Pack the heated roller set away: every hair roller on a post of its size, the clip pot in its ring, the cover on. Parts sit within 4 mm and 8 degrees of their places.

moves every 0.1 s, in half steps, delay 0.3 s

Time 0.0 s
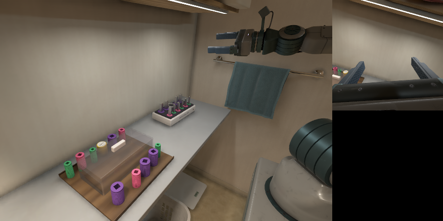C527 R546512420413511548542467585110e671503342

hold
B505500500
B518500500
B534500500
B546500500
B549500500
B543500500
B529500500
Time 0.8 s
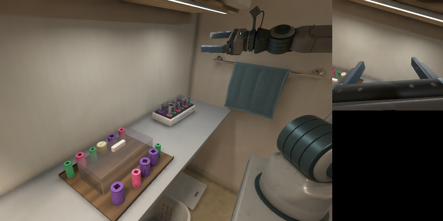C527 R539512425413511548542467585110e665503345

B512500500
hold
hold
hold
hold
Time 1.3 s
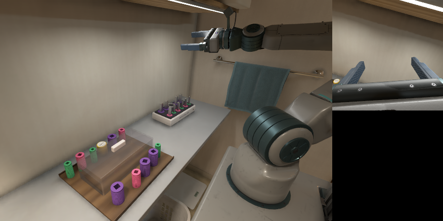C527 R525512434413511548542467585110e650503356

hold
R498502499500500500460
R484510493498498499460
R465522484496498495460
R444538476492496493475
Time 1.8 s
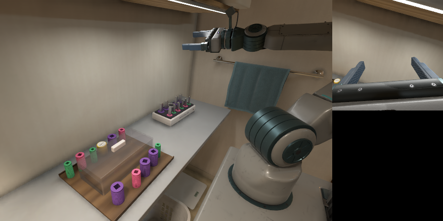C527 R526512434413511548542467585102e650503356

R426550468492494490500
R419556464488492488500
R418560458488490486500
R418562454487490483500
R420564450485488482500
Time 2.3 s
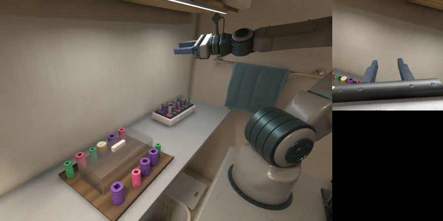C527 R510522427412520542536471589046e641494363

R423564445484486479500
R428564441484486476500
R435562438485486475500
R441562435487484476500
R450562431487482476500
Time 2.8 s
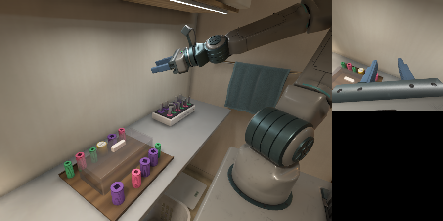C527 R490539413413541529521478595046e619480373

R457562428488482474500
R460562423489482472500
R465562419491482472500
R471562415491482472500
R476562411491482472500
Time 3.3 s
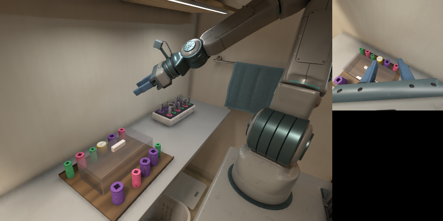C527 R477556394423562510502486599046e595470374

R480560409494482475500
R486558410495484476500
R491556413495484476500e425494481
R492554416496486479500e428500488
R494554420499488483500e430504489
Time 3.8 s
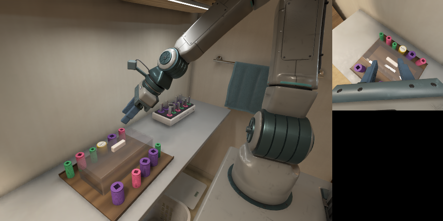C527 R471570373437578496485493599046e575465369

R498556422500488484500e428506485
R497556426499490486500
R497554438498492487500
R499550455500494493500
R500538477
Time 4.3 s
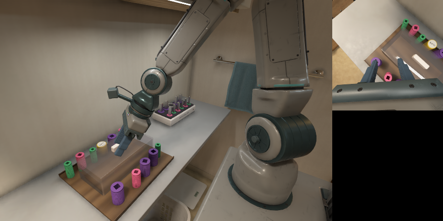C527 R470585352452587488473498596046e556465365

R500524493
R501512498
hold
hold
hold
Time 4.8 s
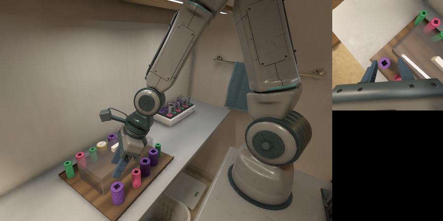C527 R469595344456589486470500595046e542468362

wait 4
R498500499498500499500
hold
R500500500
hold
hold
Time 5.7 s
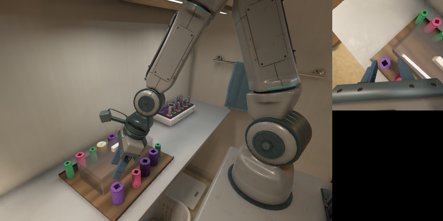C527 R469595344457589486470500595046e541469363

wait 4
R500498500
hold
R498496499
R497492501501500503500
R496488502
R496486502500500504500
R495484501500500504500
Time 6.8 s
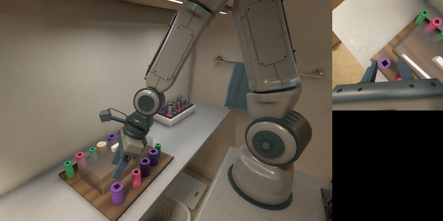C527 R469594344457589486470500595046e541469363

R493482503500500504500
R492478502500502507500
R491476504500502507500
R491472504500500507500
R491470504500500507500
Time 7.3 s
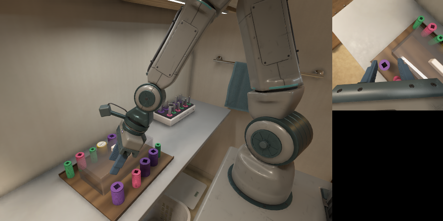C527 R468590344453587486470499595046e546467363

R492468505501502510500
R492466505503502511500
R491466507504500509500
R491466507504500509500
R491464507504502509500
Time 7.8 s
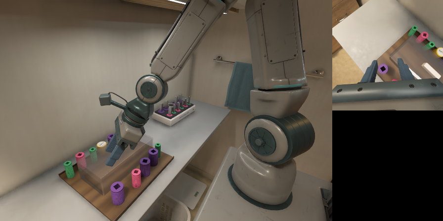C527 R465583345447584487471497596046e551466362

R494464506504502509500
R494464506507500509500
R496466507507500509500
R497468505507500509500
R497472505508500507500
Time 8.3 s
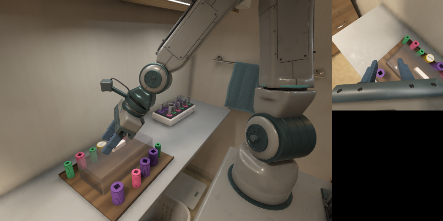C527 R464574347440579491473491596046e559463359

R497476505510500506500
R496478502510502506500
R498482503510502503500
R500488504511500502500
R500492504511500502500
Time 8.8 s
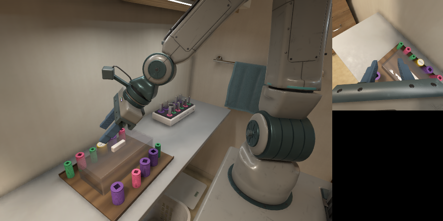C527 R463566348435576496474482595046e565461352

R499498502509500501500
R500504500508500498500
R500508500509500496500
R501514503509500496500
R503520502508500495500
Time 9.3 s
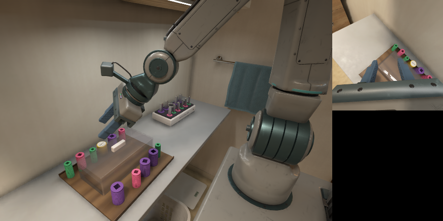C527 R462563349433574504475473593046e566460343

R504524500507500492500
R503528502505500491500
R502532501504500493500
R503536502502500492500
R506536501501498491500
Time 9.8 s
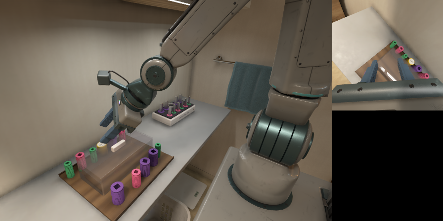C527 R463567349437577509473467590046e562460335

R507536500499498490500
R508538498497500489500
R509540496497500489500
R509538496496500491500
R509536496493500491500
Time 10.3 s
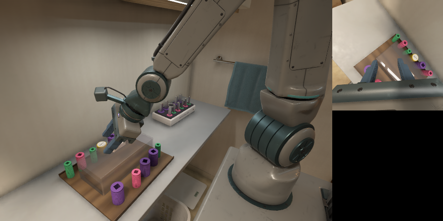C527 R464577349443582511470467590046e553461334

R510534494493502491500
R509534493493502491500
R509530489492500493500
R507526492491500495500
R507524492491500495500
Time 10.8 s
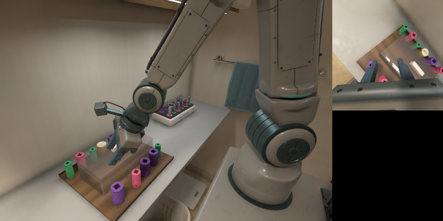C527 R467588348451587507468475591046e544464338

R506522490490500494500
R506518490489502496500
R505514491489502498500
R504512489491500499500
R503510488492500498500
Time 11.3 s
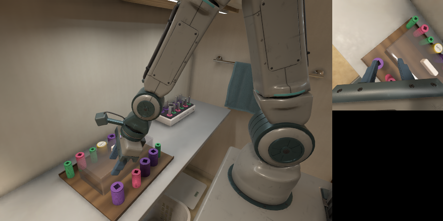C527 R468595346456590500467484593046e539466346

R503508490492502498500
R502504492491502499500
R501502494491500499500
R499502495493500500500
R499500495495502501500
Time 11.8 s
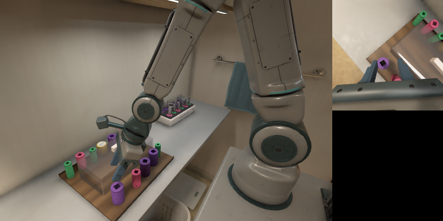C527 R469598343458590493469492595046e538468353

R500500493495502501500
R501498494495500501500
R499500497496500500500
hold
R499500497497500501500
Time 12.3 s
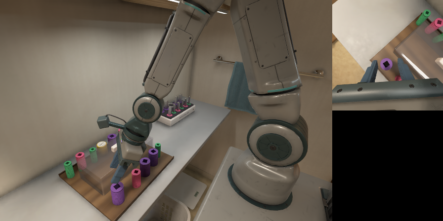C527 R469598341457590489469497595046e538468357

hold
hold
hold
R499516497
R498532496
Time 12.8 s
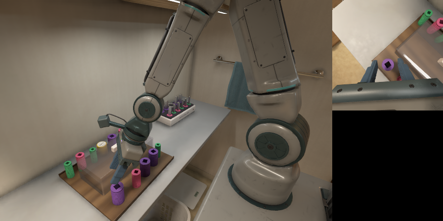C527 R469598341457589486469500595046e538469360

R498540496
R498540499
R500540500
R500540500
R500532500
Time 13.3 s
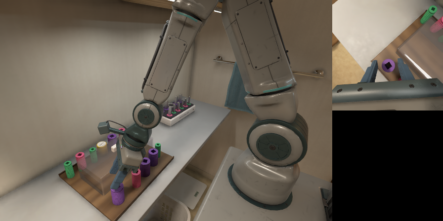C527 R469603340457589486469500595046e533472361

R500524500
R500514500
R500508500
hold
hold
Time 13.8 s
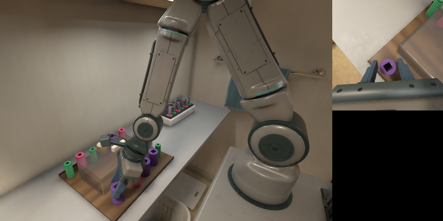C527 R469613340457589486469500595046e523478363

R500500500500500500486
hold
hold
hold
hold
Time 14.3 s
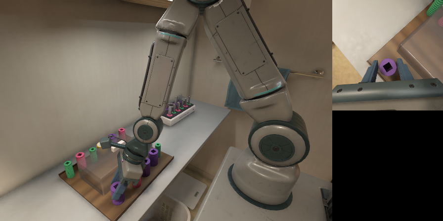C527 R469613340457589486469500595037e522478363

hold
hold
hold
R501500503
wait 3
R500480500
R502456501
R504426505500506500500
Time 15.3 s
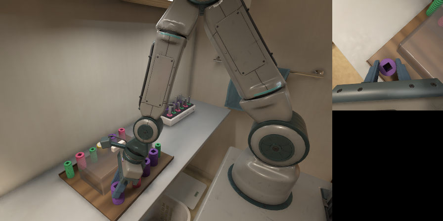C527 R469613340457589486469500595037e522478364

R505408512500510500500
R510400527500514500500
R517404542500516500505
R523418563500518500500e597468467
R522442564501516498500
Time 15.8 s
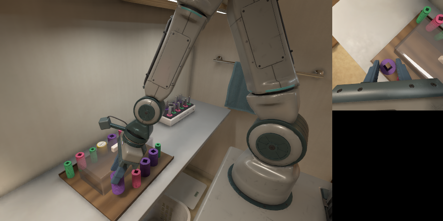C527 R469597342456589488474500597038e536470359

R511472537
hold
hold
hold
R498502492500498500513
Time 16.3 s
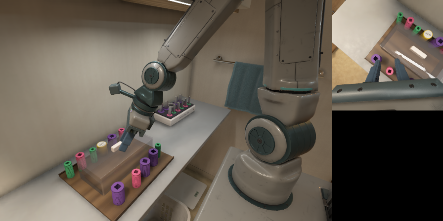C527 R474581354455589494486500599033e557462351

R496510484500494500500
R491532472500486500500
R489554461499476502500
R486568457499472502500
R488570458500472500500
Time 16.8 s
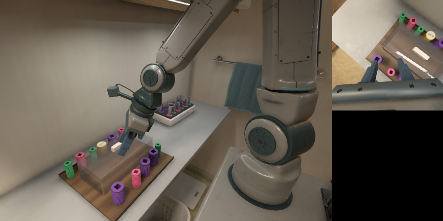C527 R473583352456589493483500599046e556462352

R491564464500478500500
R492554474500486500500
R497538486
R499524495500498500500
R501512498
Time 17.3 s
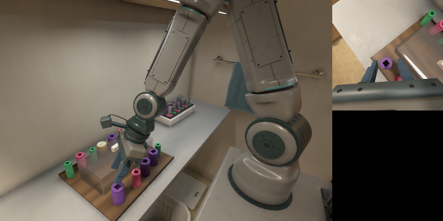C527 R470601341458589482461500592046e536472366

R501504503
hold
hold
R503510499
R503522499497500501500
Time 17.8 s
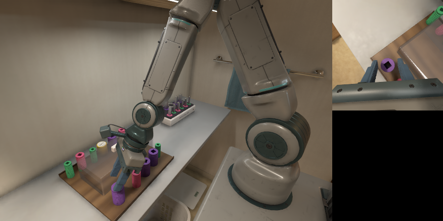C527 R470605340459589482460500592046e532474368

R503528499
R501528503
R500526500
R500522500
R500514500
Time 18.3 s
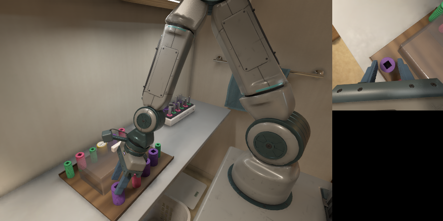C527 R470609340458589481460501592046e530477371

R500508500
hold
hold
R500500500500500500487
hold
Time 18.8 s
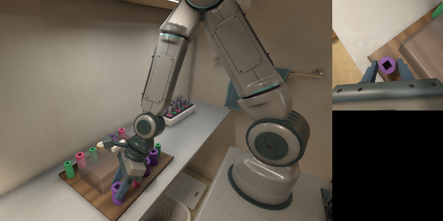C527 R470614340458589481460501592046e525481374

hold
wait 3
R500480500
R502454501
R501426505502506501500
R502408513502512501500
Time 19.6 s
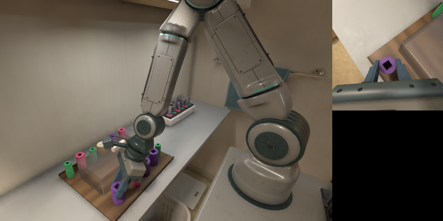C527 R470613340458589481460501591037e526480373

R501400529500514500500
R504404549500518500500
R505418570500520500500
R503434585500522500500e565482481
R504454600500522500500
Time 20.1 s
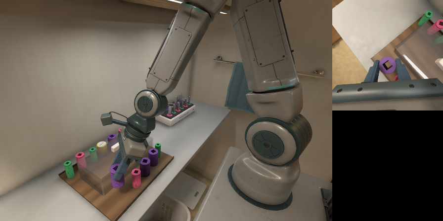C527 R470594343457589485466500594037e543468363

R507468609500524500500
R508482612500526500500
R510490613500528500500
R511496614500528500500
R513496615500528500500
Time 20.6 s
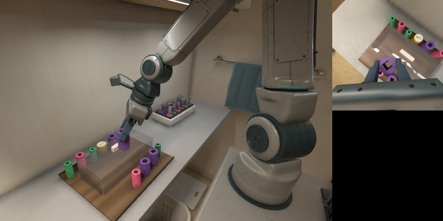C527 R472577370454589494488500599037e560463359

R517498612501530498500
R520498612503532499500
R521496613502532501500
R524496612500532500500e498510531
R529496612500532500500e498512531
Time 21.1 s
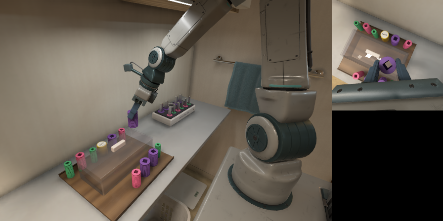C527 R475577400455589506515501599037e559465365

R530496611502534501500e495512527
R533496608502534501500
R538498609501534498500
R542498606501532498500
R543496604500532500500
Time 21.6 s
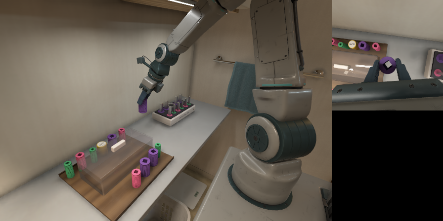C527 R482576430458589519543500590037e558468374

R548496603502532501500
R551496602502532501500e478518524
R552496601500530500500e476520525
R553496599500528500500e475522530
R558498598500528500500
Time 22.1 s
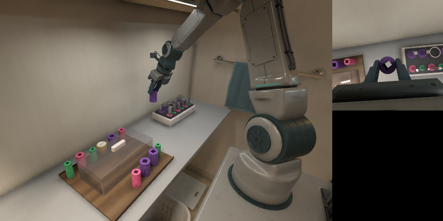C527 R492575455465589530565500576037e556472380

R561498597500526500500
R562498595501526498500e486532538
R565498594503524499500e487534541
R564498592502522501500
R567500591500520500500
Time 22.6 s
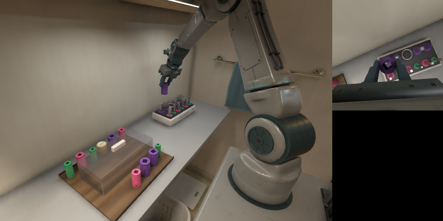C527 R506575482474589537583501556037e551478389

R568506589500518500500
R565512587502516501500
R553522571502510501500
R539532551
R520534526
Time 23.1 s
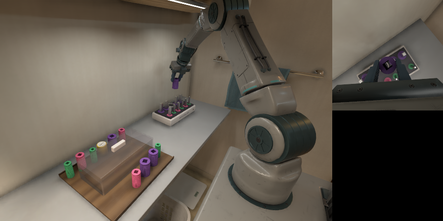C527 R524575506482589541592500539037e550489401

R505528508
R500516500
hold
hold
hold
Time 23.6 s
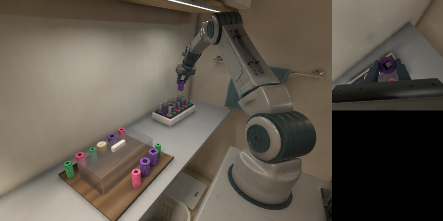C527 R532583518484589543594500535037e552499411

R503502495501502498500
R506508494
R505514496
R501520498
R500522500
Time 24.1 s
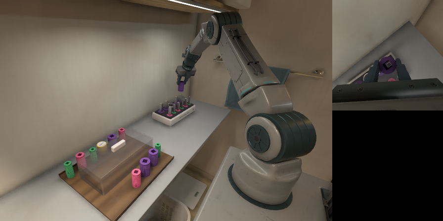C527 R533584517485589543594500534037e552499411

R500518500
R500516500
R500518500
R500524500
R500532500
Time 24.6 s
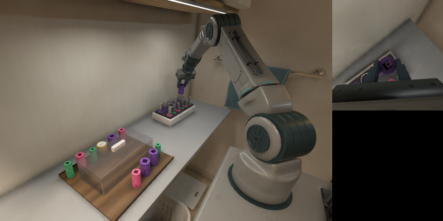C527 R533589517485589543594499534037e552500411

R500536500
R500538500
R500534500e506514510
R500528500e507512509
R501520498e503508507
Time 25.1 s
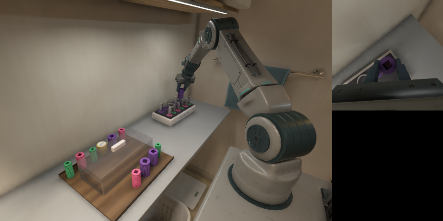C527 R533596517485589543594499534037e552503413

R498514499e501506503
R498506499
R500502500
hold
hold
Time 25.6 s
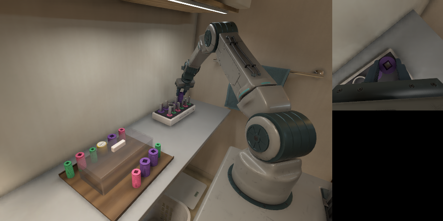C527 R533603517485589543594499534037e553506416

R500500500500502500510
hold
R500500500500500500500
hold
R500496500
R498478499
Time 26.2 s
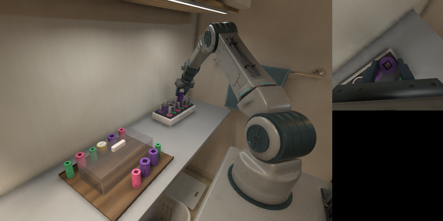C527 R533603517485589543594499533047e552506416

R496456495
R482440475500496500500
R462438450500490500491
R442454429500486500500
R432476415500486500500
R427494412500484500500
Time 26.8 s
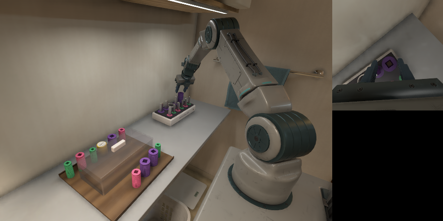C527 R531595515485589543594499535047e552502412

R428500410500482500500
R428504410500480500500e491466460
R428508410500480500500e494470464
R426508409500480500500e491474464
R426508409500478500500
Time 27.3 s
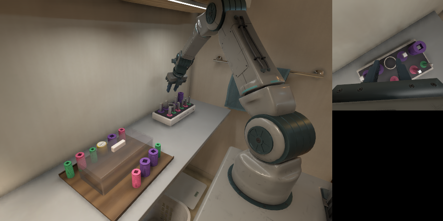C527 R513589491478588541587499549038e547486396

R427508408500478500500
R429508409500478500500
R428508410500478500500
R428508410499478502500
R429508409499478502500
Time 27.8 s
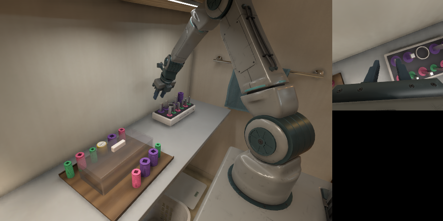C527 R493591467470588537576499565038e543480387

R429508409500480500500
R429510409500482500500
R428512410500482500500
R429518411498484499500
R432524415500486500500
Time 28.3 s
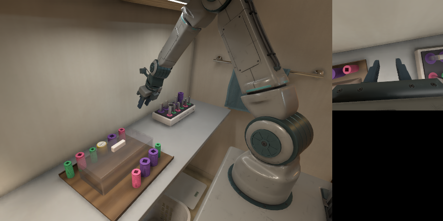C527 R477593445464588531564499577038e539478381

R442534426499488502500
R458540445499492502500
R478540471
R490530489500498500500
R497516498
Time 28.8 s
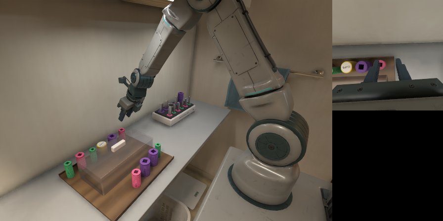C527 R458599421460588525552499586038e526480373

hold
hold
R503512502
R507522504
R505534503
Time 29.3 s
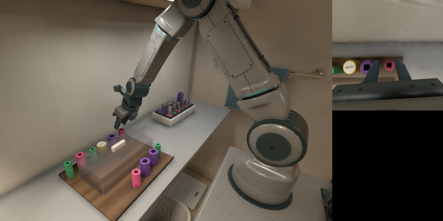C527 R456605419459588524551499586038e524482375

R502536501
R500530500
R500516500
R500508500
R500506500
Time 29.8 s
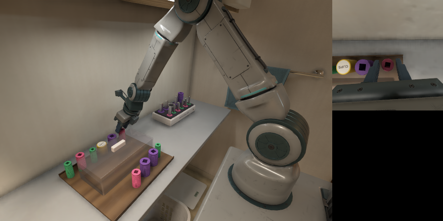C527 R456612419459588524551499586038e522487380

R500504500
hold
hold
R500500500500500500487
hold
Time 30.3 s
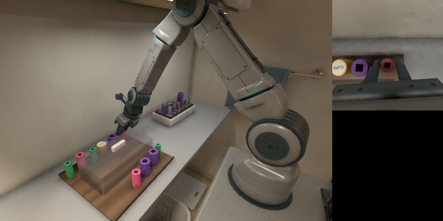C527 R456614419459588524551499586038e522488381

hold
hold
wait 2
R500480500
R500458500
R502430501
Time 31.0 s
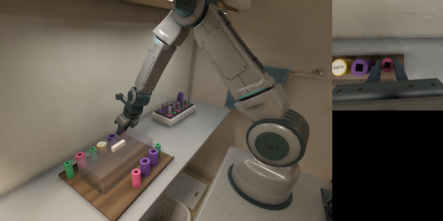C527 R456614419459588524551499586029e522488381

R503412502
R514402511500498500500
R529406522
R548422540500498500500
R562440553500496500500
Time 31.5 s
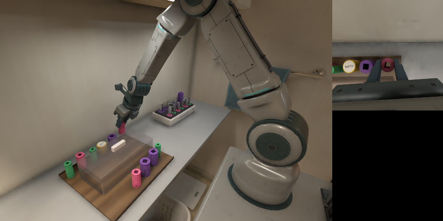C527 R457601419459588524551500586029e526480373

R572458559498496499500
R578470565500496500500
R580482566500496500500
R581490567500494500500
R581494567
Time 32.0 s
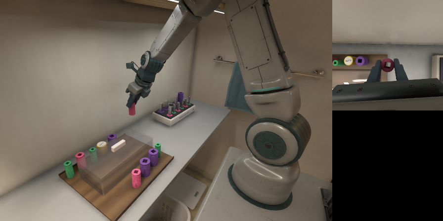C527 R472581432459588523548500588029e544471372

R580494569500496500500
R578496568500496500500
R580498566500496500500
R581502567e541514536
R578510565501498498500
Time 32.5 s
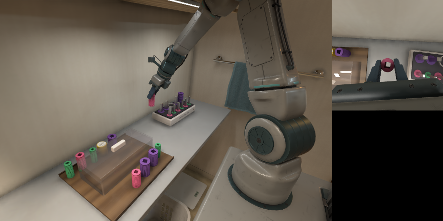C527 R491579448458588521545500589029e554471378

R563522551
R541532536
R520534517
R508528507
R500516500
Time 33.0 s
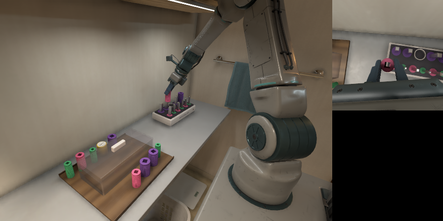C527 R511581465458588520542500591029e563475388

R498504499
hold
hold
R498502499501500503500
R499506497
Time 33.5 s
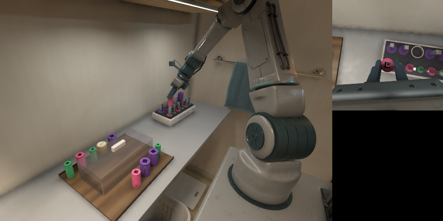C527 R513587467458588520542499591029e564478392

R501510498
R502512501
R500514500
R500518500
R500524500
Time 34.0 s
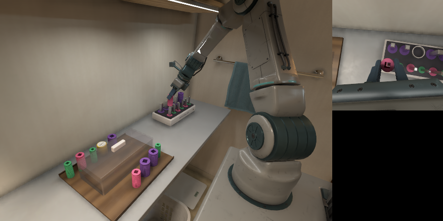C527 R513588467457588521542500591029e565479393

R500532500
R500536500
R500538500
R500534500
R500530500
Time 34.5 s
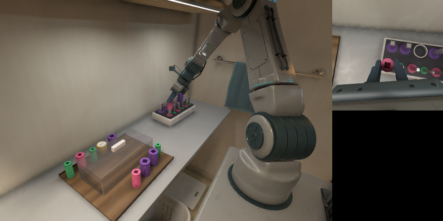C527 R513595467457588521542500591029e566482397

R500520500
R500514500
R500506500
hold
hold
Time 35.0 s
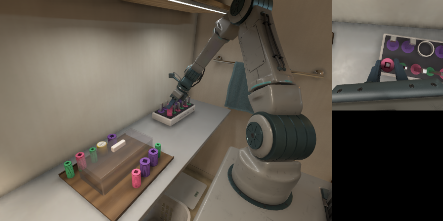C527 R513602467457588521542500591029e566485401

R500500500499500502511
hold
R500500500500500500500
hold
R500490500
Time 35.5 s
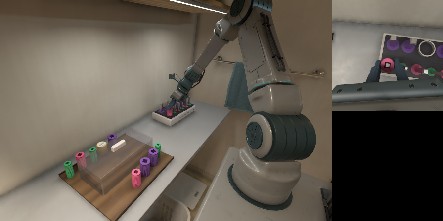C527 R513603467456588520542500591040e567486402

R500470500
R490450489
R473438470500498500500
R455444450500496500500
R437462434500496500500e476468453
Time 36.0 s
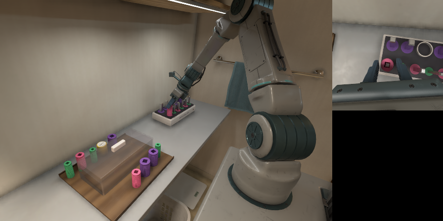C527 R513597466457588520542500591040e566483398

R427482427500496500500
R425496423500494500500
R425502423500494500500
R423504422500494500500
R425506423500494500500
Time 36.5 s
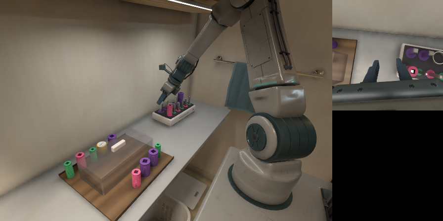C527 R499589451456588519540500592040e561476388

R426508421498494499500
R426508421498494499500
R425506423500494500500
R425506423500494500500
R425508423500494500500
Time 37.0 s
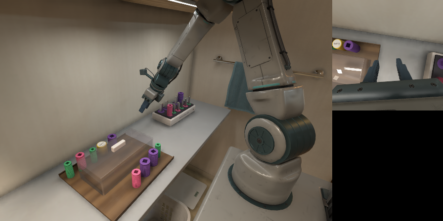C527 R479590430455588517534500594040e550473380

R426508421500492500500
R426508421500492500500
R427506424499494502500
R425506423499494502500
R427508424500494500500
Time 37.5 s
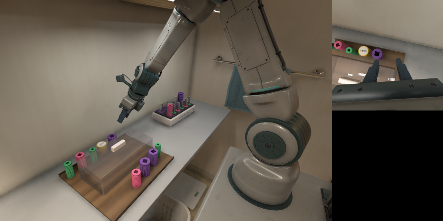C527 R459592410455588514529499596040e537474371

R425510423
R425516423500496500500
R428522425500496500500
R438530435500496500500
R450536447
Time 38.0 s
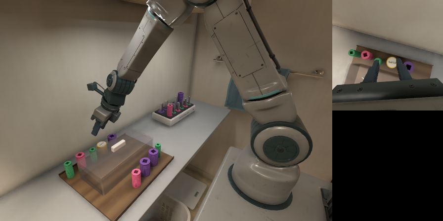C527 R439594389454588512524500597040e523477359

R468538467
R485532486
R497522498
hold
hold
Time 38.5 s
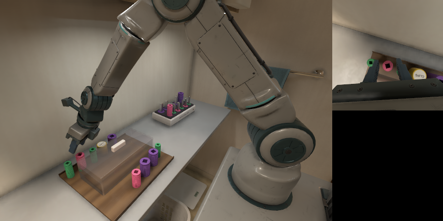C527 R426604375454588511522500598040e508485349

hold
R500510500500498500500
R498522499
R499528502
R500528500
R500524500
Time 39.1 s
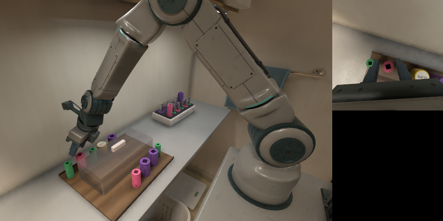C527 R426606375453588510521500598040e507487352

R500522500
R500514500
R500508500
hold
hold
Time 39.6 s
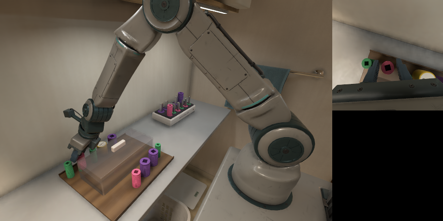C527 R426613375453588510521499598040e505490355

R500500500500500500485
hold
hold
hold
hold
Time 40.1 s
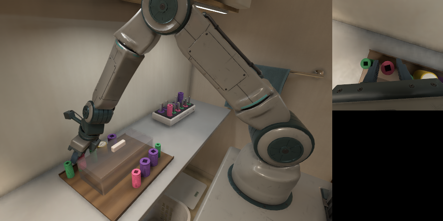C527 R426614375453588510521500598040e504491356

hold
R502480501
R502456501
R500428500e533460468
R502410501e540454461
R512400512500502500500
R525404524500506500500
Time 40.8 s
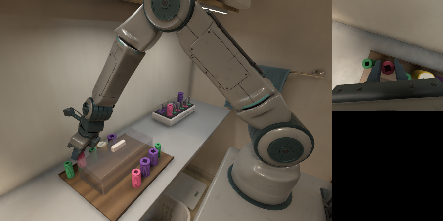C527 R426608375453588510521500598029e508486352

R542422546500508500500
R557444564500510500500
R569466576498512499500
R573478581500512500500
R573488581501512498500
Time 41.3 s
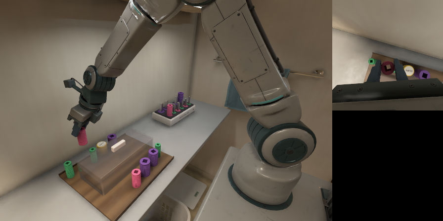C527 R432584382453588512525500597029e522474347

R573492581501514498500
R575496582500516500500
R575498582500516500500
R576498580500516500500
R574496579500516500500
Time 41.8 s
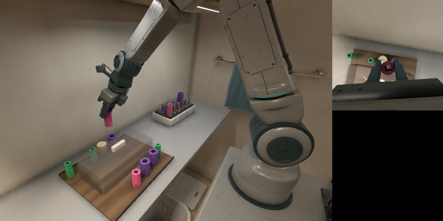C527 R451580403456588518537500593029e533470354

R576496580500516500500
R575498582500516500500
R575498582501516498500e526502531
R575496582501516498500e523502532
R575496582500516500500e519504530
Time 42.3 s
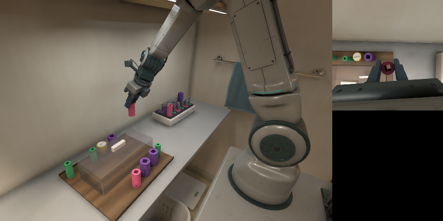C527 R469579423458588523549500587029e539469360

R575498582500516500500
R575498582500516500500
R574496579500516500500
R575496582502514501500
R575498582500514500500
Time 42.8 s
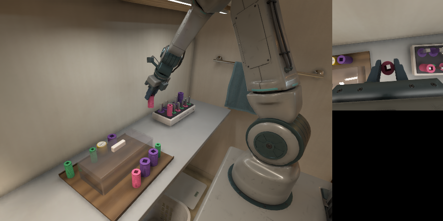C527 R489578445462588529561500579029e544470368

R575498582500512500500
R574500579500512500500
R574504579503510499500
R572512575503508499500
R558524563500506500500
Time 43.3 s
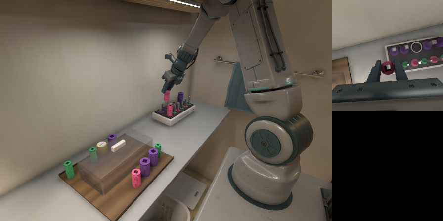C527 R511578469466588534571500570029e548474381

R542534543
R520534521
R506526506e512510519
R500514500
hold
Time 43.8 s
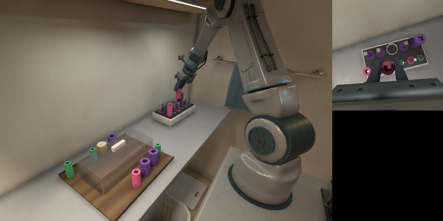C527 R526584485469588536575500566029e551481392

hold
R499500497
hold
R500504500
R497506501
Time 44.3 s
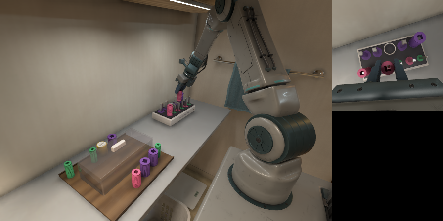C527 R526586485469588536575500566029e552481394

R497508501
R500510500
R501514498
R500518500
R500524500
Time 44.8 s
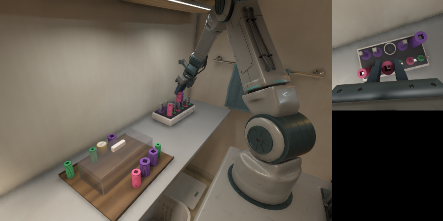C527 R526588485469588536575500566029e552482394

R500532500
R500536500
R500538500
R500534500
R500528500
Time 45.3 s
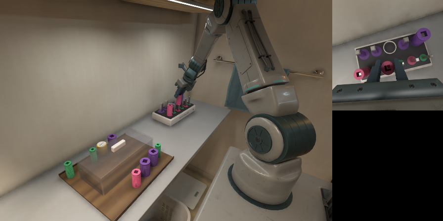C527 R526593485469588536575500566029e553484397

R500520500
R498514499
R500508500
hold
R500500500
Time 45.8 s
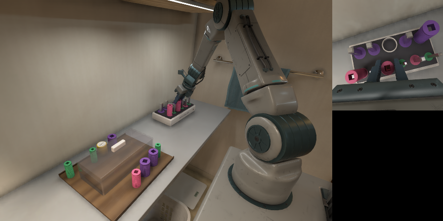C527 R526602485469588536575500566029e554488401

hold
R500500500500500500511
hold
hold
hold
R500496500
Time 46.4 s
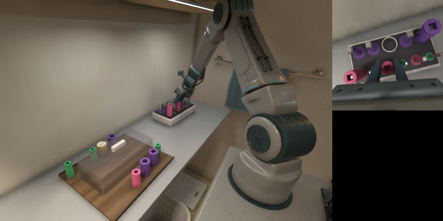C527 R526603485469588536575500566040e554488402

R500478500
R498458496
R481440477500498500500
R459436455498494499492
R438452435498492499500
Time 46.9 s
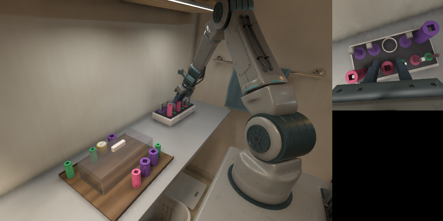C527 R526600485469588536575500566040e554488401

R429474423498492499500
R425490418498492499500
R424498417498490499500
R422502416498490496500
R424504417498488496500
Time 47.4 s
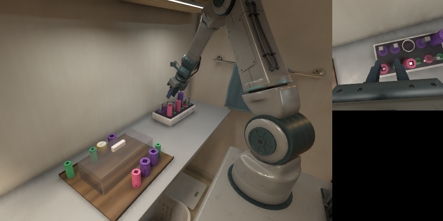C527 R510588468467588533571500571032e547477385

R423506415497488498500
R425506416497488498500
R424506417498488496500
R422506416498488496500
R424506417499488497500
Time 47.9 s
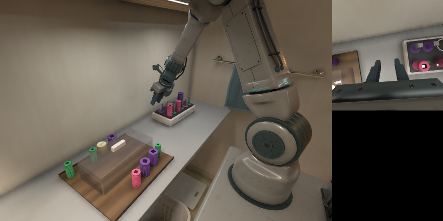C527 R492589448466590528564500577032e541474376

R425506416498488499500
R425506416497488498500
R424506417498488496500
R424504417498488496500
R425504416498488499500
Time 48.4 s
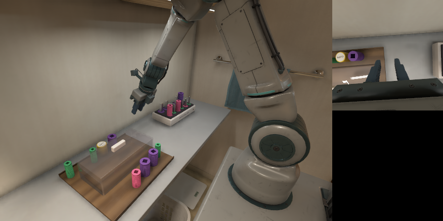C527 R470590423465591522554500584032e530474362

R424506417498490499500
R424508417499490497500
R424512417499492497500e461520456
R429516420498492499500
R438522433498494499500
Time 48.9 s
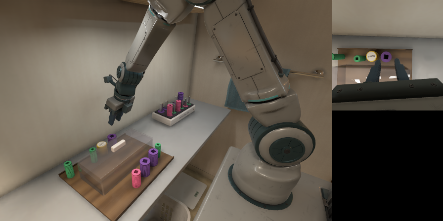C527 R452592403465592518546500589032e521476352

R450528447498496499500e457530458
R469530465e467526473
R488526486
R500516500
hold
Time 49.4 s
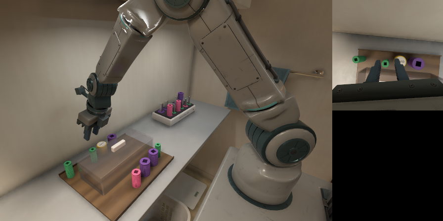C527 R435597385466593515541500591032e511482341

hold
hold
hold
hold
R498520499501500498500
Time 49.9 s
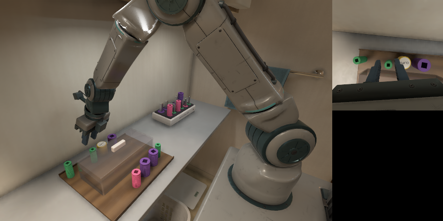C527 R435600384466593515541500591032e508484340

R497540501
R497550501
R502546501
R503536499
R500526500
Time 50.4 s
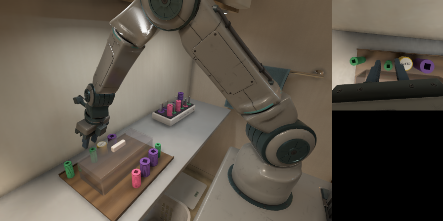C527 R434606384467593516541499591032e506487341

R500516500
R500508500
hold
hold
R500500500500500500487
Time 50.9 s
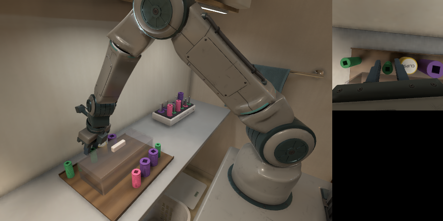C527 R435613384467593516541499591032e502491344

hold
hold
hold
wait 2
R500480500
R500456500
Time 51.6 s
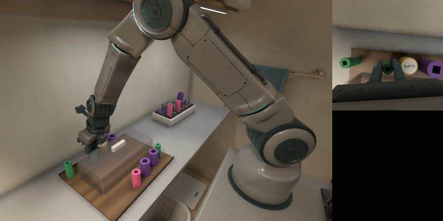C527 R435613384467593516541499591023e502491344

R503426499
R503406502
R508398510
R518402520
R540422542500502500500
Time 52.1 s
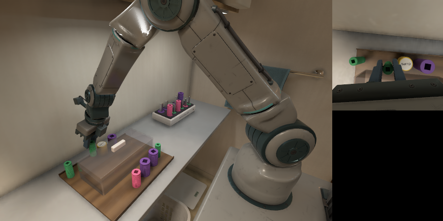C527 R435602384466593516541499591023e506487341

R558444563500504500500
R571466577500504500500
R573480581500504500500
R575490582500504500500
R573494581500504500500
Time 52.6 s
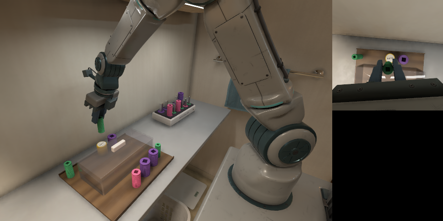C527 R444581394466593516543500590023e518476339

R573496581501504498500
R575496582501506498500e530492543
R576496580e531494546
R576496583502504501500e526496543
R575496582500506500500
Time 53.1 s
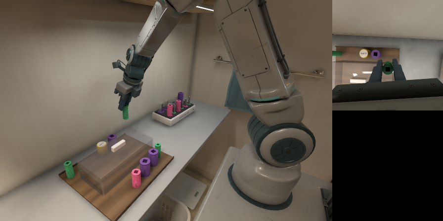C527 R466579418468593518547499589023e529472352

R573496581500506500500
R575496582500506500500
R576496580
R575496582502504501500
R575496582502504501500
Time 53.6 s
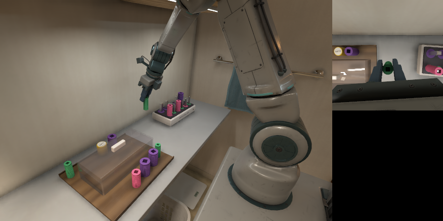C527 R483578438468593519550499587023e533472361

R575498582500504500500
R575500582500504500500
R573504581500504500500
R571510577
R558522563500502500500
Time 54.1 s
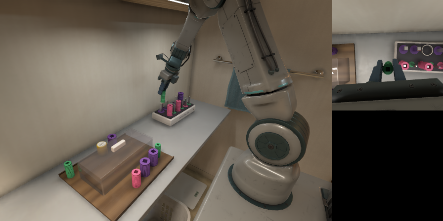C527 R503578460469593520553499585023e537475374

R542534546
R521534524
R508528507
R501516498
hold
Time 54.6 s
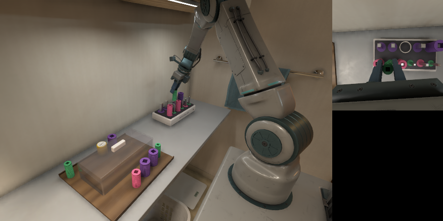C527 R518583476469593520555500584023e540482388

hold
hold
R498502499
R497506501
R497508501
R500510500
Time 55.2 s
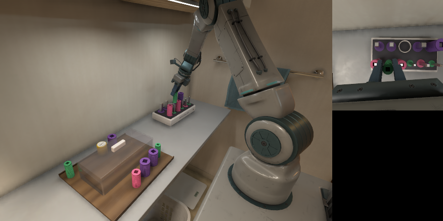C527 R519586476469593521555499584023e540483390

R501510498
R500512500
R500512500
R500512500
R502510501
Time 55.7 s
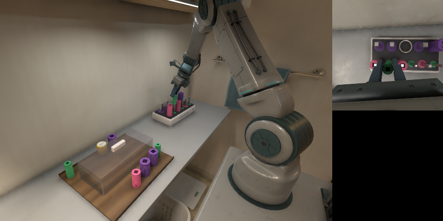C527 R518588476469593521555499584023e540484391

R500512500
R500512500
R500512500
R500510500
R500510500
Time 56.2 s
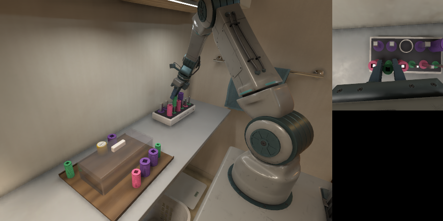C527 R518592476469593521555500584023e540486393

R500512500
R498512499
R498512499
R500510500
R500510500
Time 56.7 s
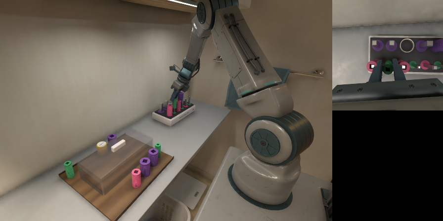C527 R519595476469593521555499584023e539487394

R500512500
R500512500
R500512500
R500510500
R500512500
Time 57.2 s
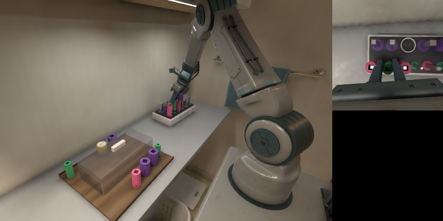C527 R518598476469593521555499584023e539488395

R500512500
R500510500
R500508500
R500506500
R500504500
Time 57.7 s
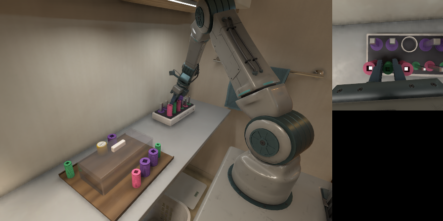C527 R518601476469593521555500584023e539489397

hold
hold
R500500500500500500510
R500500500500500500506
R500498500
R500482500
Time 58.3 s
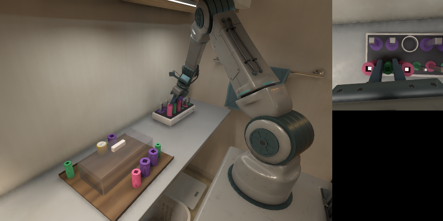C527 R518602476469593521555499584023e539490397

R498460499
R483442481501496498500
R463436457500492500519
R444450434500490500500
R433472421500488500500
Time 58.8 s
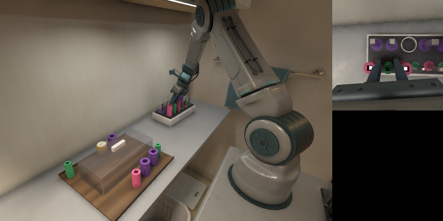C527 R518597476469593521555499584029e539486393

R426490414500484500500
R422498412500482500500
R424502413500482500500
R423504415500482500500
R420506415500480500500
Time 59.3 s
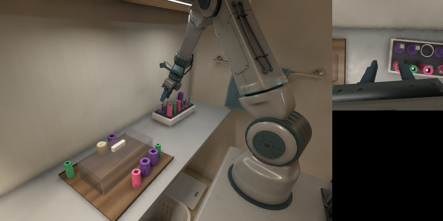C527 R504588459467593518546499589048e537478381

R419508417500480500500
R419508417500480500500
R419506417500480500500
R418506419498480499500
R416506422498480499500
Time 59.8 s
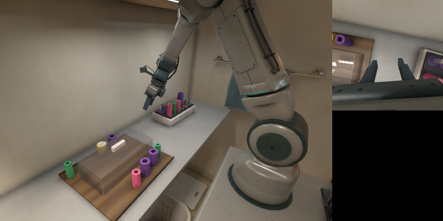C527 R483589436465593513530498595048e533475370

R415508424500482500500
R416508422499484502500
R416510422499486502500
R416514427500486500500
R424522436500488500500
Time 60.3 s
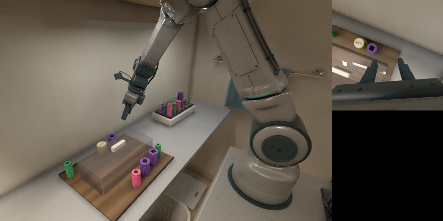C527 R461591415464593506513499599048e525476362

R438528444500492500500
R462530466
R481528484
R497520498
hold
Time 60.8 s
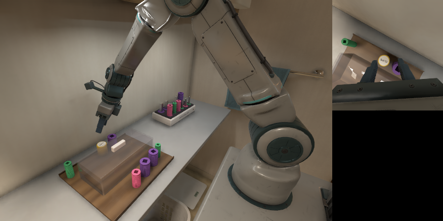C527 R441596397463593502501499600048e514482356

R502500501
hold
hold
R500514500500498500500
R501530498
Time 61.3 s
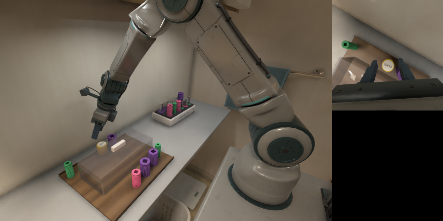C527 R439600395463593502501499600048e512484356

R501540498
R501540498499500502500
R500540500
R500540500
R498532499
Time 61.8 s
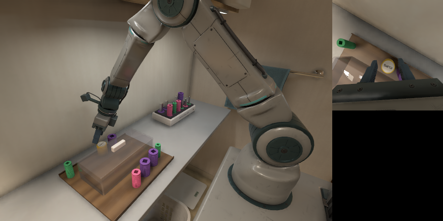C527 R439606394463593501500499600048e510486359

R500526500
R501516503
R500510500
hold
hold
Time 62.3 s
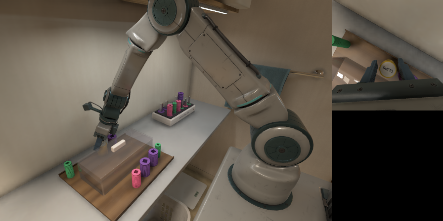C527 R439615394463593501500499600048e507491364

R500500500500500500487
hold
R500500500
hold
hold
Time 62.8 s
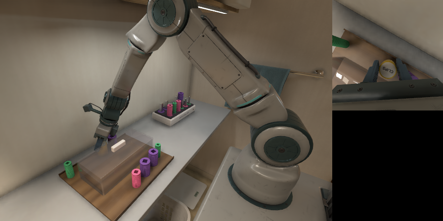C527 R439616394463593501500499600038e507492365

hold
R500478500
R502454501
R503424499
R503404502
R510394511501504498500
R521400524501508498500
R541424548500512500500
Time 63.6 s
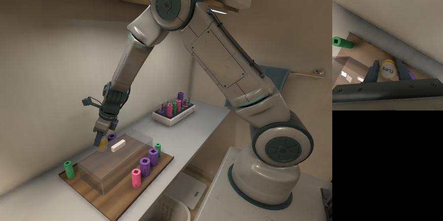C527 R439607394462593501500499600038e510487360

R560450571498518499500
R572470582498522499500
R573482585500522500500
R574490586500524500500
R573494588500528500500
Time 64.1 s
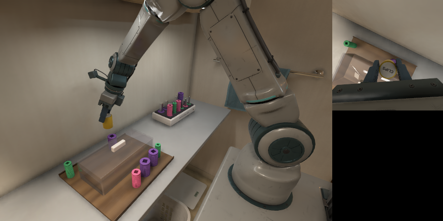C527 R449584406463593505511499599038e522476355

R572496590500530500500
R572496590501530498500
R571498591501530498500
R571498591500530500500
R570496593500532500500
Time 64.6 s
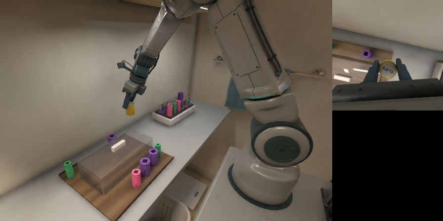C527 R468581429465593514535500594038e527475362

R569496595500532500500
R568496594500530500500
R566496593500528500500
R567496595503528499500
R565498594503528499500
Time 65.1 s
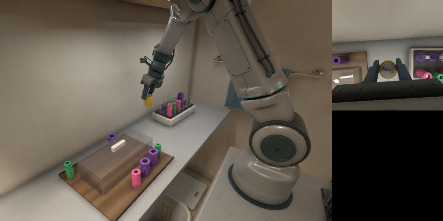C527 R485581452470593522558500582038e527478369

R564498596500526500500
R564498596500522500500
R564504596500520500500
R560510591500518500500
R547522577
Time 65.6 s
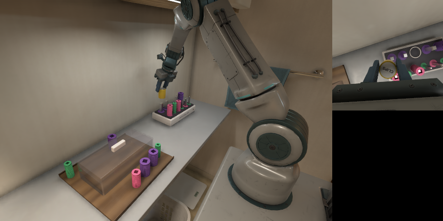C527 R502580477477593529576499565038e526485382

R534532557502504501500
R519534530502502501500
R507530509
hold
R499506497
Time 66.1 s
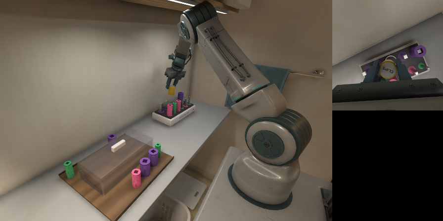C527 R516585499480593531584500555038e529498400

hold
R500500500
hold
R500504500
R500508500
R500512500
R500512500
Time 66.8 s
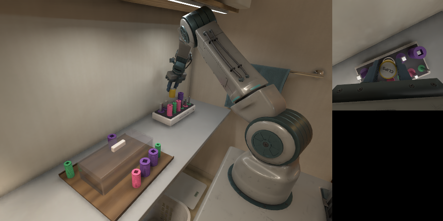C527 R516589500480593532584499554038e529499400

R500512500
R498510499
R498510499
R500510500
R500512500501502498500
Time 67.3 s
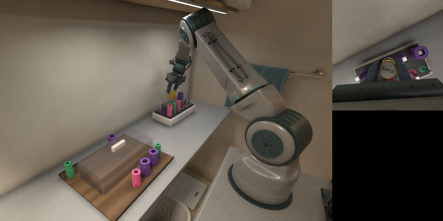C527 R516591500480593532584499554038e529500401

R500512500
R500512500500500500500
R500512500
R500512500
R500510500
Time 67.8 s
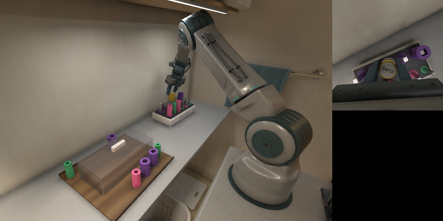C527 R516594500481593532584498554038e528502401

R500510500
R502510501
R501512498
R501512498
R498512499
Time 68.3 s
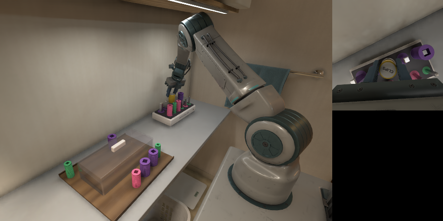C527 R516598500481593532584499554038e528503403

R500512500
R500512500
R500510500
R498510499
R500510500
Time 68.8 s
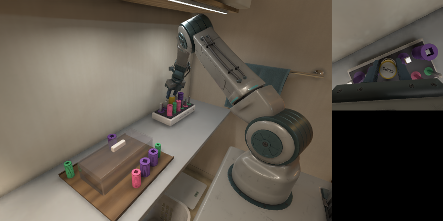C527 R516601500481593532584499554038e528504404

R500512500
R500510500
R500508500
hold
hold
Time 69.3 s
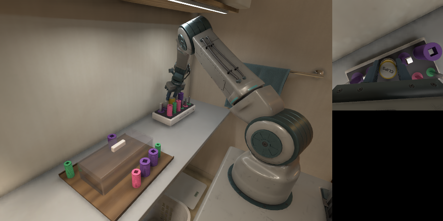C527 R516604500481593532584499554038e528506405

R500504500500500500510
hold
hold
hold
R500490500
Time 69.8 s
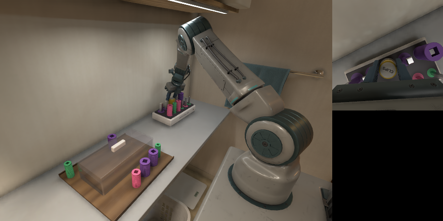C527 R516605500481593532584499554040e528506405

R500472500
R493452491500498500500
R480438472500496500500
R462442447500492500497
R448460427502490501500
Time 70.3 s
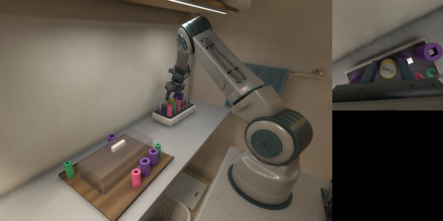C527 R516603500481593532584499554048e528505404

R440480418502488501500
R435492413502486501500
R434500412502484501500
R434504412501482503500
R434506415501482503500
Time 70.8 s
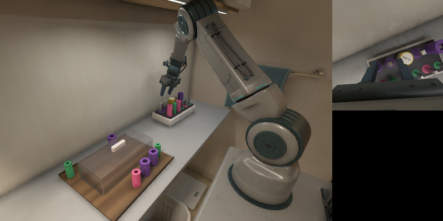C527 R504591483477592532579499561045e525490388

R435506413502482501500
R435506413502482501500
R435504413502482504500
R435506413502482504500
R435506413501482503500
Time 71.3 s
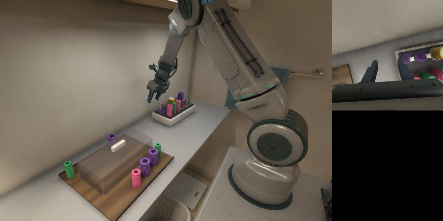C527 R489592462471591529570499572045e524484378

R434506412501482503500
R435506413501482503500
R437508414501482503500
R435510413501484503500
R435514413501486503500
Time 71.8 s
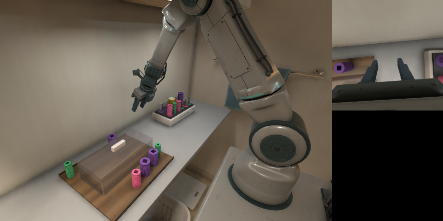C527 R470593436464590525556499583045e524479366

R437518414502488501500
R445528423502490501500
R456536441501492503500
R471538462
R487532483
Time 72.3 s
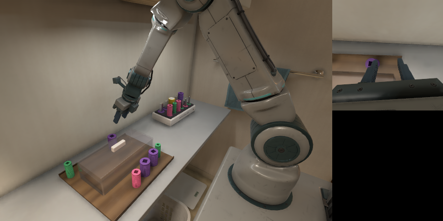C527 R453597413459589522544498590045e519479359

R495522492
hold
R502502501
hold
hold
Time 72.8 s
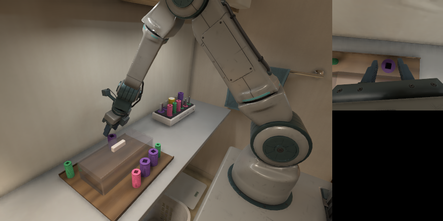C527 R448605406458588521542499591045e517482364

R499510502500498500500
R501522503
R501528503
R502524501
R500522500
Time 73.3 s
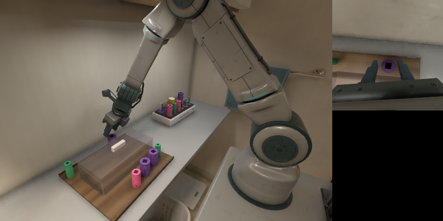C527 R448606406458588520541499591045e517483366

R500520500
R500516500
R500510500
hold
hold
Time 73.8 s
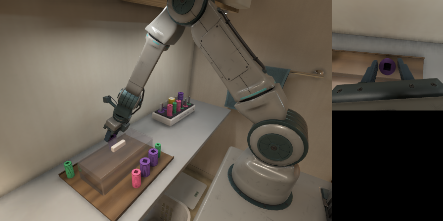C527 R448613406458588520541499591045e518487375

R500498500500500500487
hold
R500500500
hold
hold
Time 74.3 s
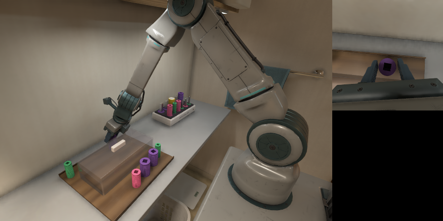C527 R448614406458588520541499591044e519488377

hold
R500480500
R501456498
R499426497e490460396
R503408499e500458391
R509398508499500497500e516460407
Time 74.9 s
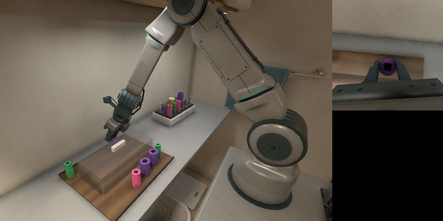C527 R448610407458588520541499591037e518485371

R518400520e528464437
R535420546e534472478
R550444569e537480513
R561464585e533488534
R563476589e528494540
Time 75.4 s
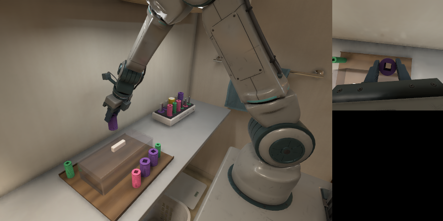C527 R452585410458589520541499591037e523475352

R563486589502500501500e521500543
R563492589
R565494590
R566496588
R566494588
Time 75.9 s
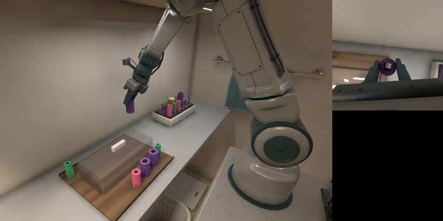C527 R466579431458589520541499591037e529473360

R566494588
R565496590
R565500590
R565504587
R562508583
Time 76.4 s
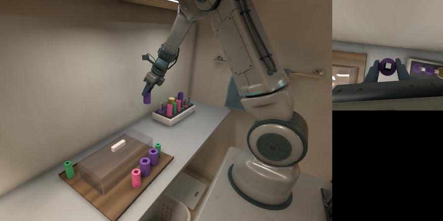C527 R484578455458589520541499591037e532476373

R551520570
R538532550
R518536525
R505528508
R500516500
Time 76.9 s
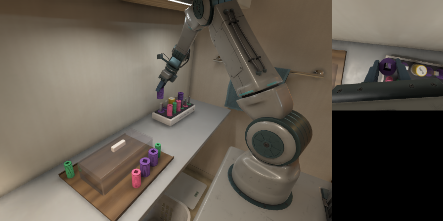C527 R500582477458589519541499591037e536486390

hold
hold
hold
R499502497501500503500
R499506497
R500510500
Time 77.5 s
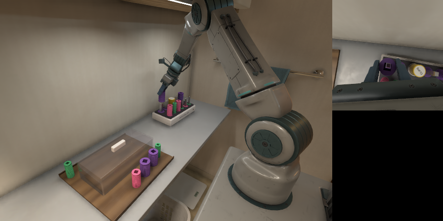C527 R500586478458589520541499591037e535487392

R502512501
R502514501
R500516500
R500524500
R498532499
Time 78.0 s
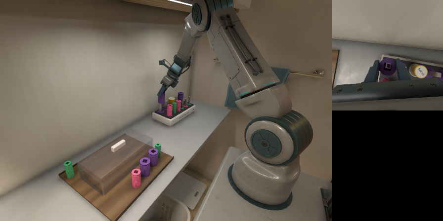C527 R500588478457588520541499591037e536488393

R500538500
R500538500
R500534500
R500528500
R500520500
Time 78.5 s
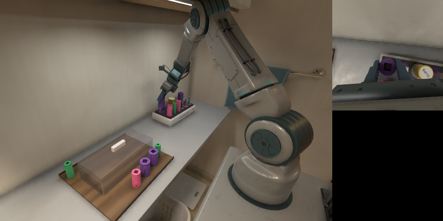C527 R500596478457588520541499591037e535491396

R500514500
R500508500
hold
hold
hold
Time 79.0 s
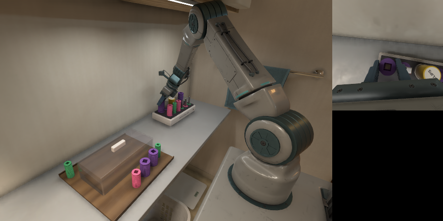C527 R500602478457588520541499591037e535494399

R500498500500500500510
R500498500500500500508
hold
hold
R500490500
R500470500
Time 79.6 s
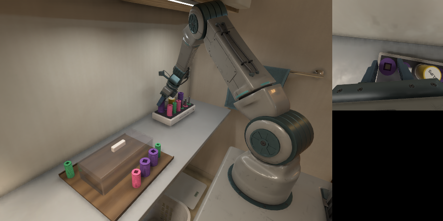C527 R500602478457588520541499591045e535494399

R499450483500496500500
R496438456500490500500
R492444428500484500500
R487464404499478497500
R484486390499472497500
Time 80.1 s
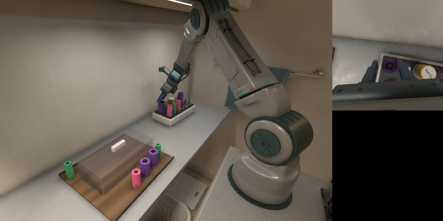C527 R500595476457588519539499592045e536491396

R484498386499470497500
R489504386498468496500
R487508385498466496500
R486510387499464497500
R488510388499464497500
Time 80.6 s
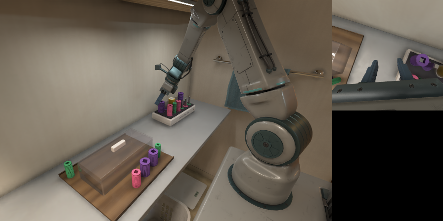C527 R497589449455589509517499598045e540478382

R489510386500462496500
R489510386500462496500
R486510387499464497500
R488510388499466497500
R489510389500466496500
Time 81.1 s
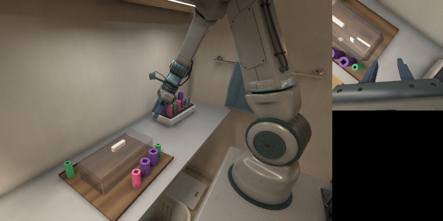C527 R494591416458591493480498598045e544470369

R489512389500468496500
R489516389501472498500
R488522391501474498500
R490530403501478498500
R492538423498484499500
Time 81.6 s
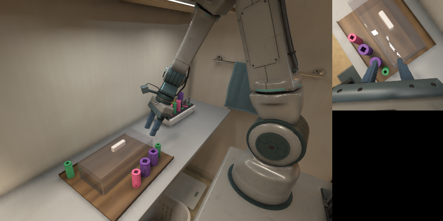C527 R491595386464592482453499588045e545467360

R495538450498490499500
R497532477500496500500
R497522493
R500510500
hold
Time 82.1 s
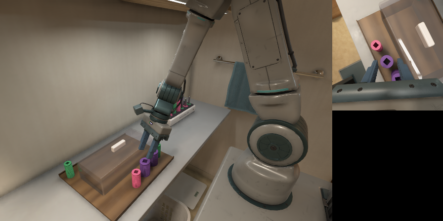C527 R489603369468592478442499581045e540468360

hold
hold
R500512500
R502524501
R502528501
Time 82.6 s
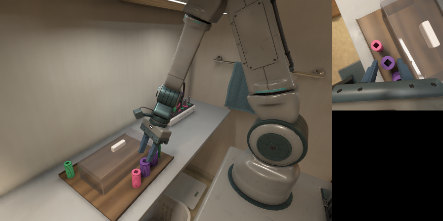C527 R489605369468592478442499581045e538470362

R500526500
R500524500
R500522500
R499516502
R500510500
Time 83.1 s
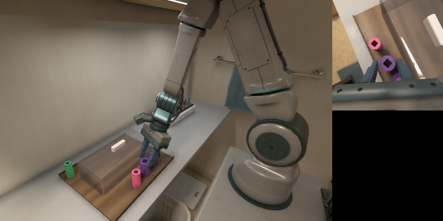C527 R489611369468592478442499581045e535473367

hold
hold
hold
R500500500499500502488
hold
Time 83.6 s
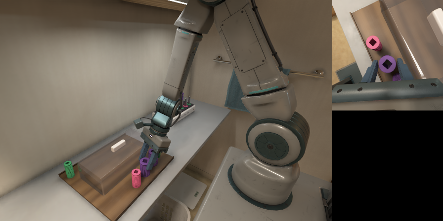C527 R489614369468592478442499581045e533475371

R500500500500500500500
hold
hold
hold
R500478500
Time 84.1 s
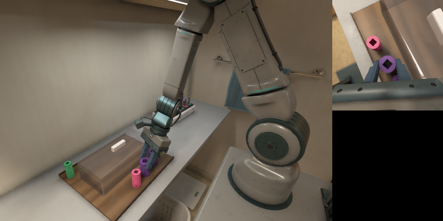C527 R489614369468592478442499581037e533475371

R500452500
R503422499
R503404502501502498500
R507398520501512498500
R509404543498522499500
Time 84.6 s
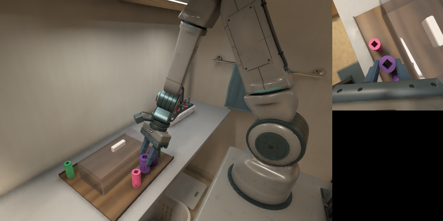C527 R489607369468592478442499581037e536472367

R514424571498532499500
R517448594500536500500
R518470599500538500500
R519482597500538500500
R518490592500538500500
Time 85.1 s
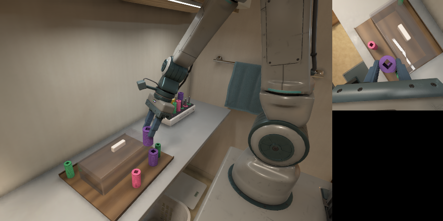C527 R491583380464592484457499590037e553462350

R517494589500538500500
R517496585500540500500
R518498583501540498500
R517498580501538498500
R517498577500538500500
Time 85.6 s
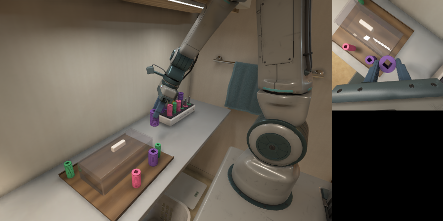C527 R496580405461592497491500600037e554463354

R520498577502538501500
R521498575502538501500
R519498574500538500500
R519498574500538500500
R519498574500538500500
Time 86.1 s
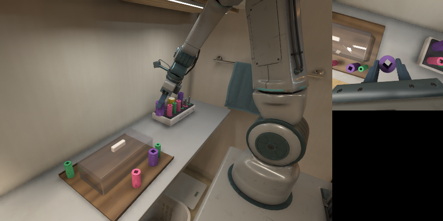C527 R501579426463592511526499597037e551465359

R522498573500540500500
R522498573501540498500
R522498573501538498500
R523498574500538500500
R524498577500538500500
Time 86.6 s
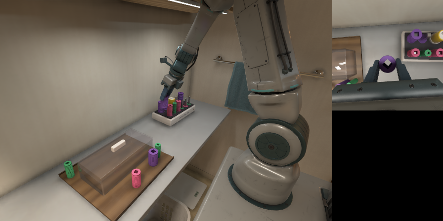C527 R506579445469592523558500581037e545468365

R526496578500538500500
R527496579500538500500
R528498582500538500500
R530500587501538498500
R531500593501538498500
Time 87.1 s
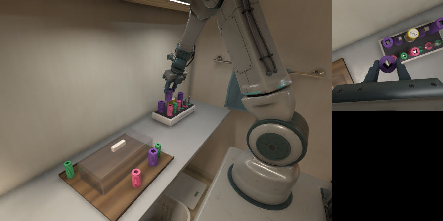C527 R513578468480592533585500553037e534476375

R535500598502538501500
R539504602502536501500
R539510602500532500500
R530522587500522500500
R522534564502510501500
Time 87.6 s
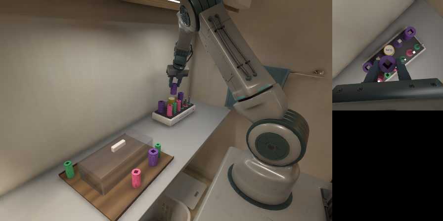C527 R521578493492592538598499521037e525491389

R513534533503504499500
R505528512
R497516501
hold
hold
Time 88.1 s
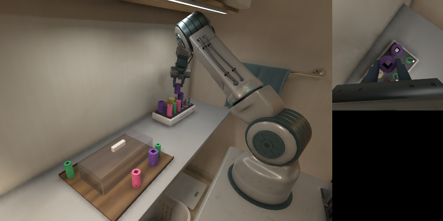C527 R526585507497592539599499510037e525503401

hold
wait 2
R500502500
R498506499501498498500
R498510499
R498510499
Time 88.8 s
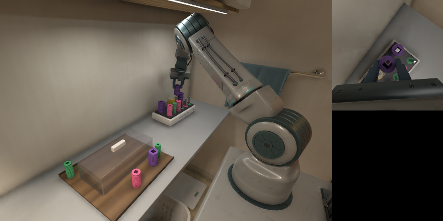C527 R526586507497592539599499511037e525504401

R500512500
R502516501
R500524500
R500532500
R500538500
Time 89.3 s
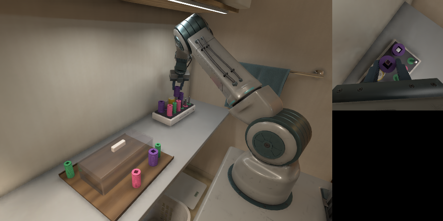C527 R526590507497592539599498512037e524505402

R500538500
R500534500
R501528498
R501522498
R500514500
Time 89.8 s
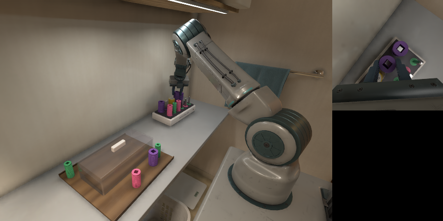C527 R526598507497592539599498512037e524508403

hold
hold
R500502500500500500510
R500502500500500500507
hold
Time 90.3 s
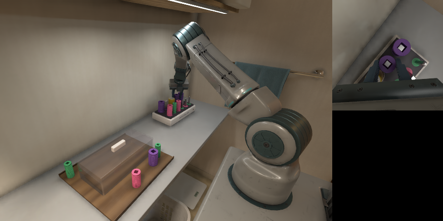C527 R526602507497592540599498511037e524510405

hold
R500496500
R500478500
R499458495500498500500
R492442474502490501500
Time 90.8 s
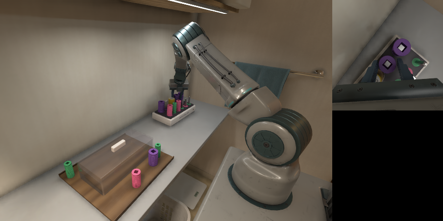C527 R526602507497592540599498511044e524510405

R487438448500478500488
R479450425500470500500
R478472412500466500500
R477488410499464502500
R478496415499462502500
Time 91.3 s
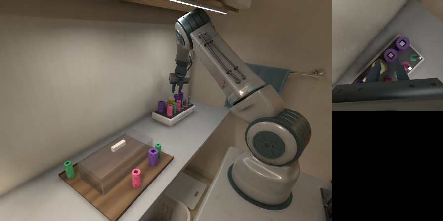C527 R524589498492592539597498525032e526496396

R480500421500462500500
R479502425500464500500
R480502428500464500500
R482504429500464500500
R484504430499464502500
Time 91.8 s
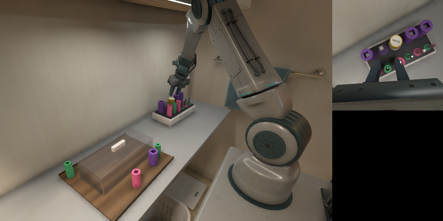C527 R519588477480592535585498553032e534484386

R483504431499464502500
R484502432500464500500
R483504431500464500500
R483504431500464500500
R485504431498464499500
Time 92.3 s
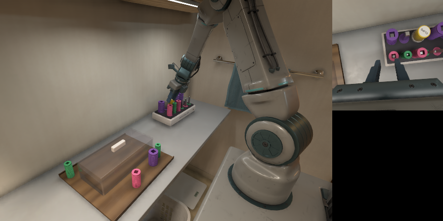C527 R514589459469591527563498577032e543475380

R485502431497462501500
R485504431499462502500
R484504430500464500500
R484504425500464500500
R483504423500464500500
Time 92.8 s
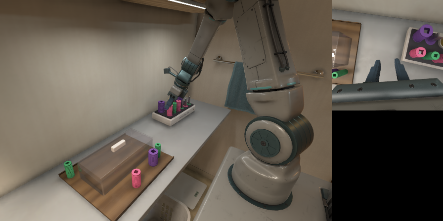C527 R510590438462591513531499595032e550470374

R486506422500464500500
R484506418498464499500
R482508413497464501500
R481512407499464502500
R480518404500466500500
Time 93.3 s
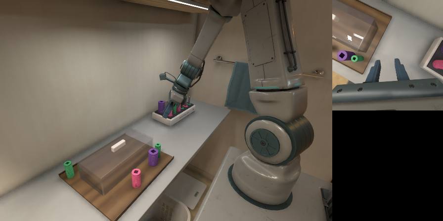C527 R506591418460592500498499600032e552467369

R481524414500472500500
R485528431500480500500
R493530461
R498526485
R499516497
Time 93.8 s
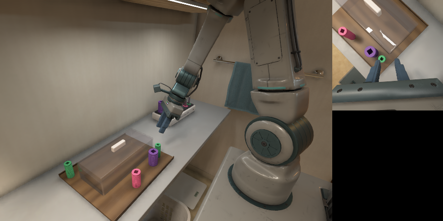C527 R501596397461591490472499596032e552466365

hold
hold
hold
hold
hold
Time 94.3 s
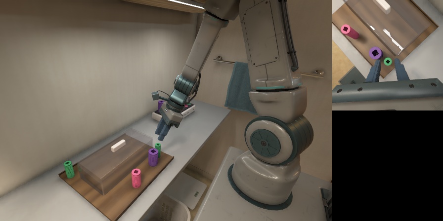C527 R501600393461592489470499595032e550468368

hold
R499500502
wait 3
R501520498500498500500
R501540498e492522549
R500552500e492530560
R499548502
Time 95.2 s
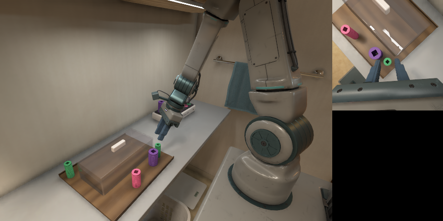C527 R501600393461592489470499595032e550468368

R500538500
R500526500
R500514500499500502500
R500508500
hold
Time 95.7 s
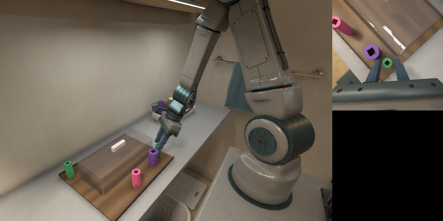C527 R501612393462592488469499595032e547475383

hold
hold
R500500500500500500487
hold
hold
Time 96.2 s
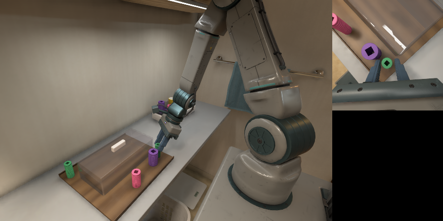C527 R501614393461591488469500595032e548476384

hold
R500500500500500500495
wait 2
R500478500
R500452500
R502424497
R503404499
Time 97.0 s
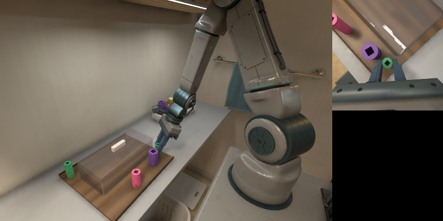C527 R501614393461591488469500595023e548476384

R507396511499506497500
R513400529499516497500
R524424558498526499500
R532448584500534500500
R534470595500538500500
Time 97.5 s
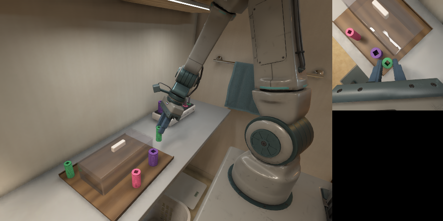C527 R501591395461591489472499596023e554465363

R534482592500538500500
R533490585500538500500
R533494582500538500500
R532496579500538500500
R529498576500538500500
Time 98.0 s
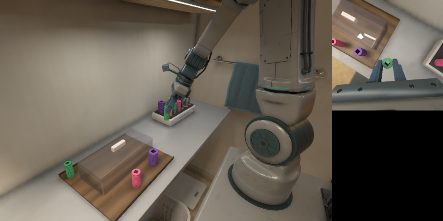C527 R509580417459591502503500600023e559463358

R528498575501538498500
R529498573501538498500
R530496571502538501500
R530498571502538501500
R530498571500538500500
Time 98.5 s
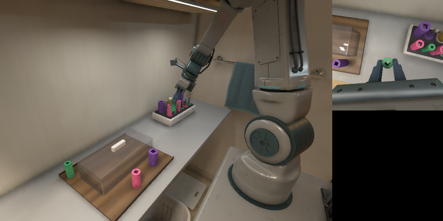C527 R518579439464592517541500591023e557466366

R530498571501538498500
R530496571501538498500
R532498572500540500500
R533498573500540500500
R532498575500538500500
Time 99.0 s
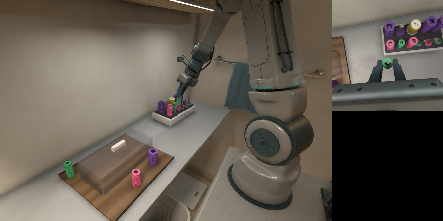C527 R525578456471591528567499574023e554468371

R534496576500538500500
R535498581501538498500
R538500588501538498500
R543500593500538500500
R545504597500536500500
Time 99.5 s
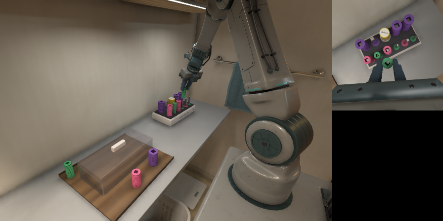C527 R534577476482592536589500546023e546474380

R546510599502532501500
R536522584503522499500
R528532563
R513534533500502500500
R506530510
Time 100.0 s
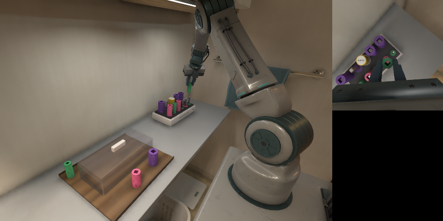C527 R545580503495592540599499515023e539492399

R500516500
hold
R500500500
hold
hold
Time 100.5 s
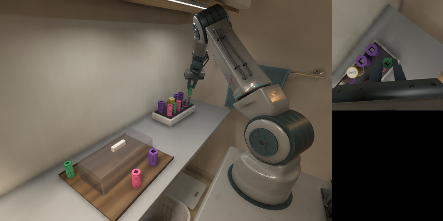C527 R547586508495592540599499514023e539497404

hold
R501498498
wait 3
R500502500
R501506498503502499500
R501508498505502499500
R499510497504500498500
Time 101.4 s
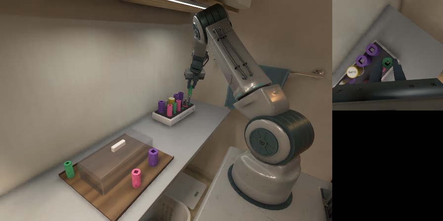C527 R547586507495592540599499514023e539497404

R498510499
R500512500
R500512500
R500512500
R500510500
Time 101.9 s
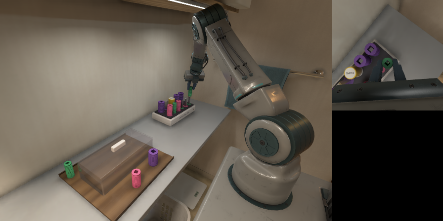C527 R547588507497591542599498513023e538497404

R500510500
R500510500
R500512500
R500512500
R500512500
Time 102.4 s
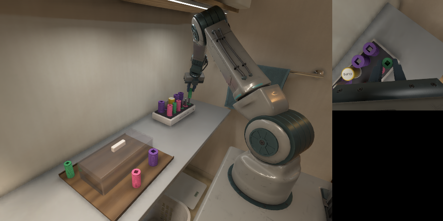C527 R547591507497591542599498513023e538498405

R500512500
R501512498
R501512498
R500510500
R499510502
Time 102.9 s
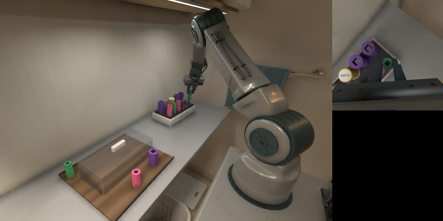C527 R547594507497591542599498513023e538499406

R500512500
R498512499
R498512499
R500510500
R500512500
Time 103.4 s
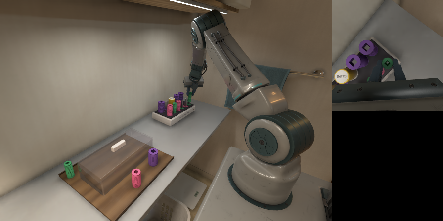C527 R547598507497591542599498513023e538501407

R500512500
R500512500
R500510500
R500508500
R500506500
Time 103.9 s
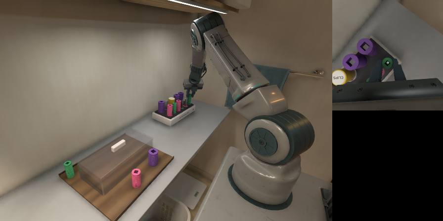C527 R547601507497591542599498513023e538502408

hold
hold
R500502500500500500510
R500502500500500500509
hold
hold
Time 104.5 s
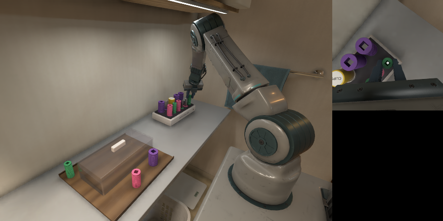C527 R547602507497591542599498513023e539503408

R500490500
R500472500
R495452488500496500500
R485438466500490500500
R473440440500482500514e514430445
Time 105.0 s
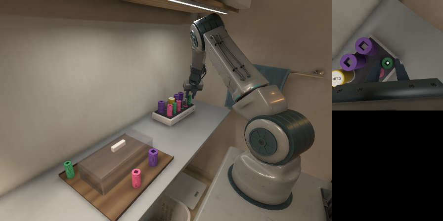C527 R547601507497591542599498513032e539502407

R463460417500476500500
R458482403500472500500
R454496398498468499500
R454500398497466501500
R456504402497464501500
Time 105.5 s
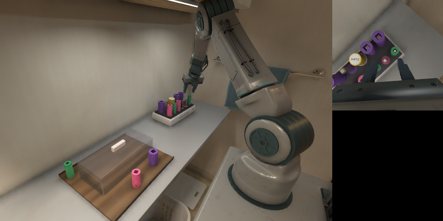C527 R541589493491591541596498527046e542485394

R459506404499464502500
R458508406500464500500
R459506408498464499500
R460506411498464499500
R462506412497464501500
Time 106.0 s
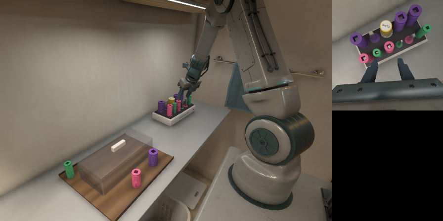C527 R530589467478591536583498556046e550474381

R463506410497464501500
R463508410498464499500
R463508410500462500500
R463508410500464500500e519488479
R462506408498464499500
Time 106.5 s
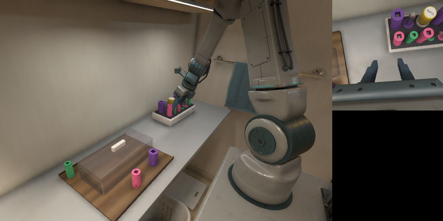C527 R520591443468591526560498580046e556469373

R461506405498464499500
R459508401497464501500
R460510399497464501500
R459510397500466500500
R458514398500468500500
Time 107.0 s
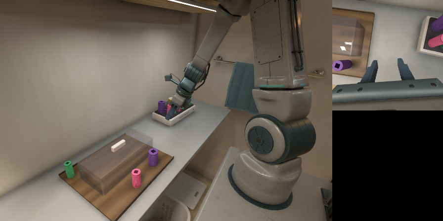C527 R511593420463592515534498594046e558466368

R460520399498472499500
R466524417498478499500
R475524444500486500500
R484524465499492502500e507516546
R488524474499494502500e515520558
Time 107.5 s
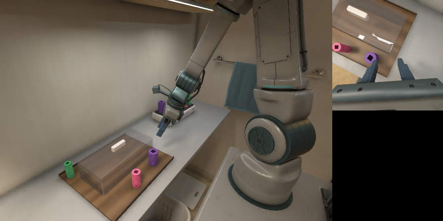C527 R500596393461592503504499600046e556465364

R494526478497496501500e492516537
R498526487
R497516498502500501500
R498506503
hold
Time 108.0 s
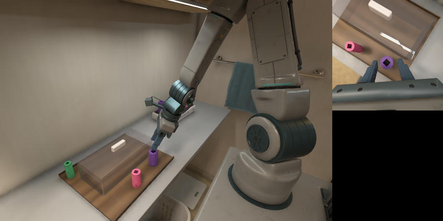C527 R496603383461592498496500600046e556469374

hold
R501510498
R501520498
R500526500
R499526502
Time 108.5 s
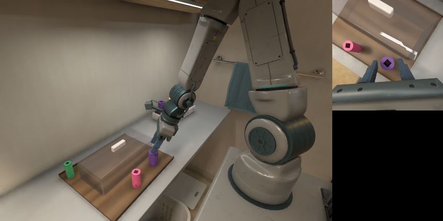C527 R496605382461592499496499600046e550469372

R500524500
R500522500
R502516501
R502508501
R500502500
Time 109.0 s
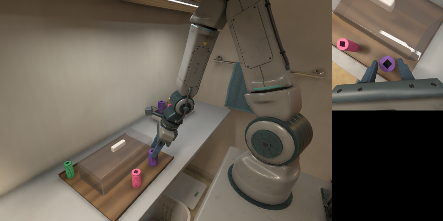C527 R496611382461592499495499600046e541472373

hold
hold
R500500500500500500487
hold
hold
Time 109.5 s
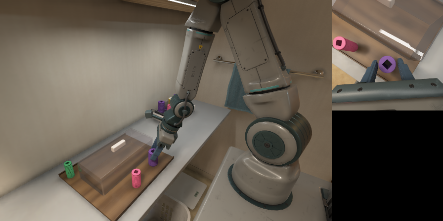C527 R496614382461592499495499600046e538474373

hold
R500500500500500500495
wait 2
R500480500
R501460498
R503454499
R503460499500498500500e553480489
R500464500e547484488
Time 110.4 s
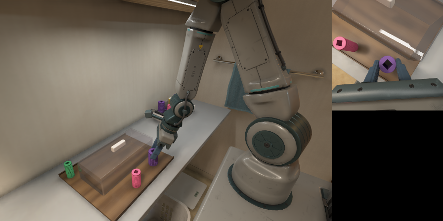C527 R496612382461592499496499600037e540473373

R500464500
R502464501
R501456503
R497438510499500497500
R497426521
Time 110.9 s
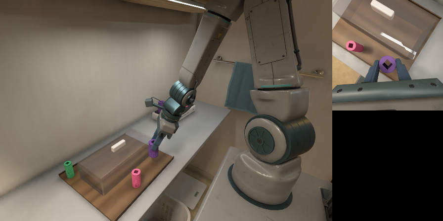C527 R496600382460592499495499600037e555466366

R493434551501498498500
R486450582
R481466603498498499500
R479478606498498499500
R481484607500496500500
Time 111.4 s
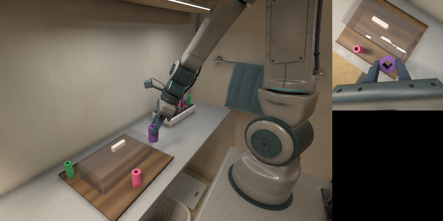C527 R494584390461592499494498600037e558462353

R485488607
R488492607502496501500
R489494608
R494496608502496501500
R501496608502496501500
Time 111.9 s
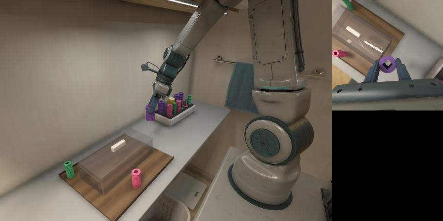C527 R490579415461592497491500600037e553466365

R510496608502496501500
R516494607500496500500
R525494606500496500500
R532496603502496501500
R544496598502496501500
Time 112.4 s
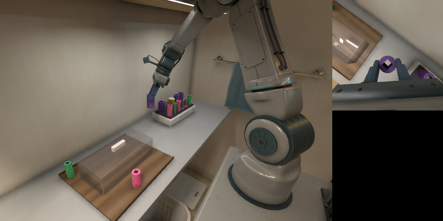C527 R489578444461592496488499599037e548475382

R550498595500496500500
R557502592
R559510584502498501500
R552522566502498501500e527546549
R538534546
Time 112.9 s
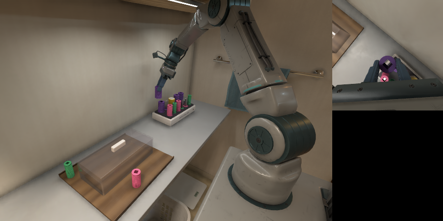C527 R498577471462592495484499599037e548487398

R518536525
R505528508
R498514499
hold
R500500500
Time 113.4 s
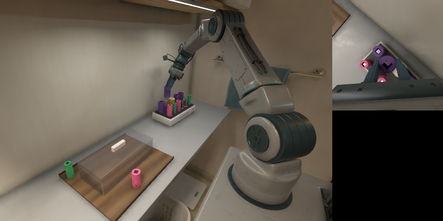C527 R509584487461592494482499598037e553498410

hold
R501500498
R499502497499500502500
R498506499500502504500
R498512499
R500516500
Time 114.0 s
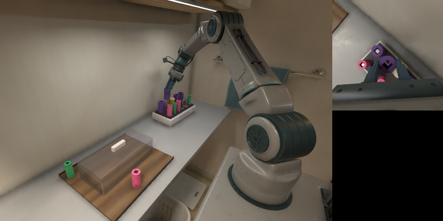C527 R509586486462592494482499598037e553499410

R500518500
R500518500
R500524500
R500532500
R500538500
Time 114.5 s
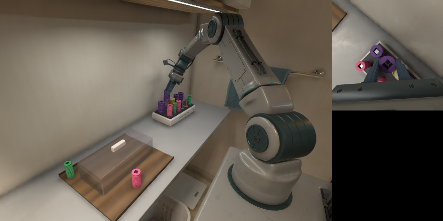C527 R509590486460591495483498599037e553500411

R500538500
R498534499
R498528499
R500520500
R500514500
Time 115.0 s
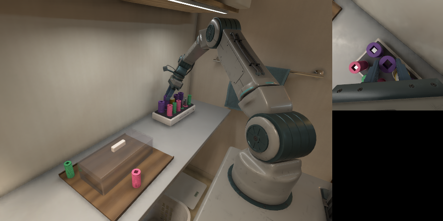C527 R509599486460591495483498599037e553503414

hold
R500502500
hold
hold
R500500500500500500510
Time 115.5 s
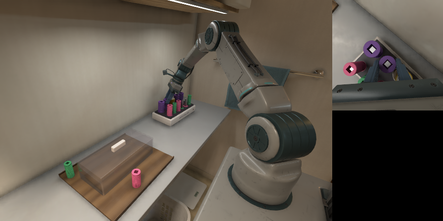C527 R509603486460591495483498599037e553506415

R500500500500500500509
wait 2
R500488500
R501468498
R496448484500498500500
R491436457500494500500
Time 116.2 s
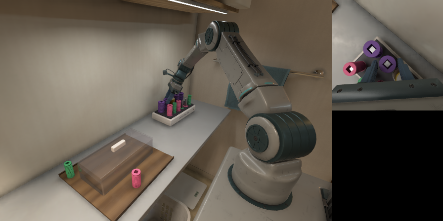C527 R509603486460591495483498599046e553506415

R485444428500492500492
R480464404500492500500
R478484392500490500500
R476496388498488499500
R478502389498488499500
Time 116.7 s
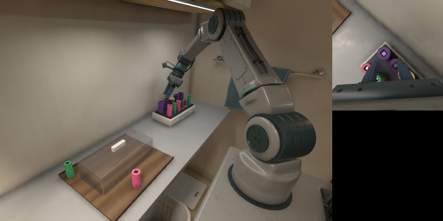C527 R507591478460591494480498598038e553495407

R477506391498486499500
R478508389500486500500
R478508389499486502500
R478506389498486499500
R478508392498484499500e503474460
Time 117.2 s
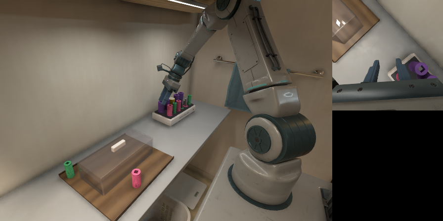C527 R502589449461591489470498595038e553480392

R477508391500484500500e504476463
R479508390500486500500
R478506389498486499500
R478508389498486499500
R477508391500486500500
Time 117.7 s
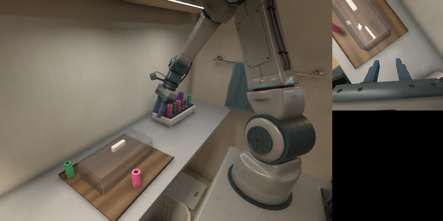C527 R496591417463591484456498590038e553471378

R479508390499486502500
R478508389497486501500
R478510392498488499500
R478514392500490500500
R478520392500490500500
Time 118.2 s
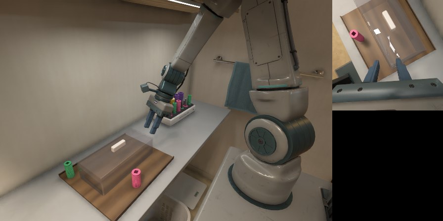C527 R490593387465591479445499584038e551468368

R480526404500492500500
R483536423498494499500
R488538449497496501500
R495534476499498502500
R499522495
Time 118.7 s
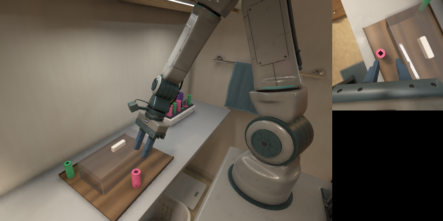C527 R485599360468592476438499579038e545468366

R500510500
hold
hold
hold
R496510502
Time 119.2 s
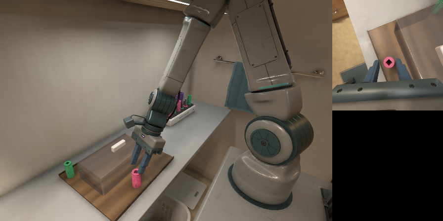C527 R484605355468591475437499578038e542472373

R493520503
R496526502
R499526502
R500524500
R498520499
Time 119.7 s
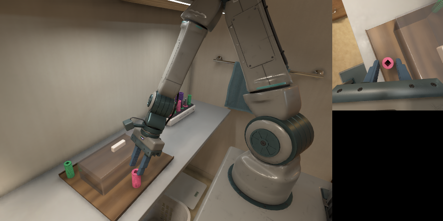C527 R483609356468591475437499578038e540475378

R500514500
R500508500
hold
R500502500
R500500500500500500487
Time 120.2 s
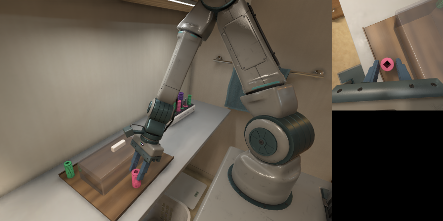C527 R483613356468591475437499578038e539481386

hold
R500500500
hold
R502500501500500500495
hold
hold
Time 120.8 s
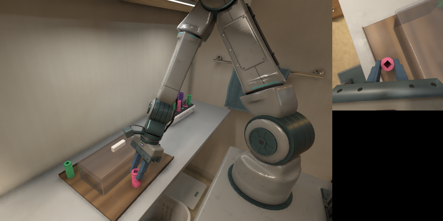C527 R483614356468591475437499578029e539481386

hold
R500480500
R500456500500502500500
R501426505501508498500e528430386
R501408514501516498500e547430370
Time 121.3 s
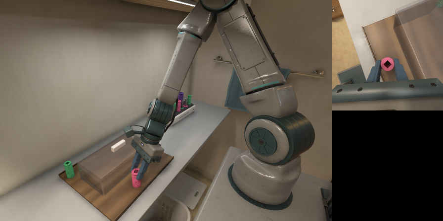C527 R483613356468591475437499578029e539481386

R505404535500524500500e561442382
R507410555500528500500
R507426579498532499500
R508444596498534499500
R510464604500536500500
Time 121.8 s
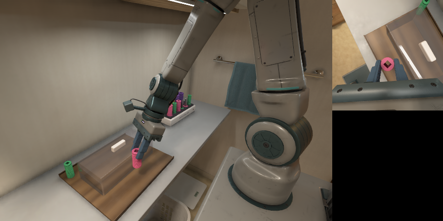C527 R483592361465591480448499586029e548466359

R511476607503538499500
R513486603501538498500
R514494601500538500500
R516498598500536500500
R517498594500536500500
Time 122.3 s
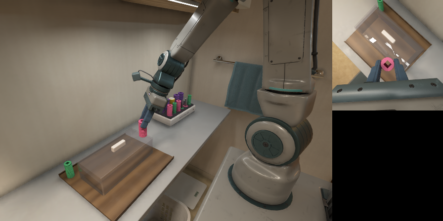C527 R486580387460591492479499598029e557462353

R519496590502538501500
R521498587502538501500
R523498586500538500500
R524498584500536500500
R526498581501536498500
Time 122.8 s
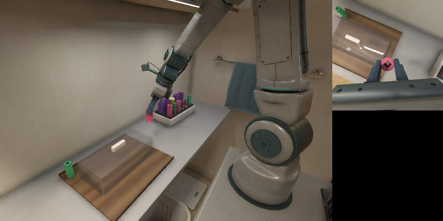C527 R491579414460591507516500599029e554464361

R527496579501538498500
R530496578500538500500
R534498580502538501500
R536498580500538500500
R537498578500536500500
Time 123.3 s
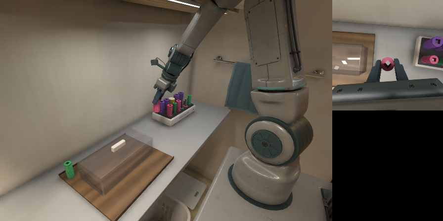C527 R497579434464592518545500589029e552466365

R541498576501536498500
R546498579501538498500
R549498578500538500500
R552498580500538500500e490520533
R558496583500538500500e490522536
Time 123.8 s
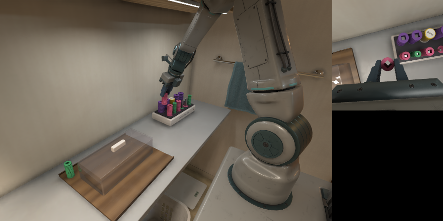C527 R507578455473592529573499569029e547470371

R564496584500536500500
R567500586500534500500
R572502587503534499500
R573506585503532499500
R570510581500526500500
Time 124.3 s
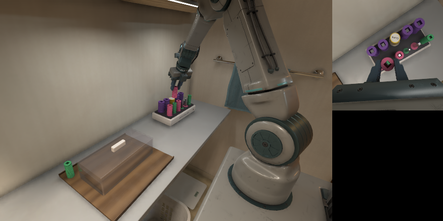C527 R522578477484592536591500541029e543476380

R558522567500516500500
R541534548500508500500
R521534524
R507528509
R500516500
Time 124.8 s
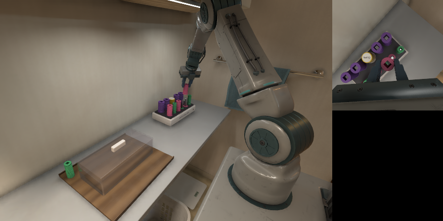C527 R540582498493592539598500519029e542488397

hold
hold
hold
R500500500
R501502503503498499500
R501506503504498498500
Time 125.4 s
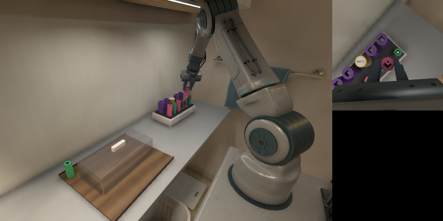C527 R540586499493592540598499519029e543490399

R501508503504500498500
R500510500
R500510500
R500512500
R500512500
R501512498
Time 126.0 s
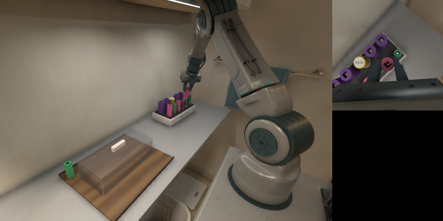C527 R541588500494591542598498519029e542490399

R500512500
R500512500
R500510500
R500510500
R500510500
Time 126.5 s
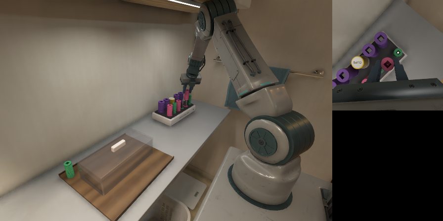C527 R541591500494591541598498519029e542491400

R500512500
R498512499
R498512499
R500512500
R500510500
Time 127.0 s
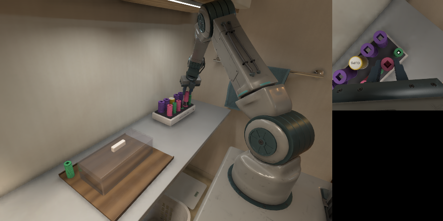C527 R541595500494591542598498519029e542493402

R500510500
R500510500
R500512500
R500512500
R500512500
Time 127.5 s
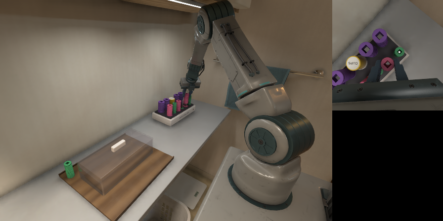C527 R541597500494591542598498519029e542494403

R500512500
R500512500
R500510500
R500508500
hold
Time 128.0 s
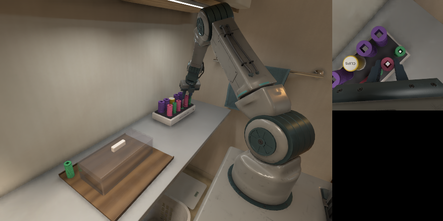C527 R541600500494591542598498519029e542495404

hold
R498500499500500500510
R498500499500500500508
hold
hold
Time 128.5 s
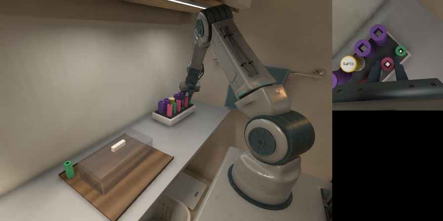C527 R541602500494591542598498519029e542496405

hold
R502484501
R500462500
R484442484500496500500
R467436462500490500495e498452452
R445448440500486500500e497448442
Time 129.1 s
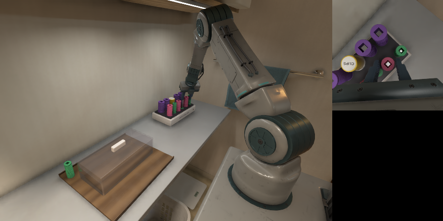C527 R541601500494591542598498519037e542496404

R433468425500486500500e489452440
R425488418500484500500
R424496417502482501500
R426502417502480501500
R426504417500478500500
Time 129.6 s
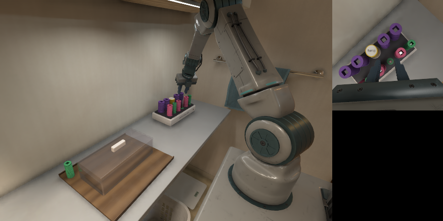C527 R530588488490591541596498527032e541484392

R425506416500478500500
R425506416500478500500
R425506416500476500500
R425506418502474501500
R424506417501474503500
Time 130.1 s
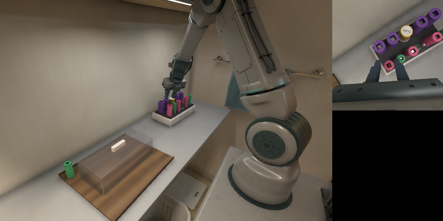C527 R511588466482590540590498545032e538477379

R425504416501474503500
R425504416500474500500
R426506417500474500500
R425506416501474503500
R426506414501474503500
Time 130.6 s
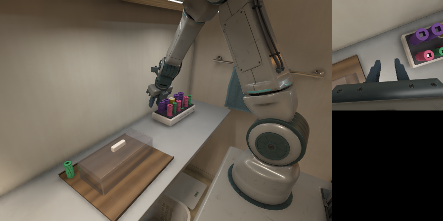C527 R491590444473589536577498564032e537473370

R426504414499474502500e489500484
R423506415499474502500
R426506417501474503500
R427506415502474501500
R426504414500476500500
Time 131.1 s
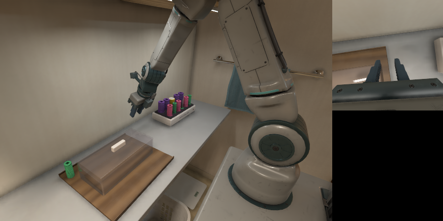C527 R469591418463589527558499582032e532472363

R425504416499478502500
R426506417499478502500
R427506415499478502500
R426506414501480503500
R427508415501482503500
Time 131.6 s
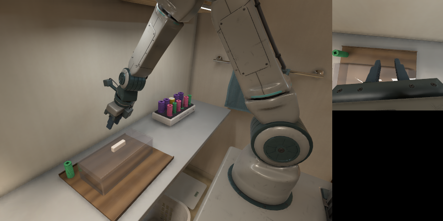C527 R451593398458589520540499592032e526474356

R428514418499482502500
R430522419500484500500
R440530432500488500500
R454538445499492502500
R473536470499496502500
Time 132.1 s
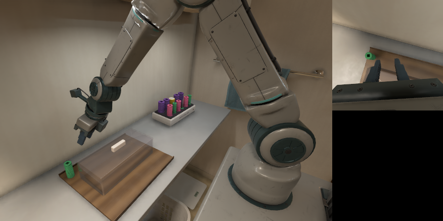C527 R432595375454588512523499597032e516479348

R488530488
R498518496
hold
hold
hold
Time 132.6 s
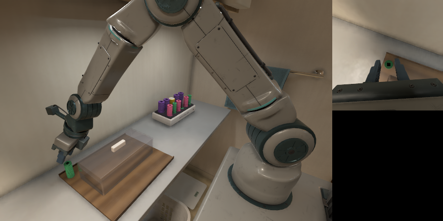C527 R422605363453588509516499599032e506487343

hold
hold
R501500503
hold
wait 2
R501512503500498500500
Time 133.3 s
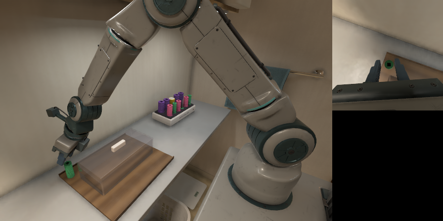C527 R422605363453588509516499599032e506487344

R500522504
R500526504
R500524500
R500524500
R500524500
R500516500
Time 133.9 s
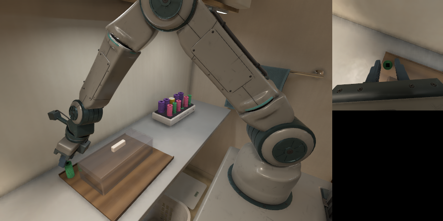C527 R422609364453588508516499599032e504489347

R502508501
hold
hold
R500500500500500500487
hold
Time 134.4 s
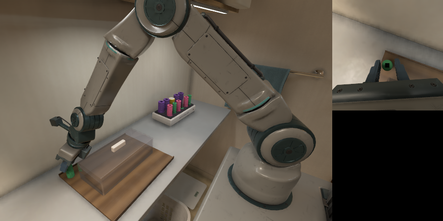C527 R422614364453588508516499599032e502492348

hold
hold
R500500500500500500496
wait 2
R500478500
R500452500
R501422498
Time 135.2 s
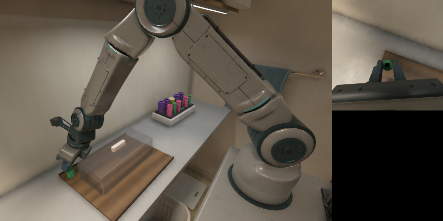C527 R422614364453588508516499599023e502492348

R503404502
R514396515500502500500
R529402533500504500500
R549424555500506500500
R562448572500506500500
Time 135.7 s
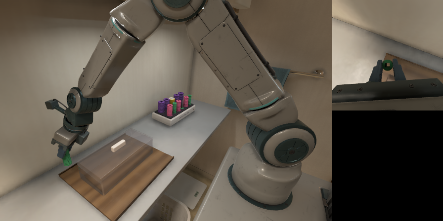C527 R423594365453588508516499599023e512481341

R570468581500506500500e556470543
R574480586500508500500e552476545
R577490585500508500500e547482542
R575496584500508500500e543486542
R574498586501508498500e539488540
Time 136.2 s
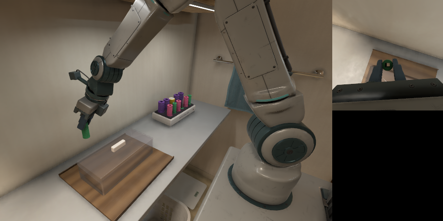C527 R437581381453588511521499598023e524473345

R576496587501510498500
R576496587500510500500
R577498585500510500500
R576498587500510500500
R574498586500510500500
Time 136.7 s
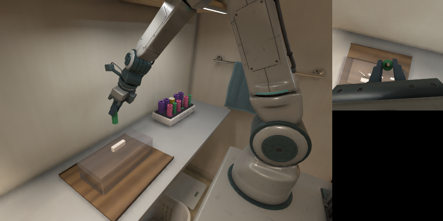C527 R459579407454588515530499595023e538468358

R576498587500510500500
R577498585500510500500
R576496587500510500500
R576496587501510498500
R575496584500510500500
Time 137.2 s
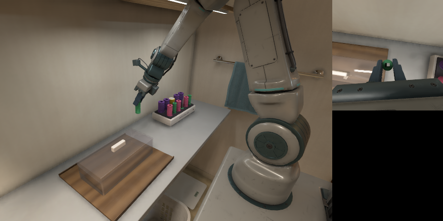C527 R479579430456588519538500592023e546468366

R575498584500510500500
R576498587500510500500
R576496587502510501500e521516543
R577496585502510501500e523518544
R577496585500508500500e520520545
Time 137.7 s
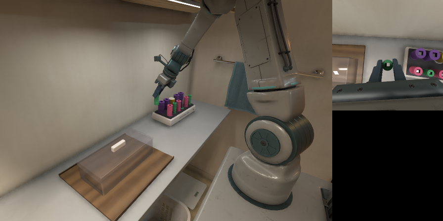C527 R497578450458588522546500589023e549470373

R574500586501508498500e518524548
R576502587501508498500e519528551
R577504585502506501500e519532553
R575508582502504501500
R560522568500504500500
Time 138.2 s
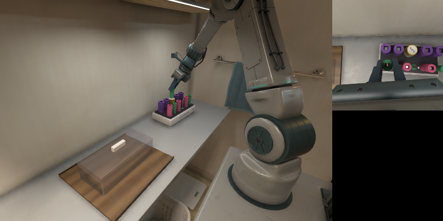C527 R519578476460588526553499585023e555477388

R544534552
R523536528
R508530510
R498516499
hold
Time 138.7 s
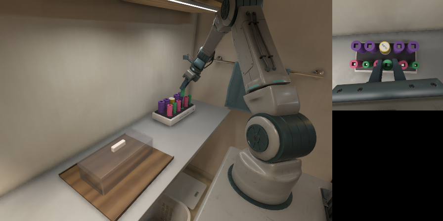C527 R533583491460588527555500583023e559485399

hold
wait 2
R503502499
R503506499
R503512499
R501516498
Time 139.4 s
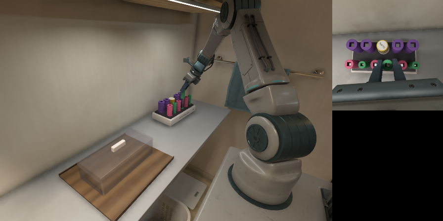C527 R533586492460588527555499583023e559487401

R500516500
R500518500
R500524500
R500532500
R500536500
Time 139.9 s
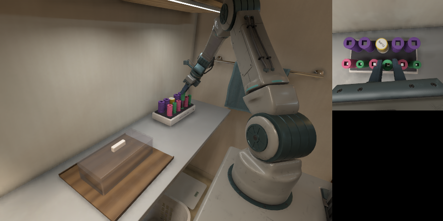C527 R533590492461588527555499583023e559488402

R500538500
R500534500
R500530500
R500520500
R500514500
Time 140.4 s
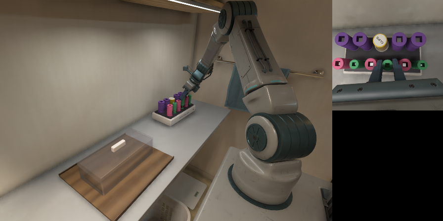C527 R533600492461588527555499583023e560492407

hold
R500502500
hold
hold
R500500500500500500510
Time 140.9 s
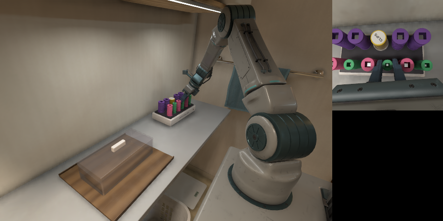C527 R533603492461588527555499583023e560494408

R500500500500500500506
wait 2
R500488500
R500468500
R492448486
R478436463
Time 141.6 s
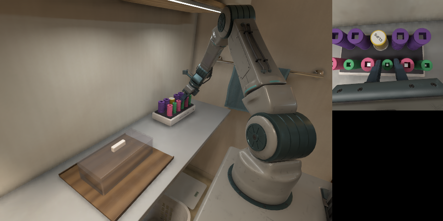C527 R533603492461588527555499583029e560494408

R460440442500500500540
R450458424500500500540
R443478412500500500540
R440490409500500500519
R440494406
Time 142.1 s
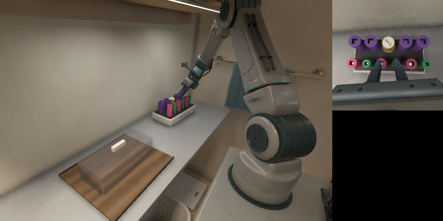C527 R529590485460588527555499583030e558485399

R440498406
R440500409
R440502409
R439502408
R440502406
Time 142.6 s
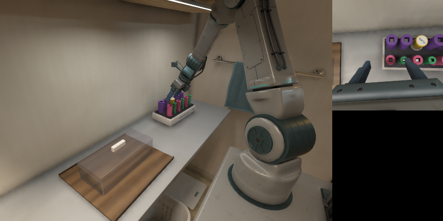C527 R514587461460588528556499583080e554474383

R441502407
R440500409
R440500409
R439502408
R440502406
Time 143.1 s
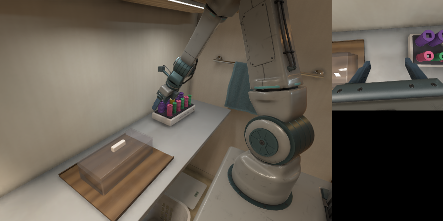C527 R497587434460588528556499583080e551468368

R441502407
R442500410
R445502416
R447504417
R444510413
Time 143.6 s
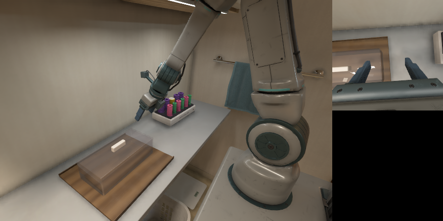C527 R483587412460587528556499583080e546466358

R443514412
R450522424498500499500
R462526443
R480528467
R493522489
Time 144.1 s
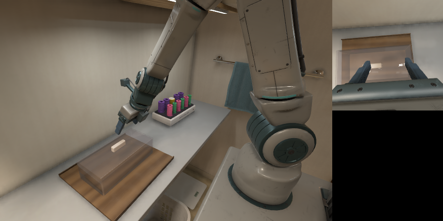C527 R468589389460587528556498583080e535467342

R498512499
hold
hold
hold
R501514503499500502500
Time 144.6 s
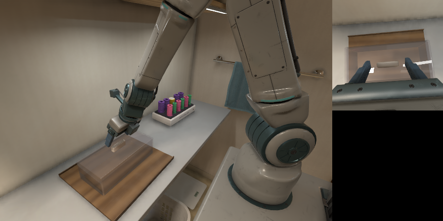C527 R463595381461588528556499583080e529470340

R498528503
R496532507
R497526501e485514533
R499518497e489510522
R501512498e494506515
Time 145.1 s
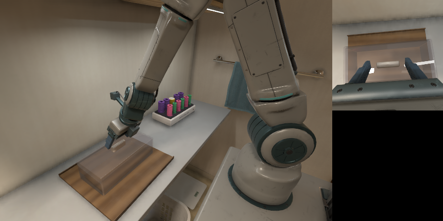C527 R463599382460588527556499583080e527472349

R499506502e498504508
Re501502503
hold
R501500498500498500471
hold
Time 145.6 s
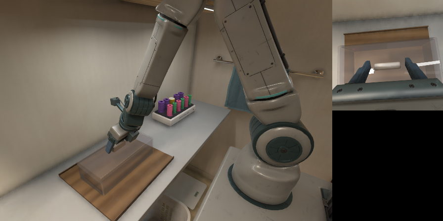C527 R462603382460587527556499583080e526473352

hold
hold
hold
hold
R501480503
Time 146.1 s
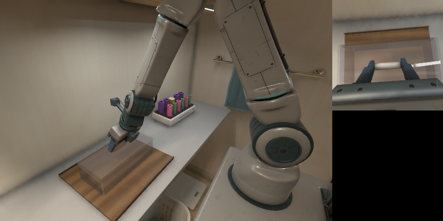C527 R462603381460587527555500584060e526473353

R501460503
R502446501
R503444502
R501444505500502500500e517486424
R508438514e526486436
R519426535e535486449
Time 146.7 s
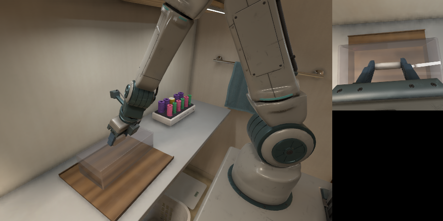C527 R463595382460588527555500584060e529470344

R527418553502502501500
R536428573502504501500
R541448587
R545466597500504500500
R548478596500504500500
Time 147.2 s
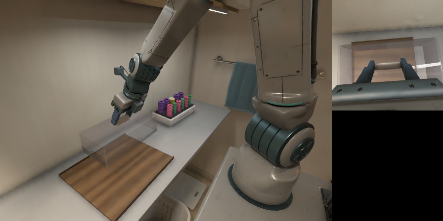C527 R466576390460587527556500583060e537466329

R548488596
R549492597502504501500
R549494597e494506550
R552496593502504501500e491508550
R552496596e486512550
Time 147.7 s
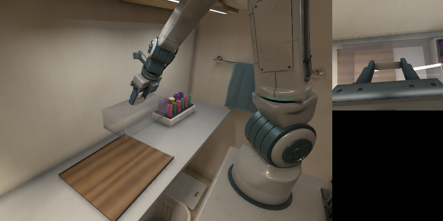C527 R479569415461588528558500581060e542464339

R553494594500504500500e482516550
R553494594501504498500e481518552
R554494593503504499500
R556496594502504501500
R557496592500504500500
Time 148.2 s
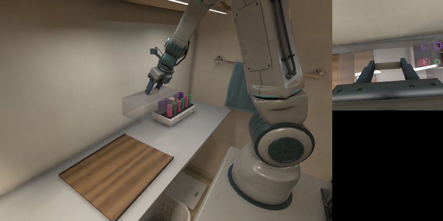C527 R492568440461587529561500579060e539467352

R557496592500504500500
R557494592
R560496591502502501500
R558498590
R559502589503504499500
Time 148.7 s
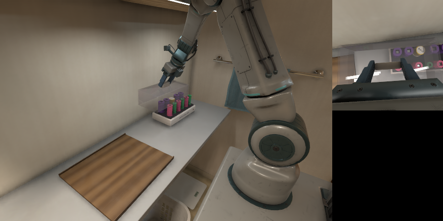C527 R508567467463587531563500578060e534475372

R554508581
R545518566500502500500
R529524545
R513526522
R502518504
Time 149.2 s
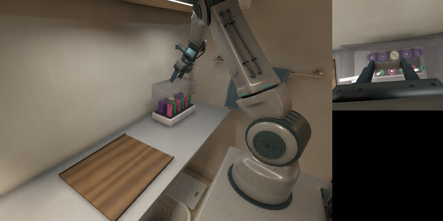C527 R522570489463587532564499577060e536485390

R501508498
hold
hold
R499498497
R498502499500498500500
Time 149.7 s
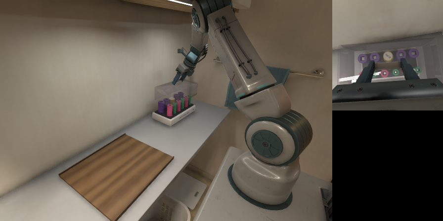C527 R524574492463587532564499576060e536488393

R495510501500494500500
R493522503500494500500
R496534502
R500542500
R500546500
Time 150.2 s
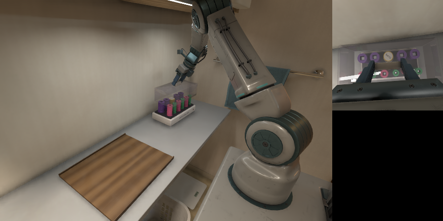C527 R523576493463587531562499578060e536488394

R500542500e492520514
R500536500
R498528499
R501520498
R501516498
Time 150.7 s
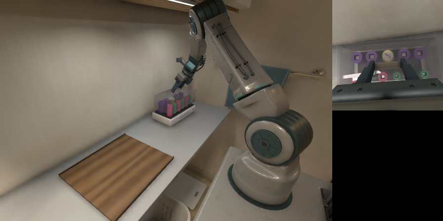C527 R523587493462588530562499578060e535493398

R500512500
R500510500
R501508498
R501506498
hold
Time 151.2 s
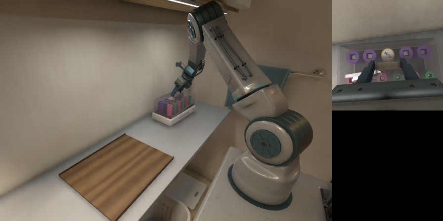C527 R523592493463588531562499578060e534495400

hold
R500502500502500501520
hold
hold
hold
hold
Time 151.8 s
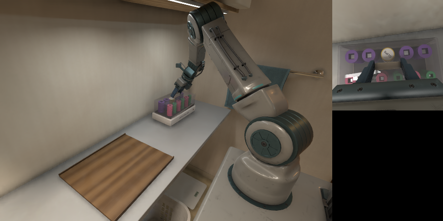C527 R523593493462588530562499578060e534496400

hold
R500496500500500500500
R500480500
R500460500
R502432492500504500500
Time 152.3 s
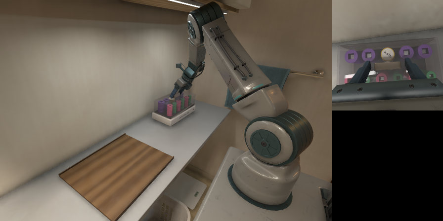C527 R523594493462587531562499578080e534496400

R506412482500508500510
R513410459500510500500
R519424437500512500500
R526448418500514500500
R527468407500516500500
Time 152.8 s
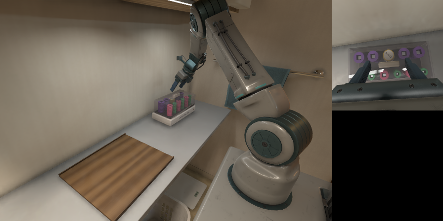C527 R523581491463587532564499577081e535489394

R527482411500512500500
R523488425500508500500e525460434
R517492447500506500500e519472453
R510496464
R504498481
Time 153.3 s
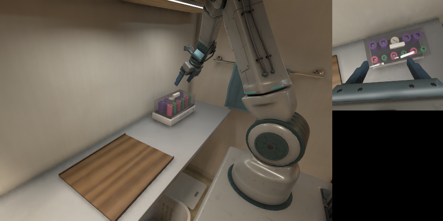C527 R530567471467587537573499568090e542473373

R503500495498500499500
hold
hold
hold
hold
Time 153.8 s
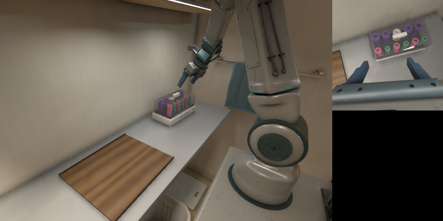C527 R533566462468587538575499566090e545468365

hold
hold
hold
hold
hold
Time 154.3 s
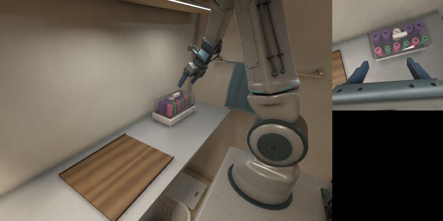C527 R533566462468587537575499566090e545468366

hold
hold
hold
hold
hold
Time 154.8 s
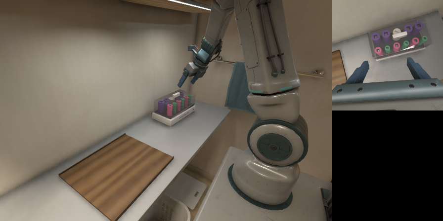C527 R533566462468587537575499566090e545468366

done
